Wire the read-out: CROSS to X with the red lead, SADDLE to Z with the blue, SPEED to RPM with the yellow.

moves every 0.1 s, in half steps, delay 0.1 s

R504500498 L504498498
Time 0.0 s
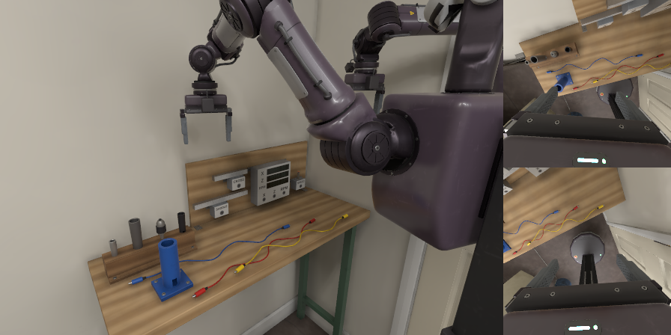C518 R584528456500600500595500532110e658464437 L468542431500600500595500532110e503470362

R504496498 L504494498
R502486498e496488502 L502484498e499488506
R502472498e496474502 L502472498e497474506
R504462498e496462502 L504462498e499462506
R504454496e494458497 L504452496e501458506
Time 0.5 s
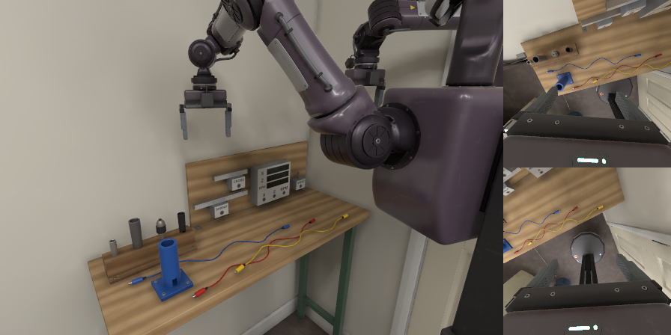C518 R584524457500600500595500532110e658461437 L468538431500600500595500532110e503467363

R504448496e492456495 L504444498e505456509
R504452498e494458497 L504450498e503458508
R502458498e494460501 L502458498e499460506
R502460498e496460502 L502460498e497460506
R502460498e496460502 L502460498e499460506
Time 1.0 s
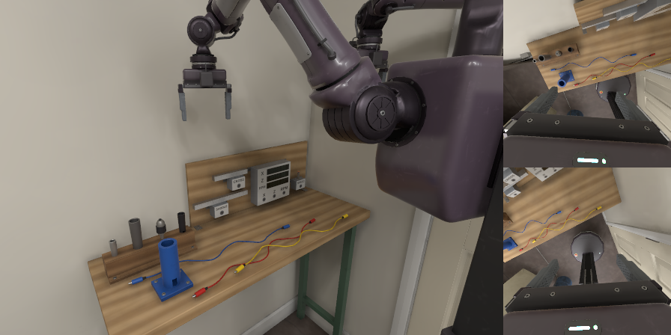C518 R584511456500600500595500532110e657449436 L468525431500600500595500532110e504455363

R504458498e496460502 L504458498e499460506
R504458498e496460502 L504456498e499460506
R504460498e496460502 L504458498e499460506
R504458498e496460502 L504458498e499460506
R504458498e496460502 L502458498e499460506
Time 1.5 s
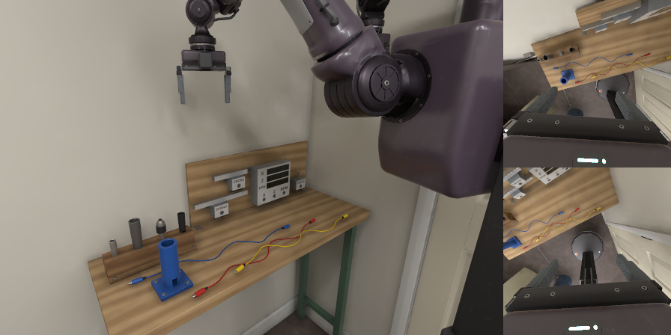C518 R584500456500600500595500532110e657438436 L468514431500600500595500532110e504443363

R502460498e496460502 L502458498e499460506
R502462498e496460504 L504460496e497460506
R504464498e497462506 L504464496e496462504
R504474496e501468510 L504472498e492468503
R504486496e499482508 L504484498e493482505
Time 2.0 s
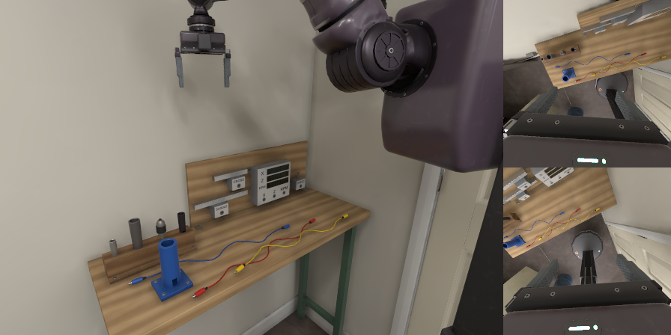C518 R584489457500600500595500532110e657426437 L468503431500600500595500532110e503432363

hold
hold
hold
hold
hold
B502503501
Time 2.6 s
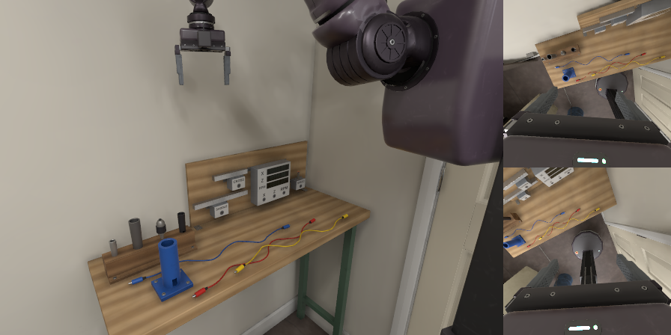C518 R584488456500600500595500532110e658424437 L468503431500600500595500532110e502430362

R504498498 B508512503
B515524507
B522534510
B527542512
B530547513
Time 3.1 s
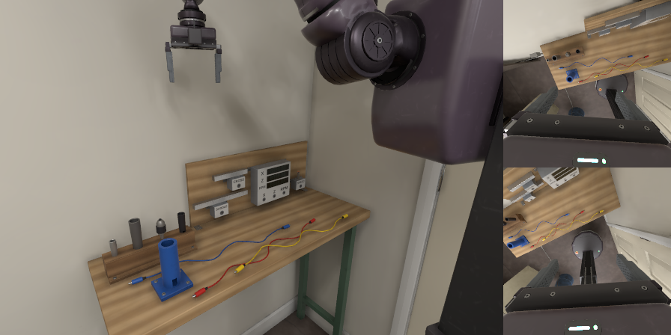C518 R570488459499600500594501534110e639424443 L455502431500600500594500534110e486430364

B530548513
B528545512
B525540511
B519531509
B513521506
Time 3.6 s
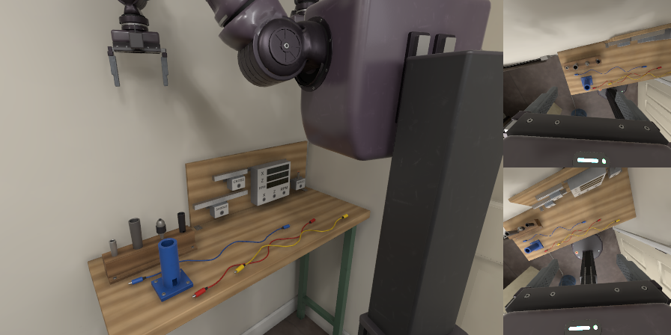C518 R537488464501600500592499538110e614424449 L423503431501600500593499538110e464430364

B506509503
hold
hold
hold
hold
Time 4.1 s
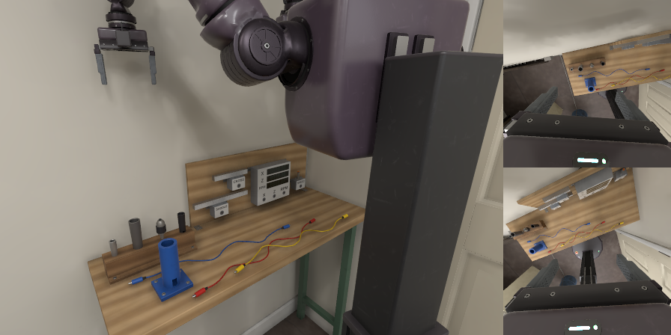C518 R532488464500600500592500539110e608424451 L418502430500600500592500539110e458430363

hold
hold
hold
hold
hold
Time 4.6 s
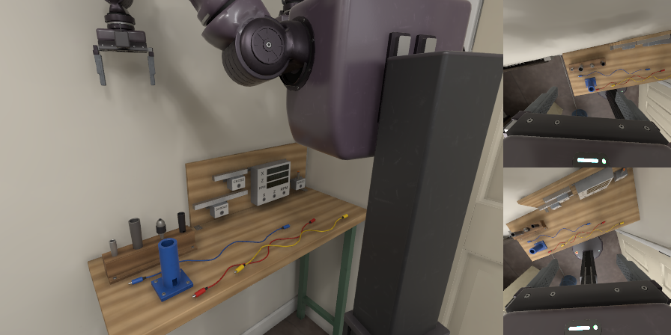C518 R530488464501600500592500539110e606424451 L417503430501600500592500539110e457430364

R511516511502496504493e509504509 L508516497504494502493
R508536525503490508486e524512519 L504544496508488503486
R502558536505484513500e537526536 L501570494514482503500
R499574546506482517479e543538551 L503584494517476506479e460556442
R497586548510482521500e546550557 L509594495519472508500e462564440
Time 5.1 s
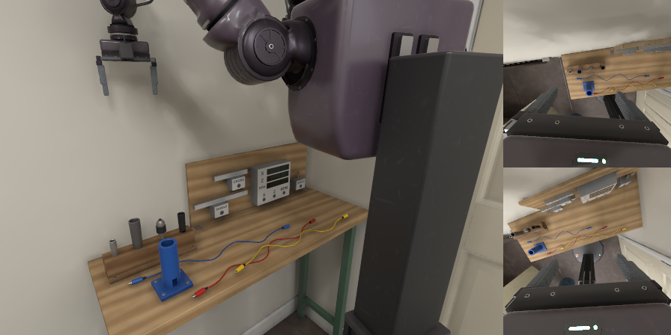C518 R532496469495600502589504546109e612427455 L418511429498600505589499546110e452436357

R495594546511482525488e547556555 L515600495519470508485e462574444
R492600539511486527500e539556552 L521602494521470508500e465580448
R487602533513490527493e527556547 L523600492521470508493e472574455
R478602522515496528500e518556544 L525600492519470508500e483560468
R472602515515500530493e506558543 L525600492519470508493e488542481
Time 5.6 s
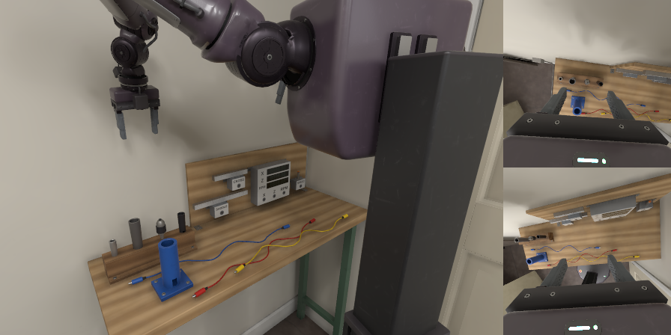C518 R529522481472595509579518559076e623441469 L421539428488597522572494569075e443456341

R471604507515504530500e499570548 L529600491519470510500e489532491
R474604499515510528493e493592554 L533596489519468510494
R477604494515516526500e485606553 L535596488519468508500
R479600490515522526494e481622548 L538596486517468508493
R486598482514526524500e482636538 L540594484517468508500
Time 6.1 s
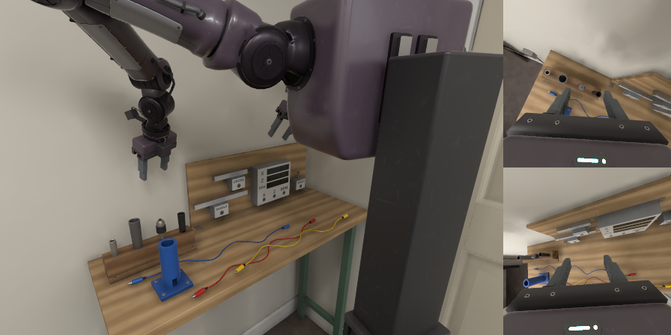C518 R521551483450583525577529557062e622463482 L429567426472590533550484585062e439466339

R494596479514528522493e490644523 L542592482516468506493
R504592478512532519500e497642508 L546588481514466505500
R516588482511534515493e501624494 L548584479512464505493
R528584485509536511500e495598487 L551580473510464505500
R540582486507538509493e481568490 L549576471508464503493
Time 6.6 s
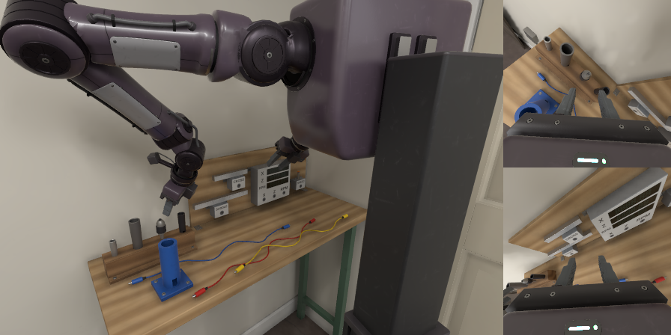C518 R520579478448569550585539535042e620504486 L442595421456583533519473594041e433494343

R549578491504538504500e469550491 L548568467504464500500
R557572496502538500497e471540493 L544560464500464498500
R560568500498538498500 L540550466498464496500e531584487
R566566503494538495500 L538544466495464493500e548586467
R568560505492536495500 L536536461493464491500e563580450
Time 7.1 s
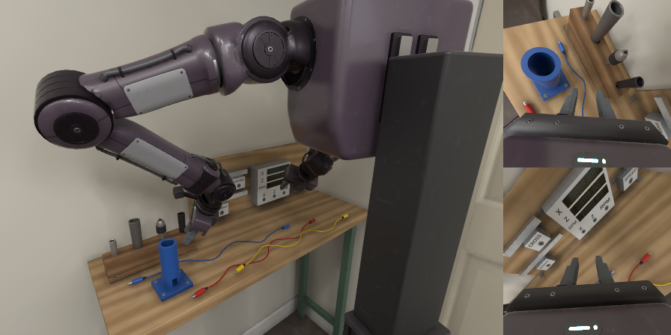C518 R533598476466567566592540506032e615514484 L453611414448584519488472595034e438514343

R568556505489534493500 L530528461493464491497e574574443
R563552509487532491500 L526526458491466491500e582566444
R561548510485532488500 L522522460491466491500
R551542511481532488500 L520520462491466491500
R545540513479530490500 L520518466491466491500
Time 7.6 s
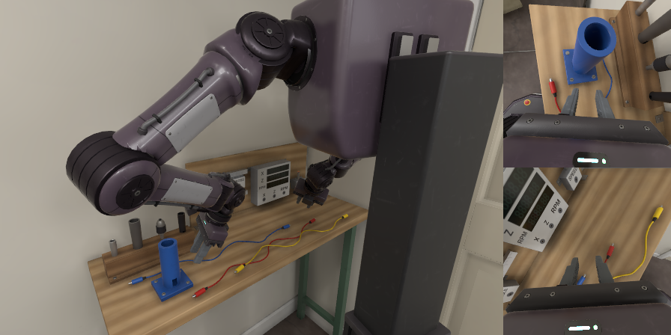C518 R551615479497577563590529469032e632536467 L461620402455589493452483586031e462535327

R537538512479528490500 L520518466491464489500
R527532511479528490500 L520516466493466489500
R517526508479528492500 L517516470493468491500
R510522505481524492500 L515514471493470493500
R504518504483520494500 L514512477494474495500
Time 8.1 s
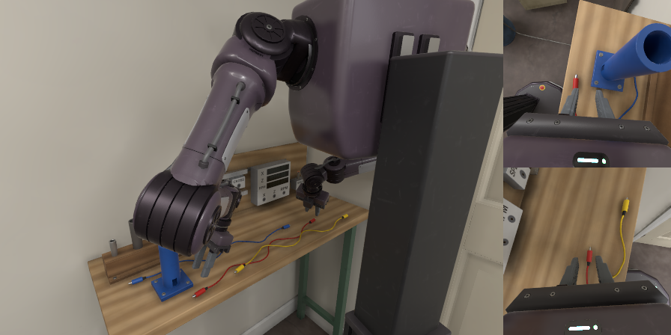C518 R559624482520588543580511441032e633553443 L465625393470591473426495567031e483544323

R498514504484518494500 L512510479496478496500
R496510500488514497500 L510508485498482498500
R496504498492508499500 L507504489498488498500
R498502498496504500500 L505502494
hold
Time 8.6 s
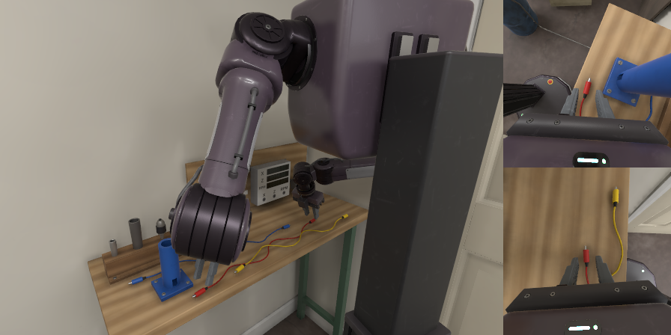C518 R558627482528592529572500431032e626558436 L468627389478591466416500554031e490546323

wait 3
L502498498
hold
R502496498
L502498498
hold
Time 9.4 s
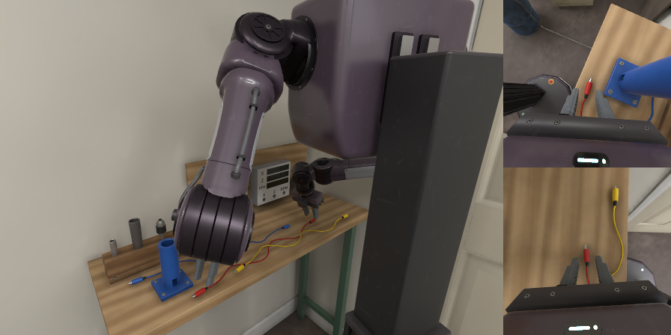C518 R558627482528591529572500431032e626558436 L468627389478591466416500554031e490546323

hold
R504510502 L498508496500510500500
R506520505 L497518494500522500500
R505522507500502500500 L497522492500526500500
R506520505500502500492 L495520493500524500492
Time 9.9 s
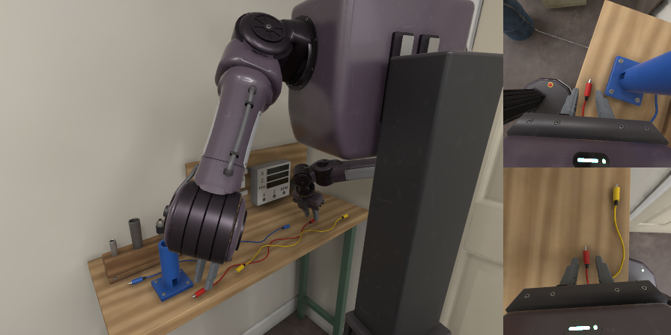C518 R559631483528591529572500431032e626558437 L467630388474591469423500564031e485544322

R508520505 L495520493500516500500
R508520505 L495518493
R506512503 L498510496
hold
hold
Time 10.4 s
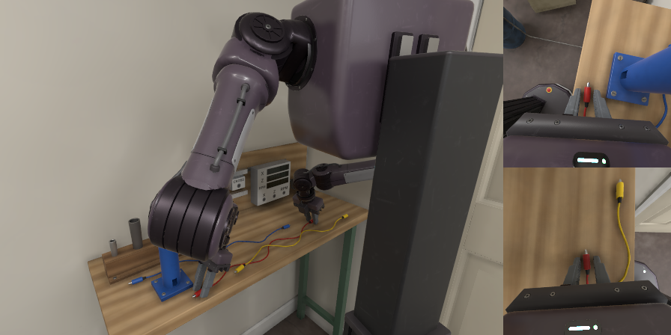C518 R560635484528591529572500430024e625558437 L466634387472591471428500569023e483543322

R502498498500500500476 L502498498500500500476
hold
L502500498
hold
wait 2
R503492514 L506492519
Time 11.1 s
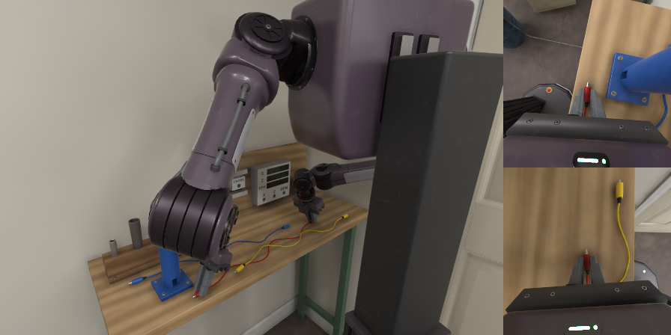C518 R560634484528591529572500430011e625558437 L466634386472591471428500569011e483543322

R505482529 L510484539
R504478537 L510478555
R504478539500498500500 L512476562
R504476539500492502500 L507472565500508500500
R504474539502486504500 L503470565500518500500
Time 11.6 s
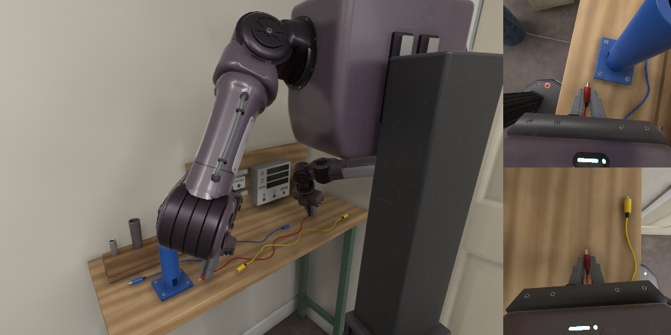C518 R561630493528592529573500431011e624558438 L468629399471591471428500570011e482549329

R502474538502478504500 L499470564500526500500
R500476540501470506500 L497468564502532500500
R498476540501468506500 L497468564502536500500e486514537
R496476538501470506500 L495468564500536500500
R494476538499470506500 L497468566500536500500
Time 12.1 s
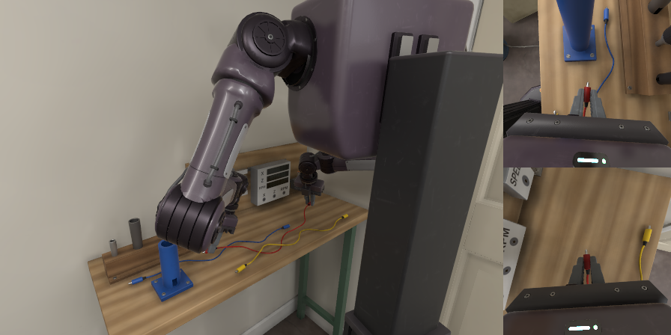C518 R560623504515592535587504451011e627557439 L467621418464591480451500587011e477553339

R492476537499468508500 L501468566500536500500
R483478532501468508500e495498510 L505470567500536500500
R471480525501470506500e488496517 L509472565500536500500
R462488514501470506500e484496516 L518474564500538500500
R454496501499470508500e484498514 L520476564502536500500
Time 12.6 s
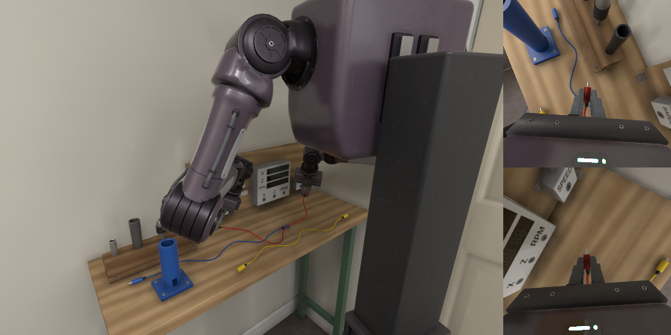C518 R555618513499593537597510478011e627557440 L469613436459591493484500599011e475556351

R453500491499468506500e486498515 L524476565502536498500
R453504485501468506500 L530478563500536498500
R453506483501470508500 L534480562500536500500
R456508481499470508500 L536482560500536500500
R456508479499468506500 L538482560500536500500
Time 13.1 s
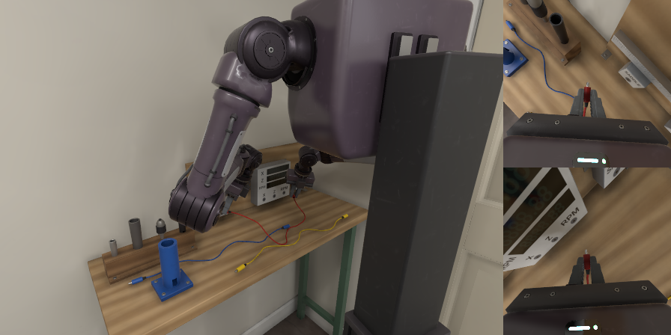C518 R542619511482592535598517508011e625556443 L476607454460591507519500598011e475558363

R456508479501468506500 L540482558500536500500
R456508479501470508500 L540482560502536500500
R456508479499470508500 L538484560502536500500
R454508481499468506500 L538484560500538498500
R453508483501468506500 L536484562500538498500
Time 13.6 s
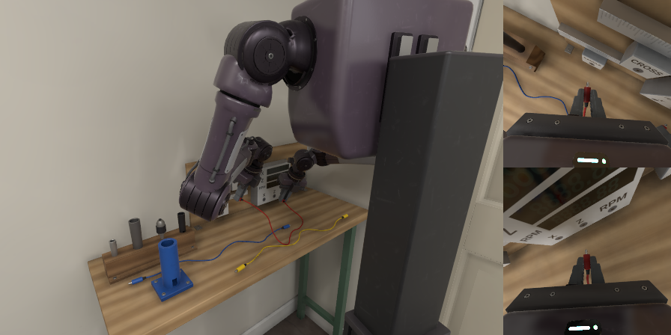C518 R529622506467590527590523536011e622556446 L487603471464591521551500586011e476559375

R455508489501468508500 L530486563500536500500
R456508496499470506500 L520490562500534500500
R463506506499476506500 L505494549502530500500
R473502513500482504500 L491498531502522500500
R487500511500490502500 L489500513
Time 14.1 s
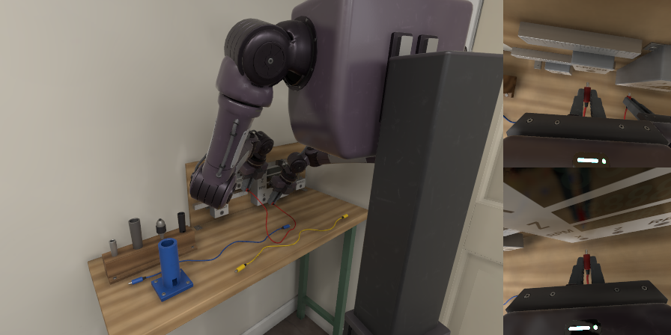C518 R517625506455588516575528560011e613554452 L491601488473591531576500565011e478558388

L496498502500502498500
hold
hold
L500498498500500502500
hold
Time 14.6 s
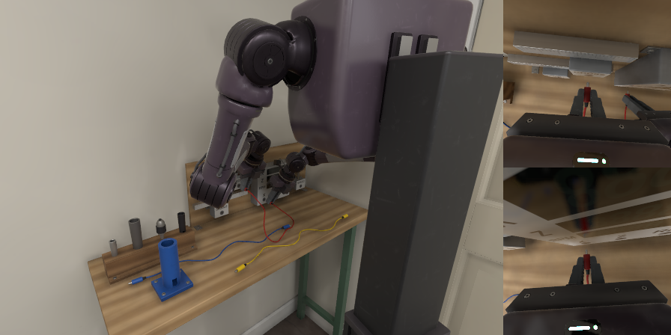C518 R517625507455588515574528561011e612553453 L491601488474591531577500564011e478558388

R500498502 L498498502
R497496506502498500500 L495496506500502498500
R495496508 L495496508
R493498505 L495498506
R493498505 L493498507
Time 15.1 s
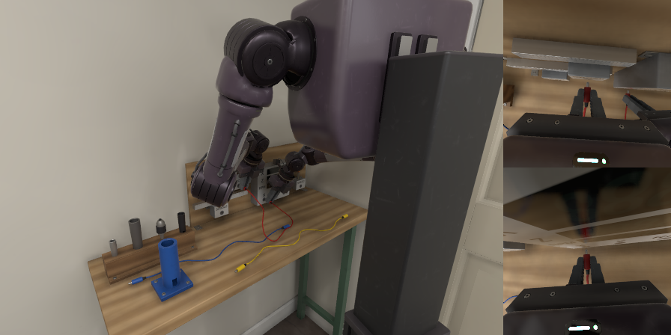C518 R516624508454588515574528562011e611553453 L490601490475591532578500563011e479557389

R493498507 L491498507
R493498509 L491496509
R491498509 L491496509
R489496513 L489498513
R488496517 L488498515
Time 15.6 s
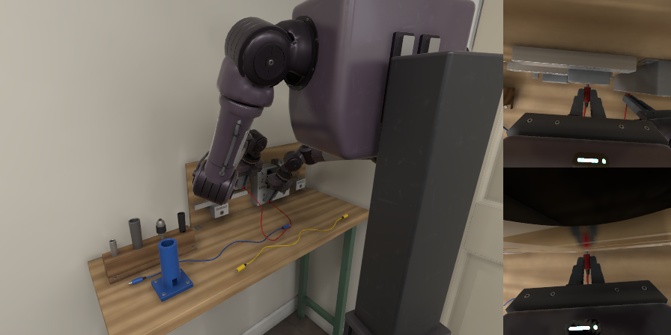C518 R514624510455588515574528562011e608552455 L488600492475592531578500563011e479557391

R486496519 L486498519
R486496521 L486498519
R486496519 L486496519
hold
hold
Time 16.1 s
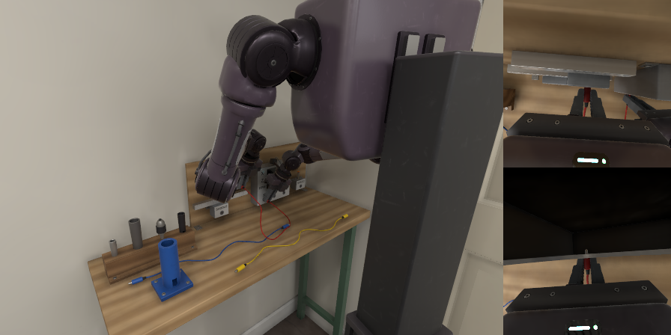C518 R514624511455588514574527562011e604551457 L487600493475592530578501563011e480556393

R493498511 L493498511
R500498502 L498498504
R504498498 L502498498
R507498495 L503498494
hold
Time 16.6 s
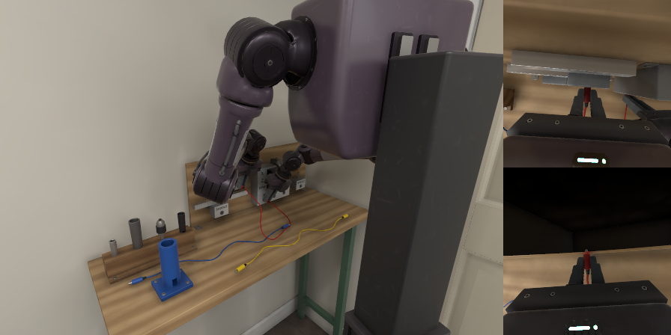C518 R514624511454588515574528562011e607552455 L487600493475592531578500563011e479557391

L502498496
hold
hold
hold
L505498494
L507498493
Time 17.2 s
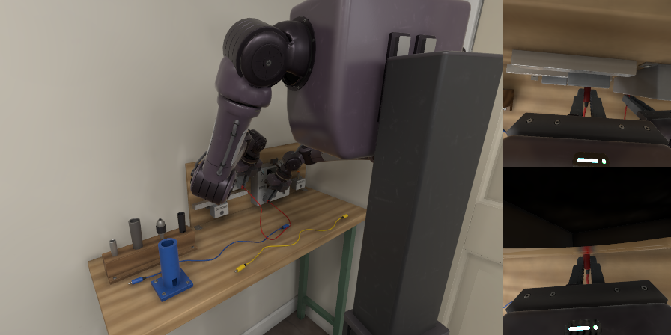C518 R514625511454588515574528562011e608552455 L487601493475591532578500563011e478557391

hold
hold
L502496496500500500500
hold
hold
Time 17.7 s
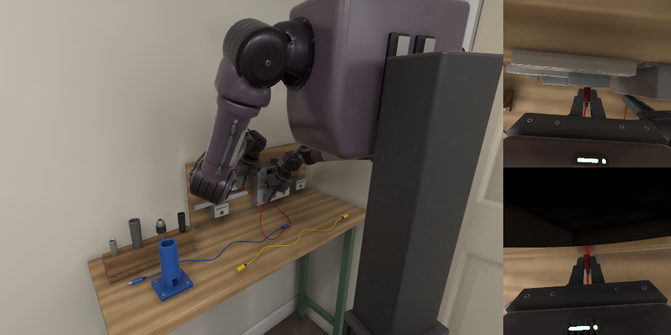C518 R514625511454587515574528562011e608552455 L487601493475591532578499563011e478557390

hold
L502498496
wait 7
R507498495500500500514 L502498498500500500514
hold
hold
hold
hold
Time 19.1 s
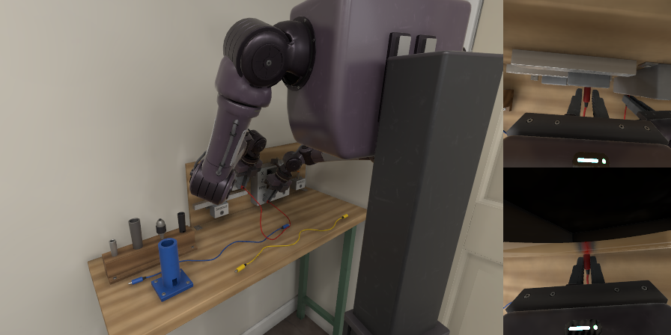C518 R514625511454587516574528562015e609552454 L487601493475591532578499563025e478557390

hold
L500498498
R502490496 L503488490
R509478493 L506472477
R515472487500506498500 L500462460500496500500
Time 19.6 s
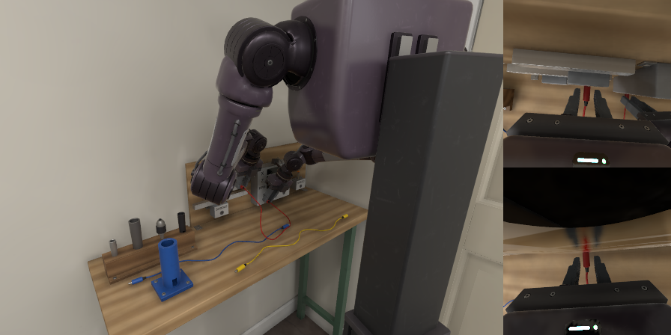C518 R515624510454588515574528562025e609552454 L488600492475591532578499563025e479557390

R516472480500514498503 L487462446500488502503
R513476475498522496500 L476466439500480502500
R511480473499530494500 L470472439500472500500
R507482473499534494500 L468476438498468500500
R509482471499536494500 L466478438498468500500
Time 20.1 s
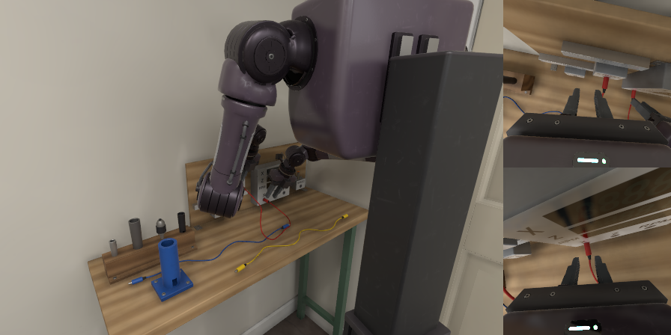C518 R518617505460589522583526549028e614555449 L484590478470591528568500573028e484561379

R509482471499536494500 L466480438500468500500
R509484469501536492500 L468486436500468502500
R509488469501536492500 L469492434500468502500
R509490467499536494503 L467500434500468500503e502500460
R512494465499536494500 L466510436500468500500e502498460
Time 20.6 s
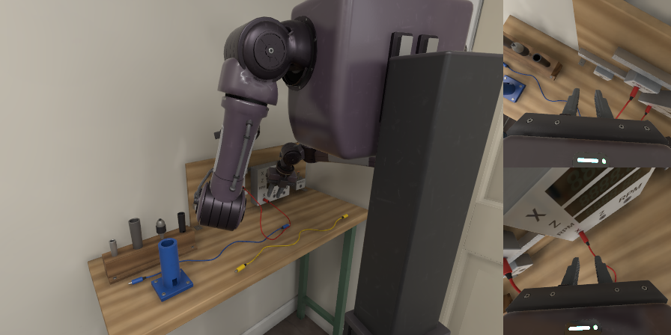C518 R520613498475591532596520517028e614558443 L474586461463591518543500590028e485562368

R512496465499536494500 L468518438500468500500
R512500465499536494500 L470524441500468500500
R512504465501534492500 L472530441500468502500
R512508465501534492500 L475536445500468502500
R511512467499536494500 L477542447500468500500
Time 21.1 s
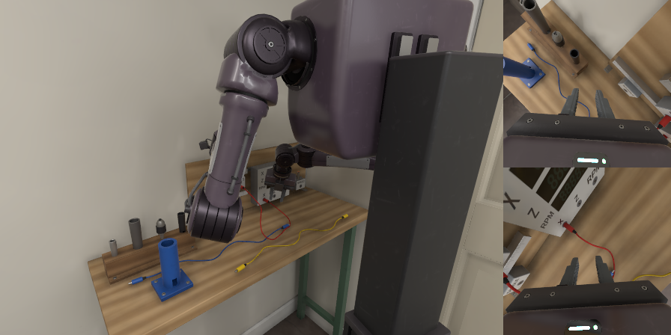C518 R523613488493593537598514483031e613559441 L465592445459591506513500599031e483560355

R509514467499536494500 L477544449500468500500
R511514467499536494500 L477546449498468500500
R511516467499536494500 L479546452500468500500
R511520469499534492500 L481546452500470500500
R511520469499534492500 L481546452500470500500
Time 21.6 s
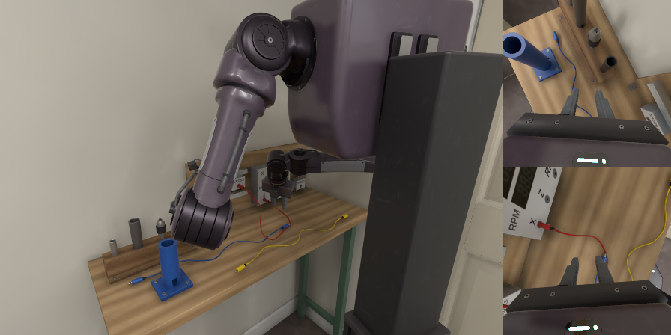C518 R526617479512593535587508451031e608559441 L458605431460591493482500598031e480556346

R511520469499536494500 L479548452500468500500
R513522471501536494500 L480546456500468500500
R513526475501536494500 L482548458500468500500
R512528483499530494500 L487544469500472502500
R511526493498524496500 L490536479500478502500
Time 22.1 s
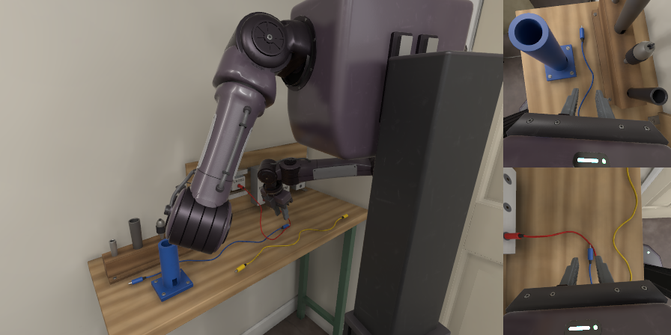C518 R528624472529592528566502425031e601559439 L452618419464591481454500589031e481555340

R510520499500516498500 L495522491500488500500
R506508499500506500500 L502508496
R504500498 L504500498
hold
hold
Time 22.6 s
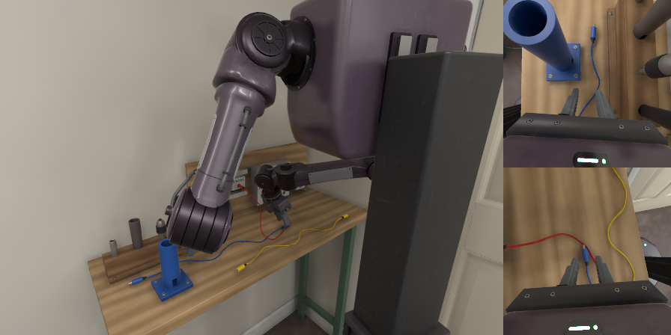C518 R530628471534591523556500417031e598560438 L451624416466591477445500583031e481555341

hold
hold
L500498502
hold
L502498502
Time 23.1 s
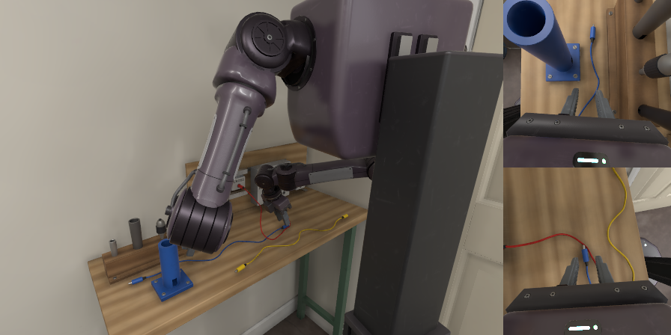C518 R530628471534591523556500417031e598560438 L450624417466591477445500583031e481555341

hold
hold
R504506502500494500500
R505514507500490500500
R507518509500488500500
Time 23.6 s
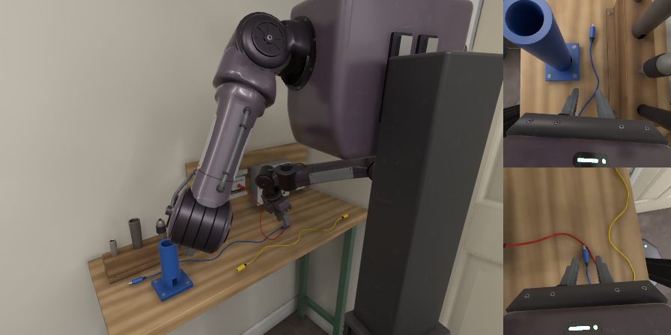C518 R530629471533591524559500419031e598560438 L450624417466591477445500583031e481555342

R507518507500488500493
R508518505 L502498498
R508516505
R506508503500500502500
hold
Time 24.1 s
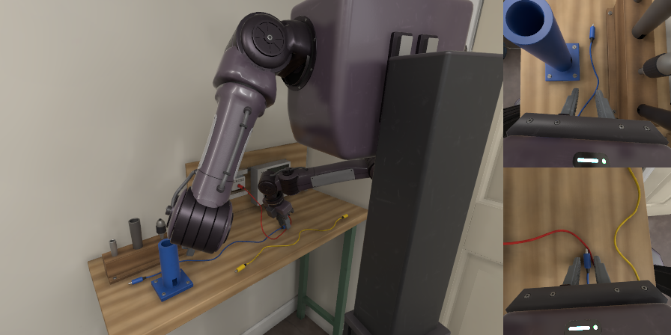C518 R531634473532591526563500423024e599560438 L450624417466591477445500583031e481555341

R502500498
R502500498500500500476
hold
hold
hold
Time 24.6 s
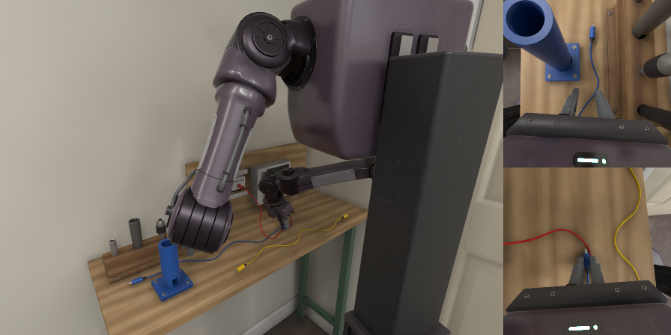C518 R531634473532591526563500423011e599560438 L450624417466591477445500583031e481555341

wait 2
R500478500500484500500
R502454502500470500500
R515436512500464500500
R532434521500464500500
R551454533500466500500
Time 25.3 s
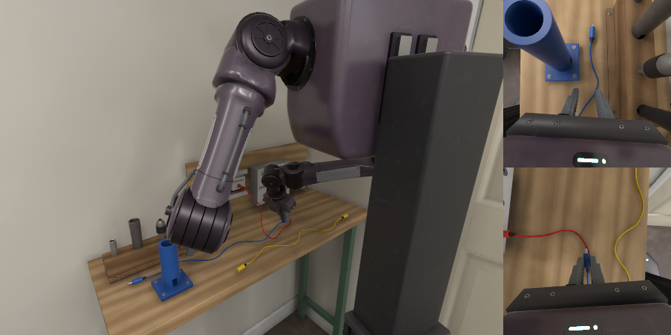C518 R532625474526591531577500436012e606559440 L450624417466591477445500583031e481555342

R566478543500468500500
R574496548500480500500
R574504548
R574510548
R574512546
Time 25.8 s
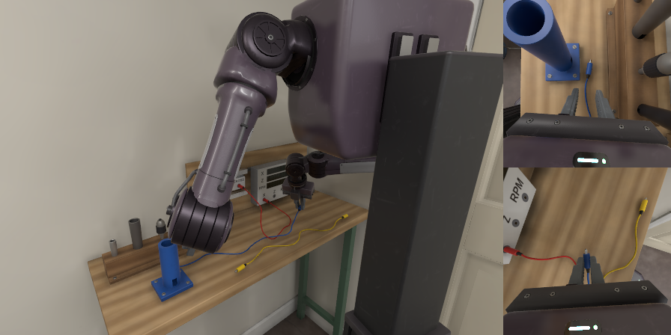C518 R549620486518592536589500454011e625558439 L451624417466591477445500583031e481555342

R572512544
R566512539
R553508530e522492496
R536506520e516494502
R519502512e506498499
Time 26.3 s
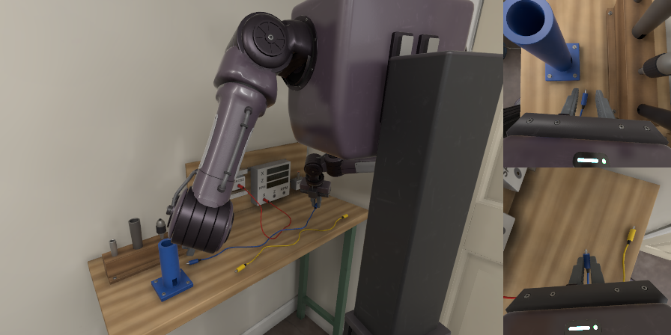C518 R567623497518591536589500454011e635556435 L451624417466591477445500583031e481555342

Re500500498
hold
hold
L514504503500502500500
L527508511500508500500
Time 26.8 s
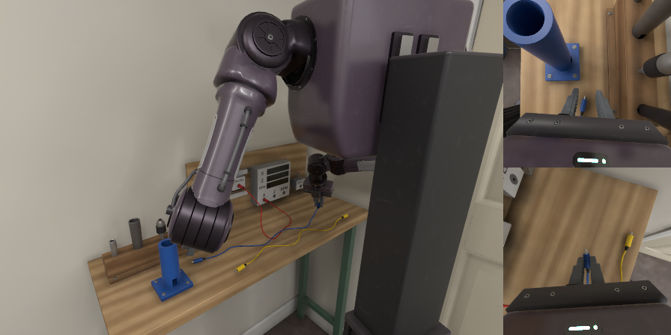C518 R569623498518591536589500454011e636555435 L451624417466591477445500583031e481555342

L531510513500510500500
L531510513502510500500
L531510513502510500500
R500498498 L525510511500510500500
L512514503
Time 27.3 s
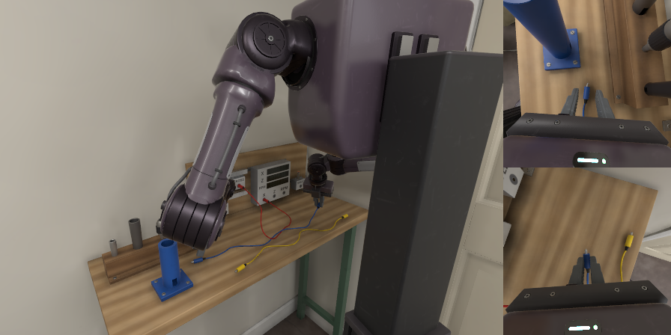C518 R569623499519591536589500454011e636555435 L458627420464591481452500588031e477554343

L500518498
L492520495
L492520495502500500493
L493520493
L493518493500500500500
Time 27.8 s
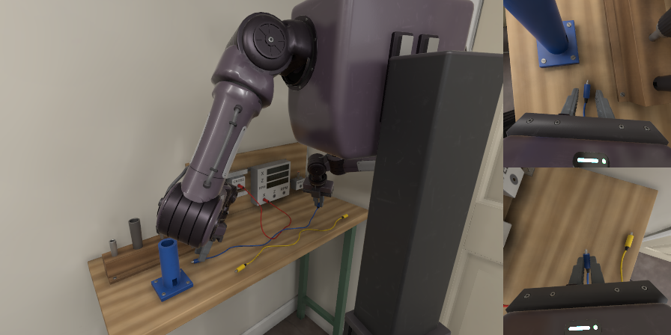C518 R569623499518591536589500454011e636555435 L458632421464591481454500589031e476554345

hold
hold
L502500500500500500476
L500500498
hold
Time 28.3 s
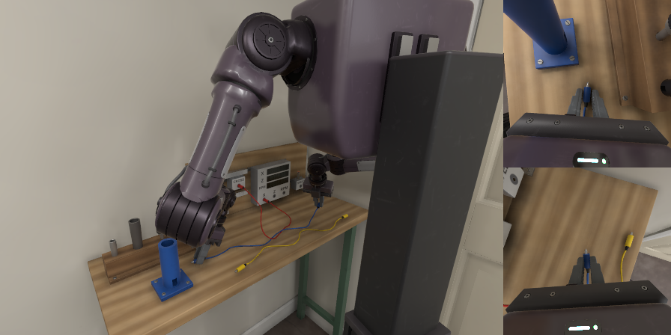C518 R569623498518591536589500454011e636555435 L457634420464591481454500589012e475554345

hold
hold
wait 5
R488498503500492500500 L506482503500508500500
R475498509500484500500 L511464509500518500500
R467498513500478500500 L514456522500526500500
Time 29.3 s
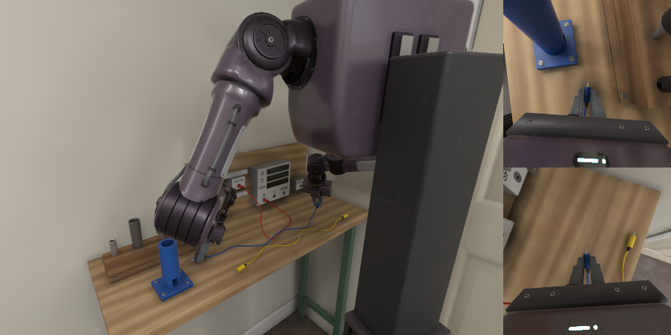C518 R567623499517591537591500458011e635555436 L458632421463591483458500591011e475554344

R465498512500472500500 L517458532500532500500
R467498513502470500500 L518462542500534500500
R467498511500470500500 L520468544500536500500
R467498513500470500500 L521472546500536500500
R465498510500470502500 L521474548502534500500
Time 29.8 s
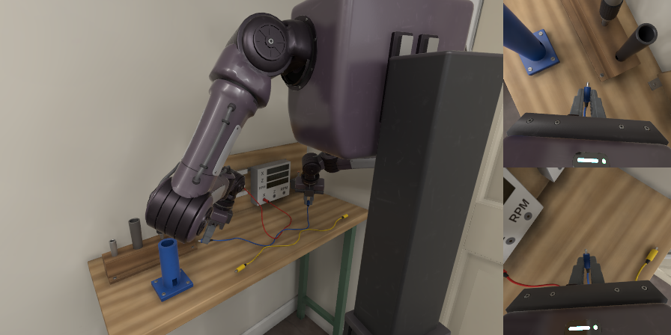C518 R556623504506591540599500486011e631554442 L463621432459591496491500600011e470553347

R465498510500470502500 L521476550502534500500
R467498513500470500500 L521480552500534500500
R467498513500470500500 L523488553500536500500
R465498510500470500500 L523494553500536498500
R467498511500470500500 L523500553500534498500
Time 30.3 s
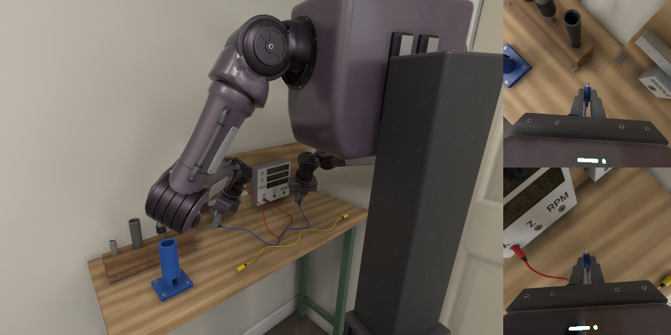C518 R547623507494591540599500514011e628553446 L469617447460591510525500597011e468554356

R467496513500470500500 L525504553500534500500e485500551
R467498513500470500500 L525510553502536500500e476494554
R467498513500470500500 L521516552500536500500e481494548
R467498511500470502500 L521518550500534498500e485492547
R469498511500470502500 L519518552502534498500e483488547
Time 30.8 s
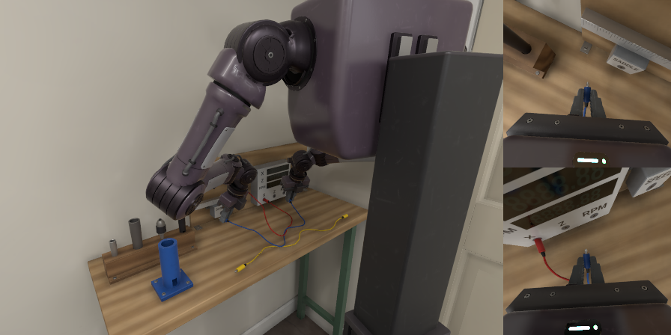C518 R538623511484591537592500539011e624552451 L474620460465591521552500585011e464553366

R470500515502470500500 L511518551500536500500
R470500517502472500500 L503514551500534500500
R474500517500476500500 L494510542500528500500
R480500516500482500500 L489506529502520500500
R489500511500490500500 L490500515502512500500
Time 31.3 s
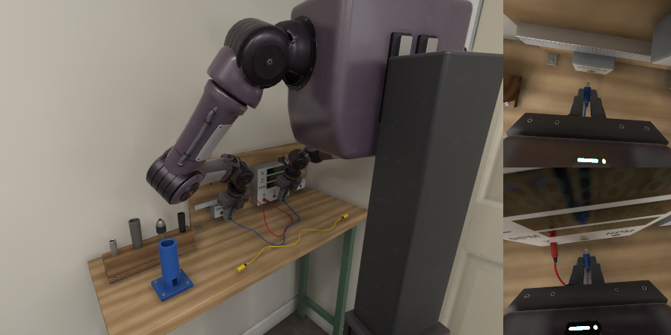C518 R530623516475591532579500561011e618550456 L475625474473591530575500566011e460550377

hold
hold
hold
hold
L502500498
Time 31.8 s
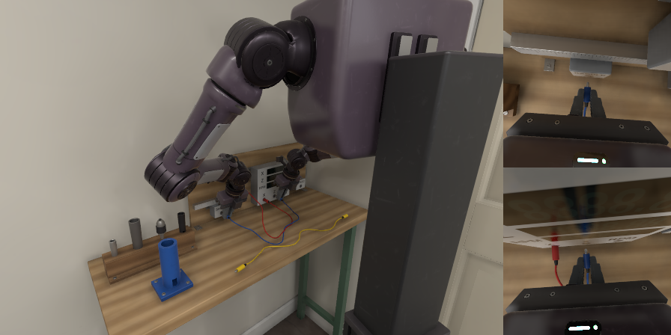C518 R529624516474591532577500564011e617549458 L474624475474591532577500563011e459549378

R511498491
R528500479
R549502471
R570504469e562492486
R575514474
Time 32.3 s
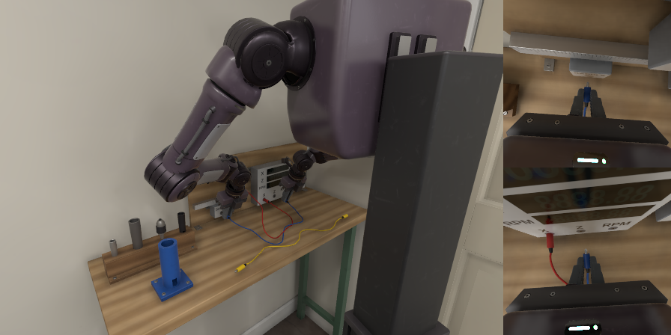C518 R538624511474591532577500564011e627549455 L474625475474591532577500564011e459549378

R569528477
R548536485
R521536492
R504526496500500500521
R498510498
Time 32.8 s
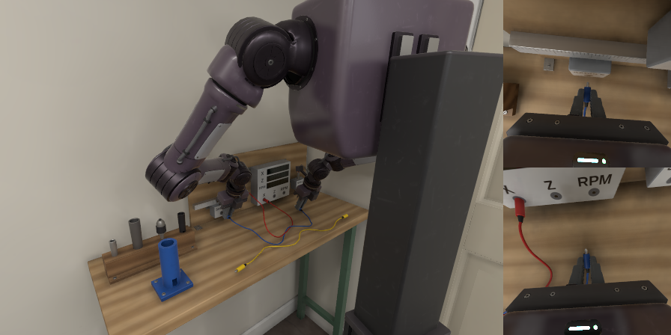C518 R549632508474591531577500564011e635548451 L474625475474591532577500564011e459549378

hold
hold
hold
hold
hold
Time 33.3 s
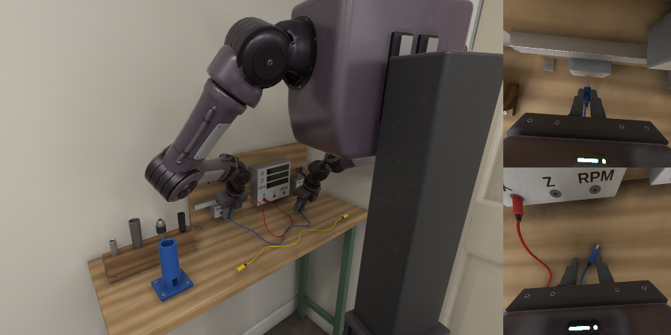C518 R549633508474591531577500564032e635548451 L474625475474591532577500564011e459549378

hold
R502492496
R507480491
R509470487 L500498498
R509466487
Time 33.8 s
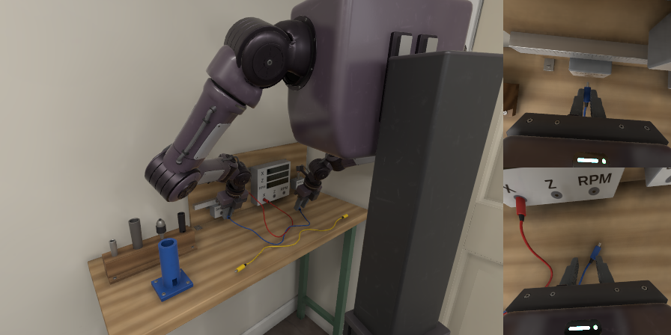C518 R550630507474591532577500564032e636547451 L474625475474591532577500564011e459549378

R507474491
R503488494
hold
hold
R500494502500508500500
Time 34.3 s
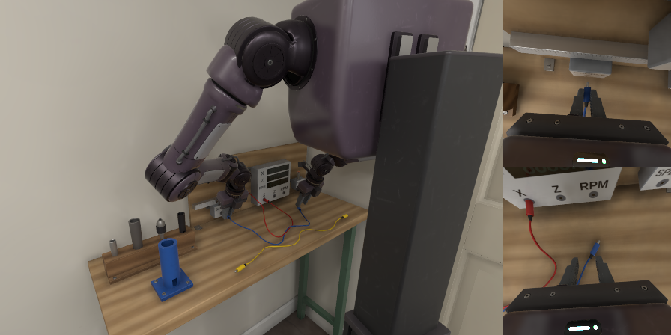C518 R551626506474591532577500563032e639546450 L474625475474591532577500564011e459549378

R499488506500518500500
R499488508500526500500
R501490508500532500500
R501496508500536500500
R501504510500536500500
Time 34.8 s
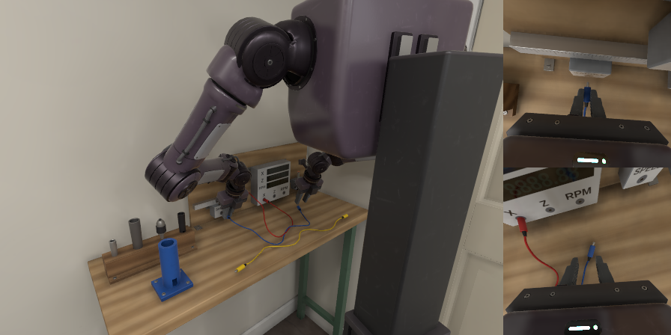C518 R551624508481591536589500545032e637548449 L474625475474591532577500564011e459549378

R503510508500536500500
R504510504500534500500
R502512502500528500500
R502512502502520500500
R502506502502510500500
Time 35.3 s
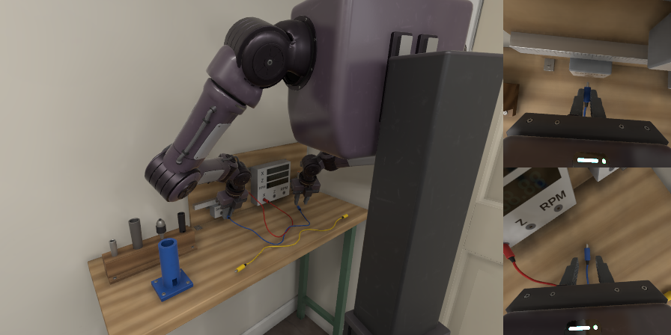C518 R551627510493592540599500516032e631552447 L474625475474591532577500564011e459549378

R502500500500504500500
hold
hold
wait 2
R500508502e495496514
R499516506500498498497e490496515
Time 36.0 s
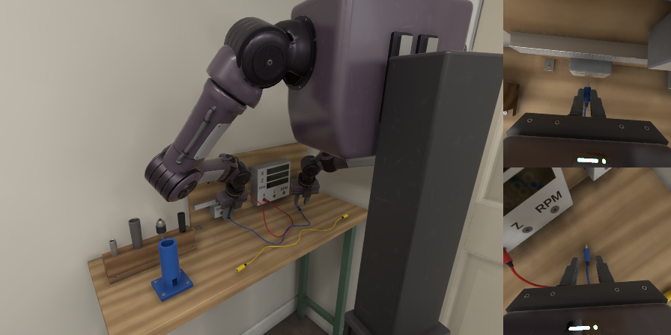C518 R551628510494591540599500513032e630553447 L474625475474591532577500564011e459549378

R501520508
R499520508
R499518508
R499516506502500502495
R500510502
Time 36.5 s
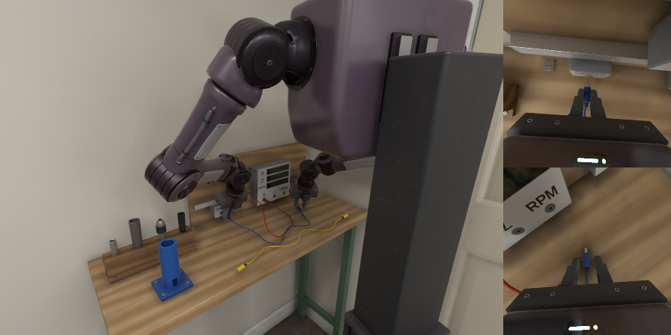C518 R551633513495592540599499514029e627552449 L474625475474591532577500564011e459549378

hold
hold
R500498498500500500476
hold
hold
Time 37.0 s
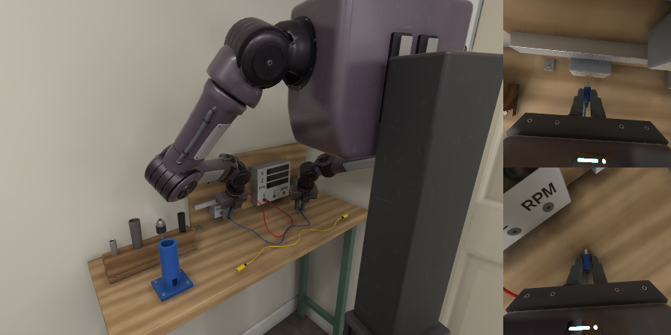C518 R551635513494591541599500514012e627552449 L474625475474591532577500564011e459549378

hold
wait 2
R499476492500492500500
R495452487500482500500
R483434488500474500500
R469430491500468500500
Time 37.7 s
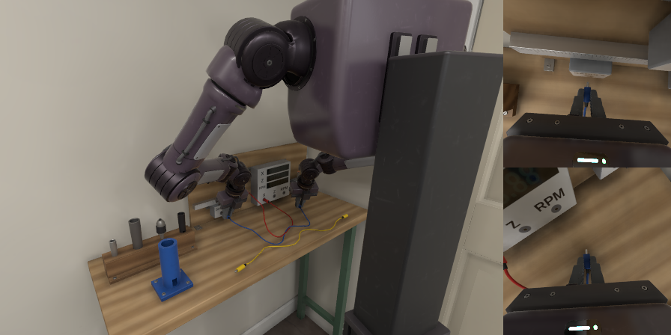C518 R550630512491591540598500521011e629552449 L474625475474591532577500564011e459549378

R448448497500466500500
R432476501500466500500e455496530
R433510509500466498500
R442530516500466500500
R458526520500472500500
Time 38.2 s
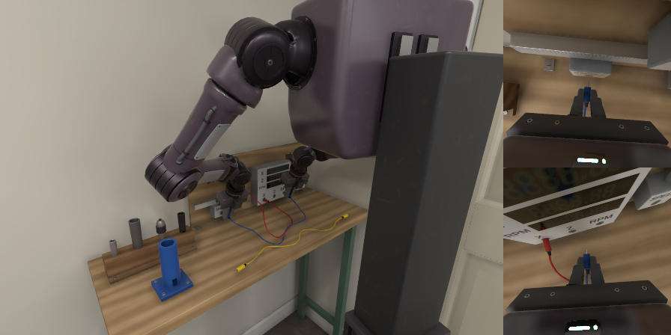C518 R536620512480591536587499550011e623550454 L474625475474591532577500564011e459549378

R474512519500480500500
R489502511500488502500
R498498502
R502498498500500500500
hold
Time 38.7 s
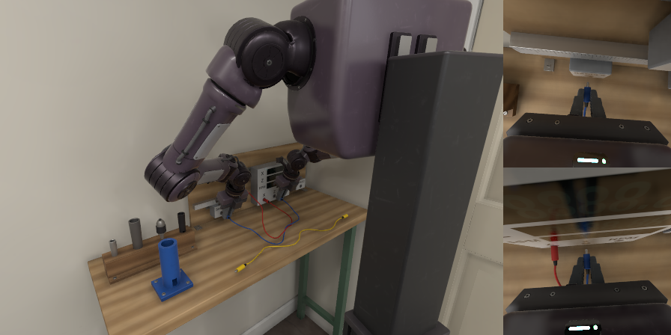C518 R529624517474591531577500564011e617549458 L474625475474591532577500564011e459549378

R500498500
R498498504 L498498504
R495498506 L497496508
R495498508502500500500 L495498508
R495498508 L495498508
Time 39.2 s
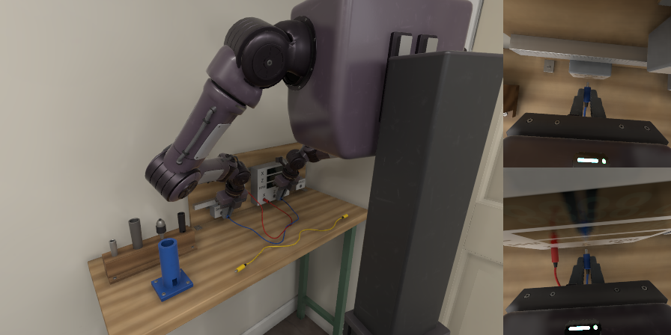C518 R528624517474591531577500563011e615549459 L474625476474591532577500563011e459549379

R495498506 L493496509
R493498507 L493496509
R493498509 L493498509
R491496511 L491498511500500500500
R488496515 L486498515
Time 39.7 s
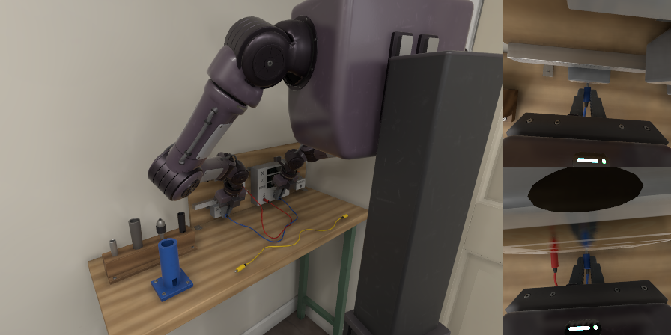C518 R527624519475591532577499564011e613548460 L472625478474591532577500563011e460549380

R484496518 L484498518
R482496520 L484498520
R482496522 L482498522
L484498520
hold
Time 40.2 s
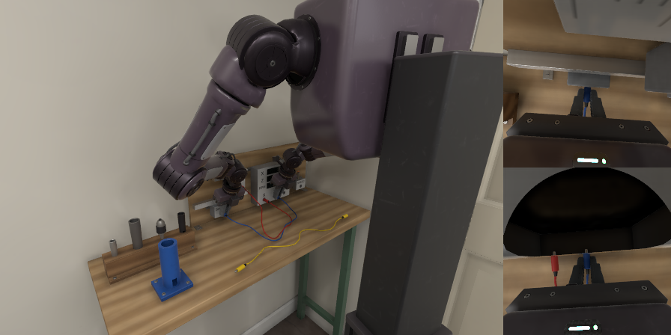C518 R526624521476592531577499564011e609547461 L471624479475592530578501563011e461549383

hold
R491496509 L493498509
R498496502 L498498502
R500498498 L502498496
R503498494 L505498494e492494497
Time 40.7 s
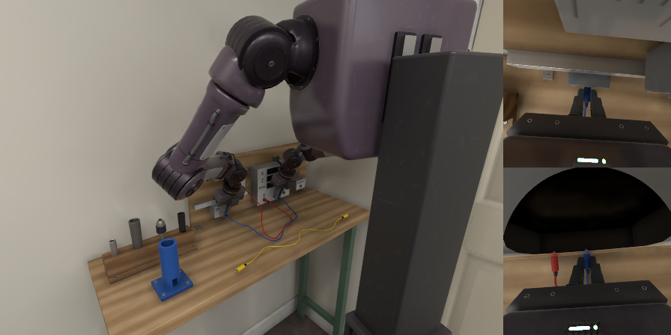C518 R526624521475592531577499564011e611548460 L471624479474592531577500563011e460549381

R503498494 L505498494e494496501
hold
hold
hold
R505498494500500502514 L505498494500500500514
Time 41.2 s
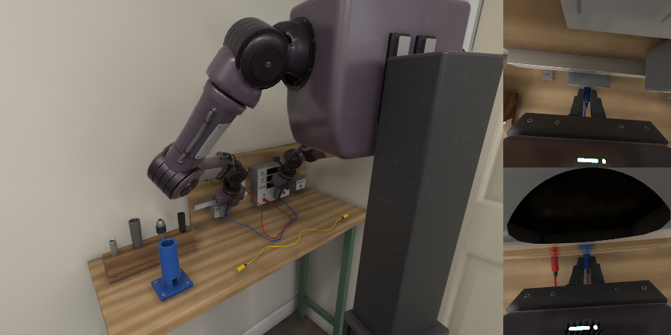C518 R526624521474591532577499563011e613548460 L471624479474591532577500564011e459549381

hold
R505496494
hold
hold
hold
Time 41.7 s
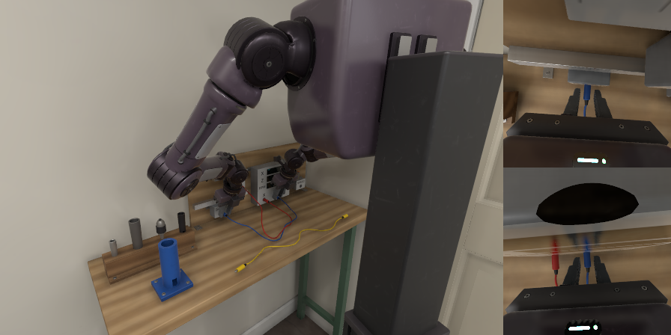C518 R526624520474591532577500563025e613548459 L472624478474591532577500564025e459549381

R502492496 L502492496
R509478489 L507480489
R521470476500504500500 L512476477500496500500
R528474465500512500500 L518480466500488500500
R532480459500518500503e530506483 L520486458500478500503
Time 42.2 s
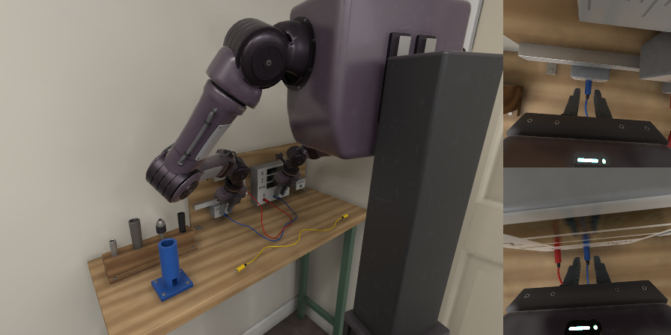C518 R530619515475591533580500560025e619550457 L474620474473591530574500567025e460550377

R534484459500526500500 L520492458500470500500
R534488461500530500500 L518496460500466500500
R534492459500532500500 L516498459500464500500
R534492459500532498504 L518500458500464500500
R534490459500530500500 L519500456500464500500
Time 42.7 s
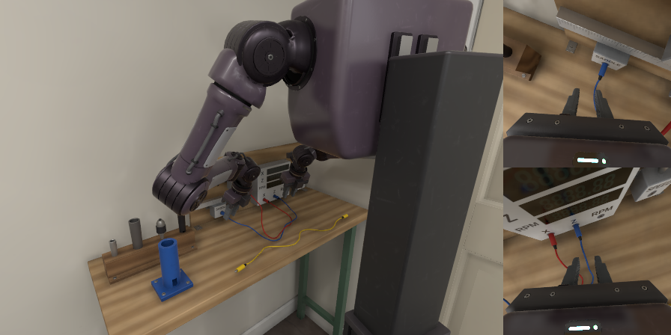C518 R538616505484591538592500539029e626552451 L478619464466591522553500585028e464553371

R536492459500530500500 L519500456500464502500
R538494460500532500500 L519500456500464502500
R542494464500532500500 L518500458500466500503
R546496466500532500500 L518500458500466500500
R547500471500530500503 L519502456500464500500
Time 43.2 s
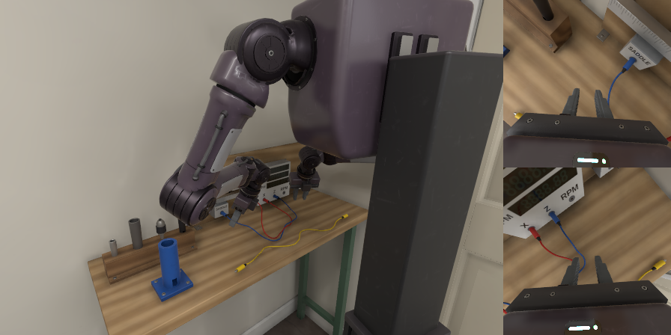C518 R549614495496591541600500510029e632554442 L483620452460591509522500598028e470556366

R549502475500530500500 L519502456500464500500
R552502481500532498500 L519502456500466500500
R554504483500532498500 L519500456500466500500
R554506487500530500500 L517502453500464500500e524508482
R555508494500530500500 L517502455500464500500e524508482
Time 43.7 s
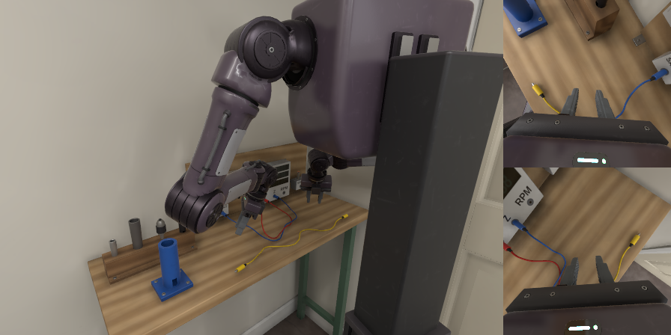C518 R563615490508591540598500480032e640553436 L488620441460591495488500599031e474558362

R554510500500532500500 L515502453498464500500
R554510504500532500500 L515502453498464500500
R554512504500530500500 L513502453500464500500
R554512504500530500500 L511502453500464502500
R554512504500530500500 L509504453500466502500
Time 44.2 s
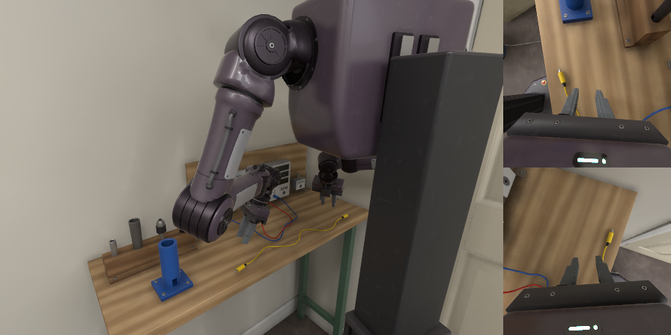C518 R579619490520591535587500450032e645552428 L492621427464591480452500588031e479559354

R552514505500532500500 L509506453500466500500
R550518505500532498500 L507510454500464500500
R548520505500530498500 L506514456500464500500
R540522506500528500500 L504520464500468500500
R526528503500522500500 L500526476500476500500
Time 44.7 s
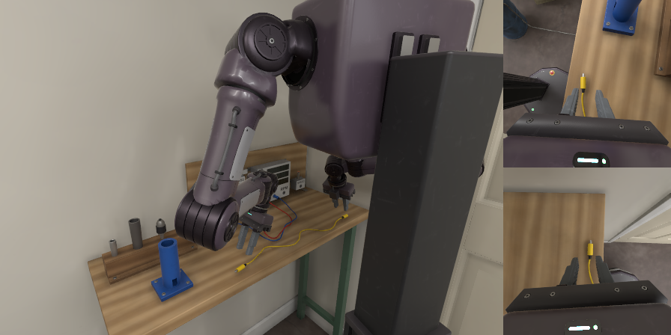C518 R591624492529591528570499429032e645553424 L494624416472591470428500569031e482558348

R512522501502514500500 L497522488500484500500
R504508502
hold
hold
L500500498
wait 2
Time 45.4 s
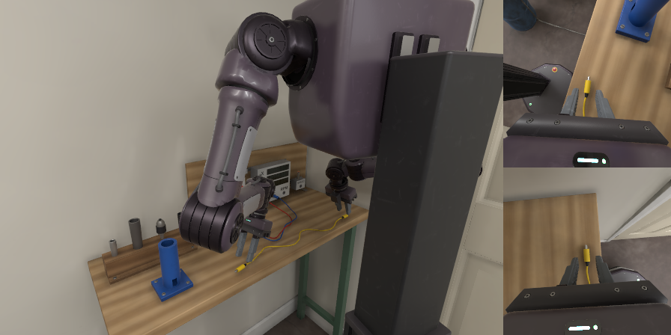C518 R594627493531591526564500423032e644554424 L494628414475591468421500562031e484558346

R500500496
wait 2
R498498498
hold
R500500500
R504508502 L497508494502502500500
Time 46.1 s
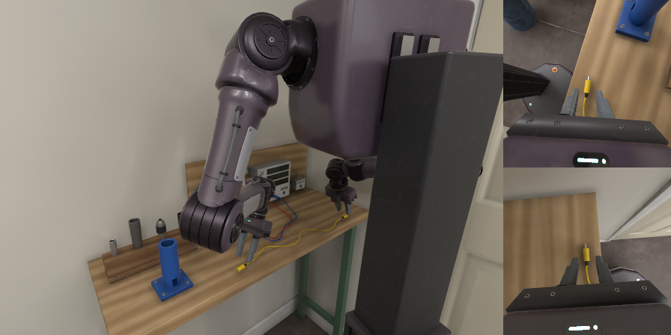C518 R594628492531591526564500423032e645554424 L494628414475591468421500562031e484558346

R506516505500502500497 L493516489502504500500
R506518505 L493520489500506500500
R506518505 L493520489500506500493
R508520505 L493520491
R506518505500500500494e497500510 L495518491500502500500
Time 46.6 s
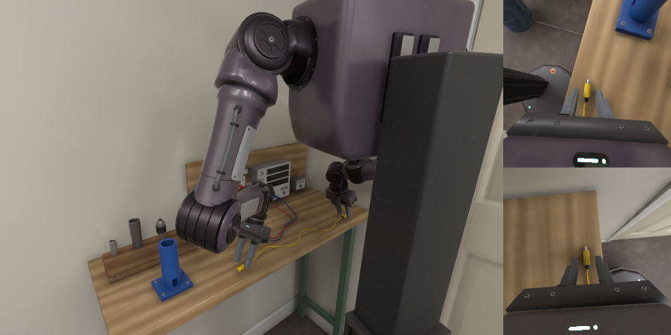C518 R595632494532591526563500422030e644554425 L492632412474591469424500565031e483557345

R504510500e497500508 L497510494
Re500500504
hold
R500498500500500500476 L500500498500500500476
hold
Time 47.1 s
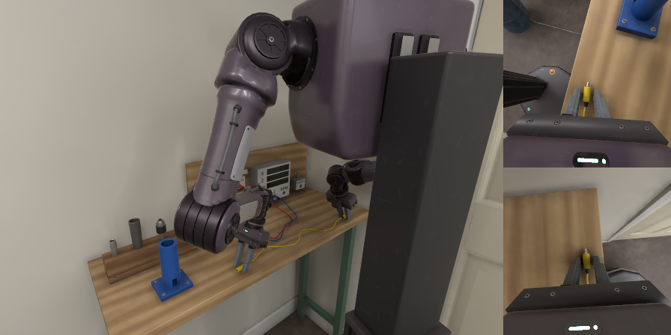C518 R596634495532591526563500423024e644554426 L491634411473591469424500566024e483557345

hold
hold
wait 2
R496482496500492502500 L505480507504508500500
R490466497500484502500 L512458519508516501500
R487460507500478500500 L520448540510524501500
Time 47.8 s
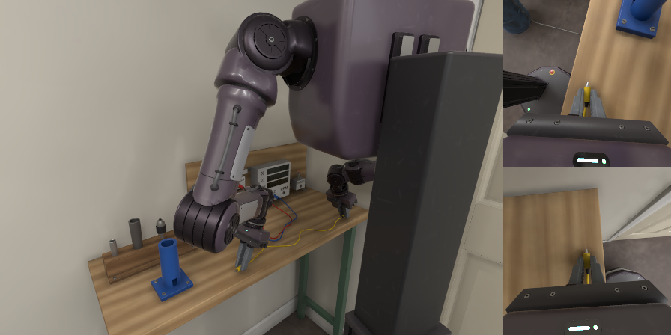C518 R595633495531592526565500424011e644554425 L492633412473592471426499567011e482557345

R484462520500472498500 L528448561510530499500
R481466530500468500500 L534452576512534499500
R480472536500468500500 L536456582512534499500
R480476536500470500500 L536458582512534499500
R480476536502470500500 L538458580514534499500
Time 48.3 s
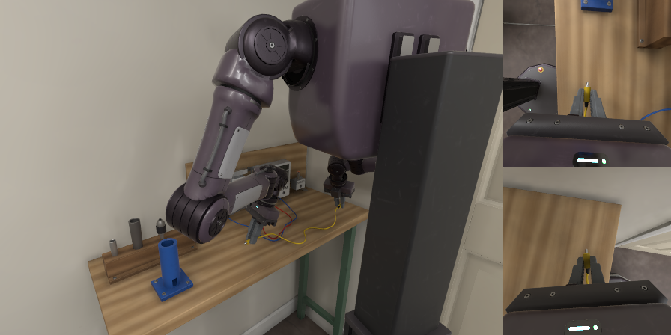C518 R590623502522591534584499446011e645553427 L500618432467594491450490586011e477559358

R480478536502468500500 L538458578514534499500e508508555
R480478538500468500500 L538458580512532499500
R480482538500468502500e487500525 L538464582512532499500
R478486538500470500500 L540470584514534499500
R480488540500470500500 L541476587514534499500
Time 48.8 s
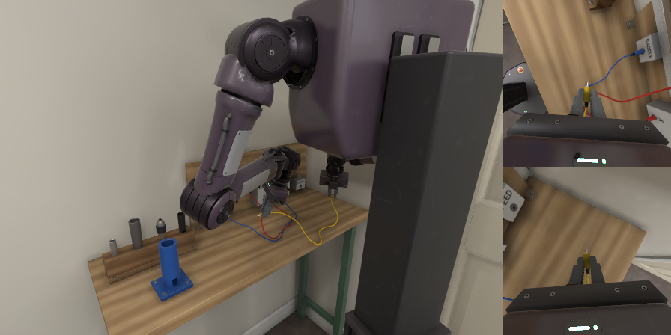C518 R585618513511591539596500473011e643553433 L511608455467594513480479596011e479560374

R476490540500468500500 L541484587512534499500
R478494540500468500500 L541496587512534499500
R478498540500470500500 L543506587514534499500
R478502538502470500500 L544514585514534497500
R478504538502470500500 L542522583514534497500
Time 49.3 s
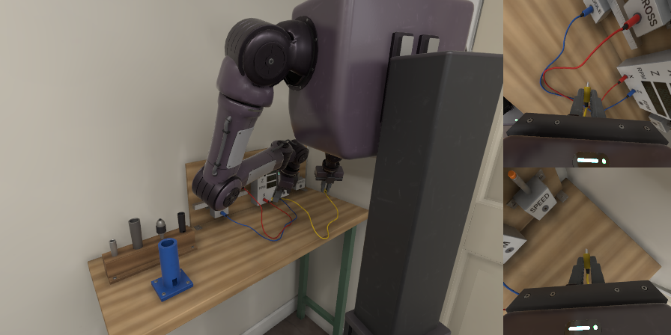C518 R579617525499592540600500503011e639551442 L523606479475591534511468594011e480557393

R478508538500468500500 L540528580514534497500
R478510538500468500500 L540532580514534499500
R476512536500468502500 L542534581512534499500e513468568
R478512536500470502500 L540534580512534497500e521466567
R478512534500470500500 L540534580514534497500
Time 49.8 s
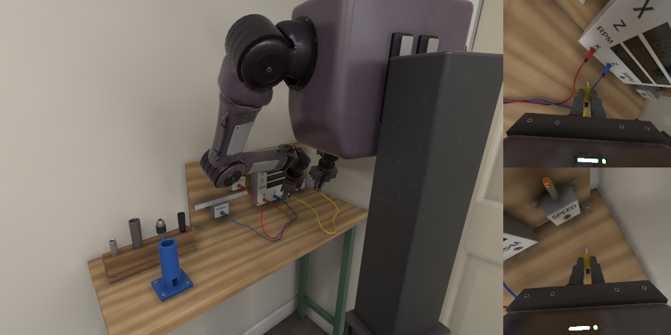C518 R574620535488591539596500530011e636549450 L534614500487586549537459583011e482551407

R476510534502468500500 L536532578514534497500
R474510534502468500500 L526528575512534499500
R474508534500470500500 L517524570512532499500
R475504530500476500500 L501516552512526499500
R478502522500482500500 L487506531510520499500
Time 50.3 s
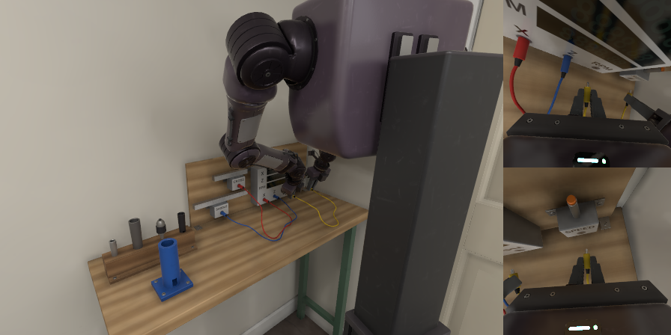C518 R567624545477591533583501556011e627545460 L543623522505580560560450562011e493543421

R485498509 L487500511
hold
hold
R502498496502500500500 L500498496
hold
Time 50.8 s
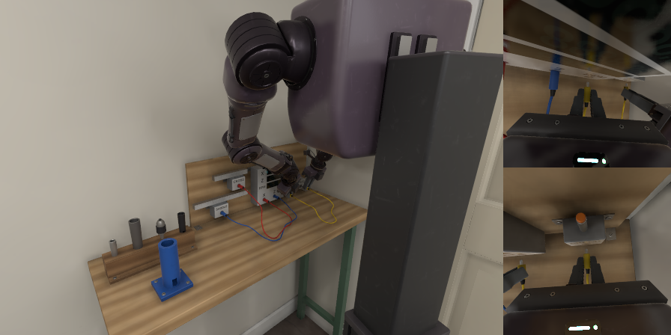C518 R564624549474591531578501563011e623543463 L541624527511577562565447554011e493541423

hold
hold
hold
R498496496 L496496496500502500500
L497496494
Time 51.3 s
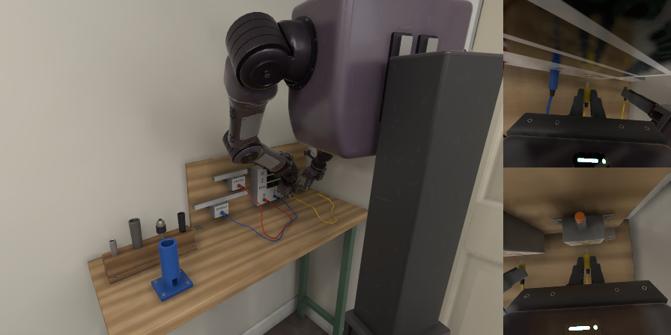C518 R564625549474591532578500563011e623543463 L541624527511577562565447554011e493541423

hold
hold
hold
R496498500500498500500 L496496502
R494498503 L493496505500502500500
R491496505 L491496505
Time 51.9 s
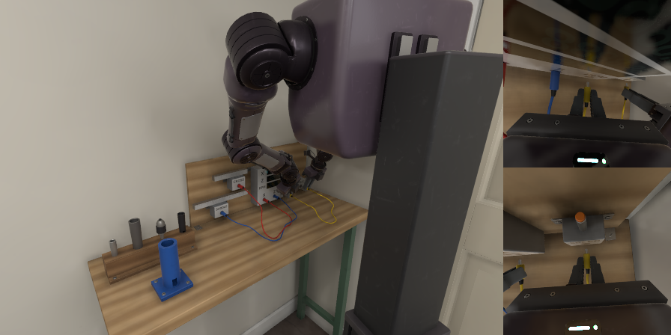C518 R564625549474591532577500563011e623543464 L540624527511578562566447554011e493541423

R491496505 L491498505
R491496505 L493498505
R491496507 L491498505
R491496509 L489496507
R489496511 L487496509
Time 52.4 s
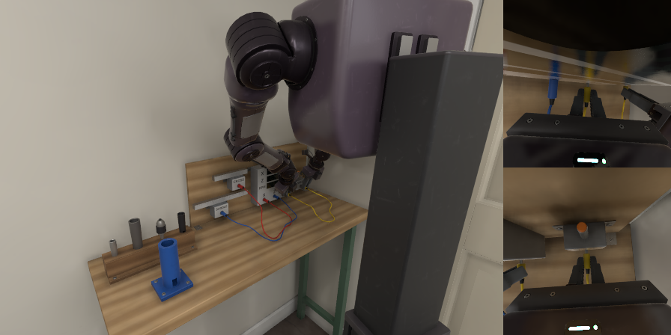C518 R562625551474591531577500564011e619542466 L539624529512578562566447553011e494540424

R487496513 L485496513
R484496516 L482494516
R482496518 L480494518
R482494518 L480494518504498500500
R484494516 L482494516
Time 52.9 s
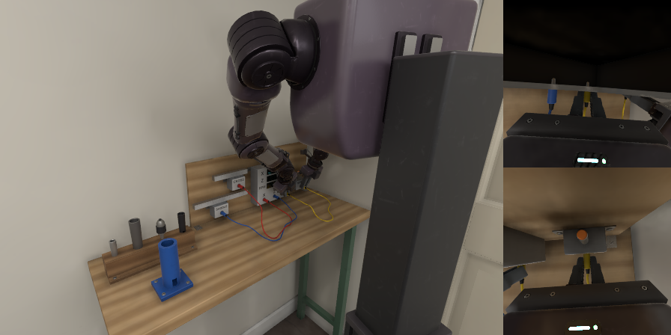C518 R561625552474592530577501564011e615540468 L538624531513578561567448553011e497538426

R484494516504500502500
hold
hold
R489496509 L487494509
R496496502 L494496501e488500499
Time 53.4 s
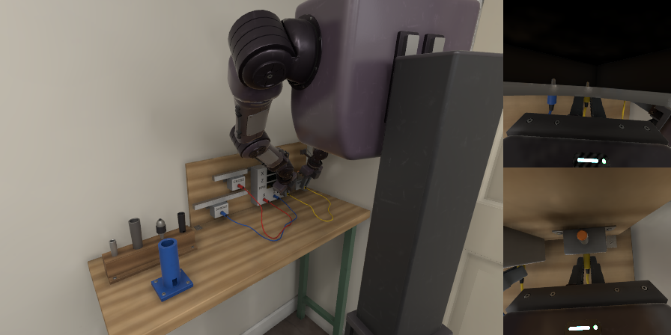C518 R561625552475592530577500564011e615540468 L538624531513578561567448553011e497539426

R500496496 L496496496
R501496492 L499496494
hold
L497496494
hold
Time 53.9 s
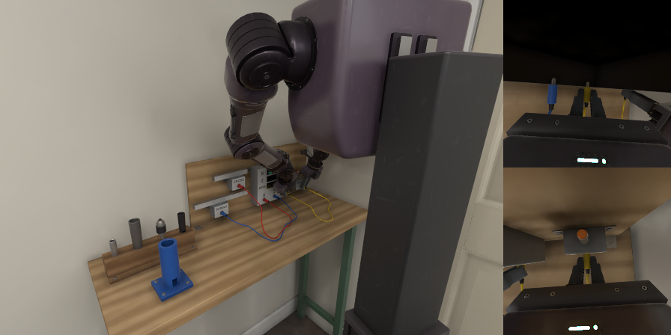C518 R561625552474591531577500564011e618542466 L538624531513578562566447553011e494539425

hold
R501496494500500500514 L499496494500500500514
hold
hold
L499496492
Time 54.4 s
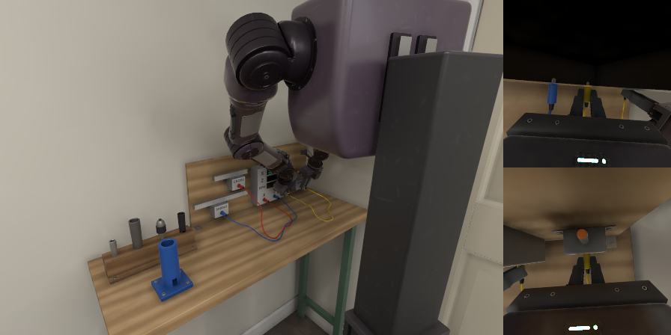C518 R561625552474591531577500564014e618542466 L538624531512577562566447553011e494539425

hold
hold
R501488492500500500505 L499490492500500500505
R506472484 L498474480
R511460473500500500505 L498462464500500500505
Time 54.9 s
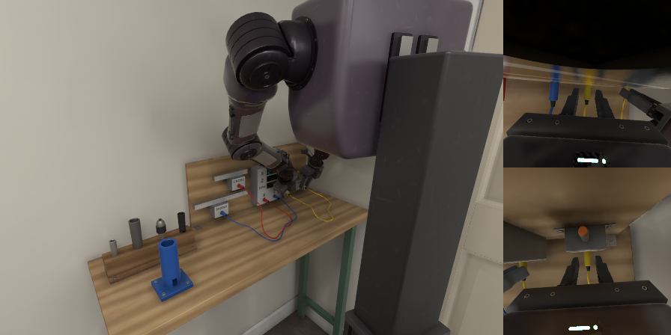C518 R562622551474591531577500564030e621542465 L538622529512578562566447553030e490540423

R510454461 L499456452
R507454450500500500505e540500484 L503454448502500500505
R507456450 L505456448
R507460450 L507460450
R507462450 L507460452
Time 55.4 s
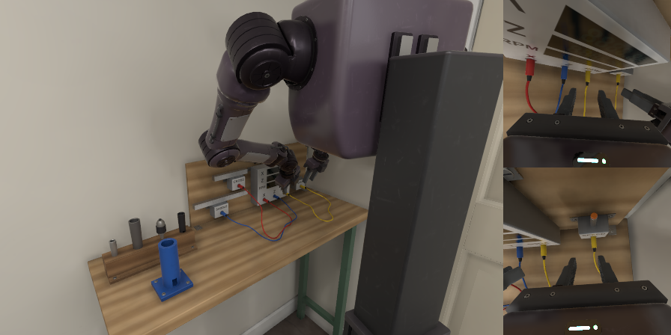C518 R564611540474591532577500564040e631543460 L539611517512577563566447553040e478542416

R507466454 L506464456e475500485
R504472462 L506470462e481498490
R501482474 L502480476
L501492488
R500498496
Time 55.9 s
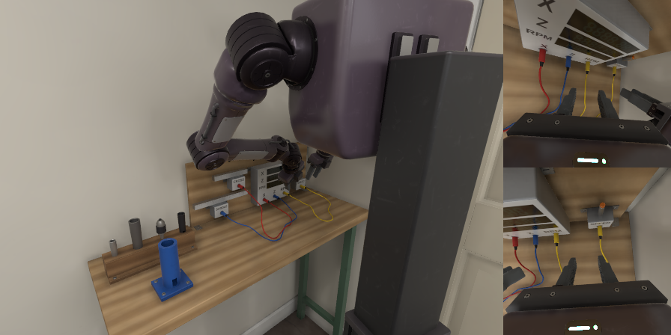C518 R565604531474591531577500564040e638543455 L540604508512577563566447553040e471543412

hold
hold
hold
hold
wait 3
L500498498
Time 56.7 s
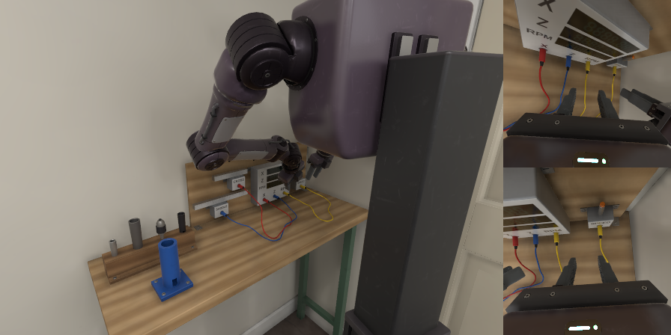C518 R566604531474591531577500564040e638543455 L540604508512577562566447553040e471543411

hold
hold
hold
hold
hold
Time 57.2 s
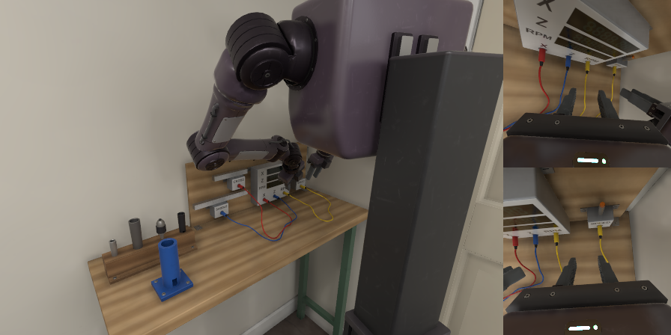C518 R566604531474591531577500564040e638543455 L540604508512577562566447553040e471543411

hold
hold
hold
hold
hold
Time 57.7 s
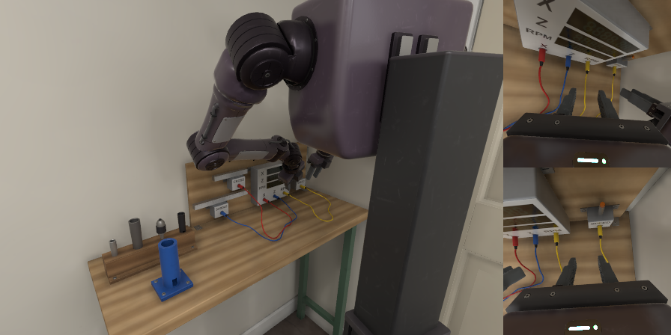C518 R566604531474591531577500564040e638543455 L540604508512577562566447553040e471543411

done
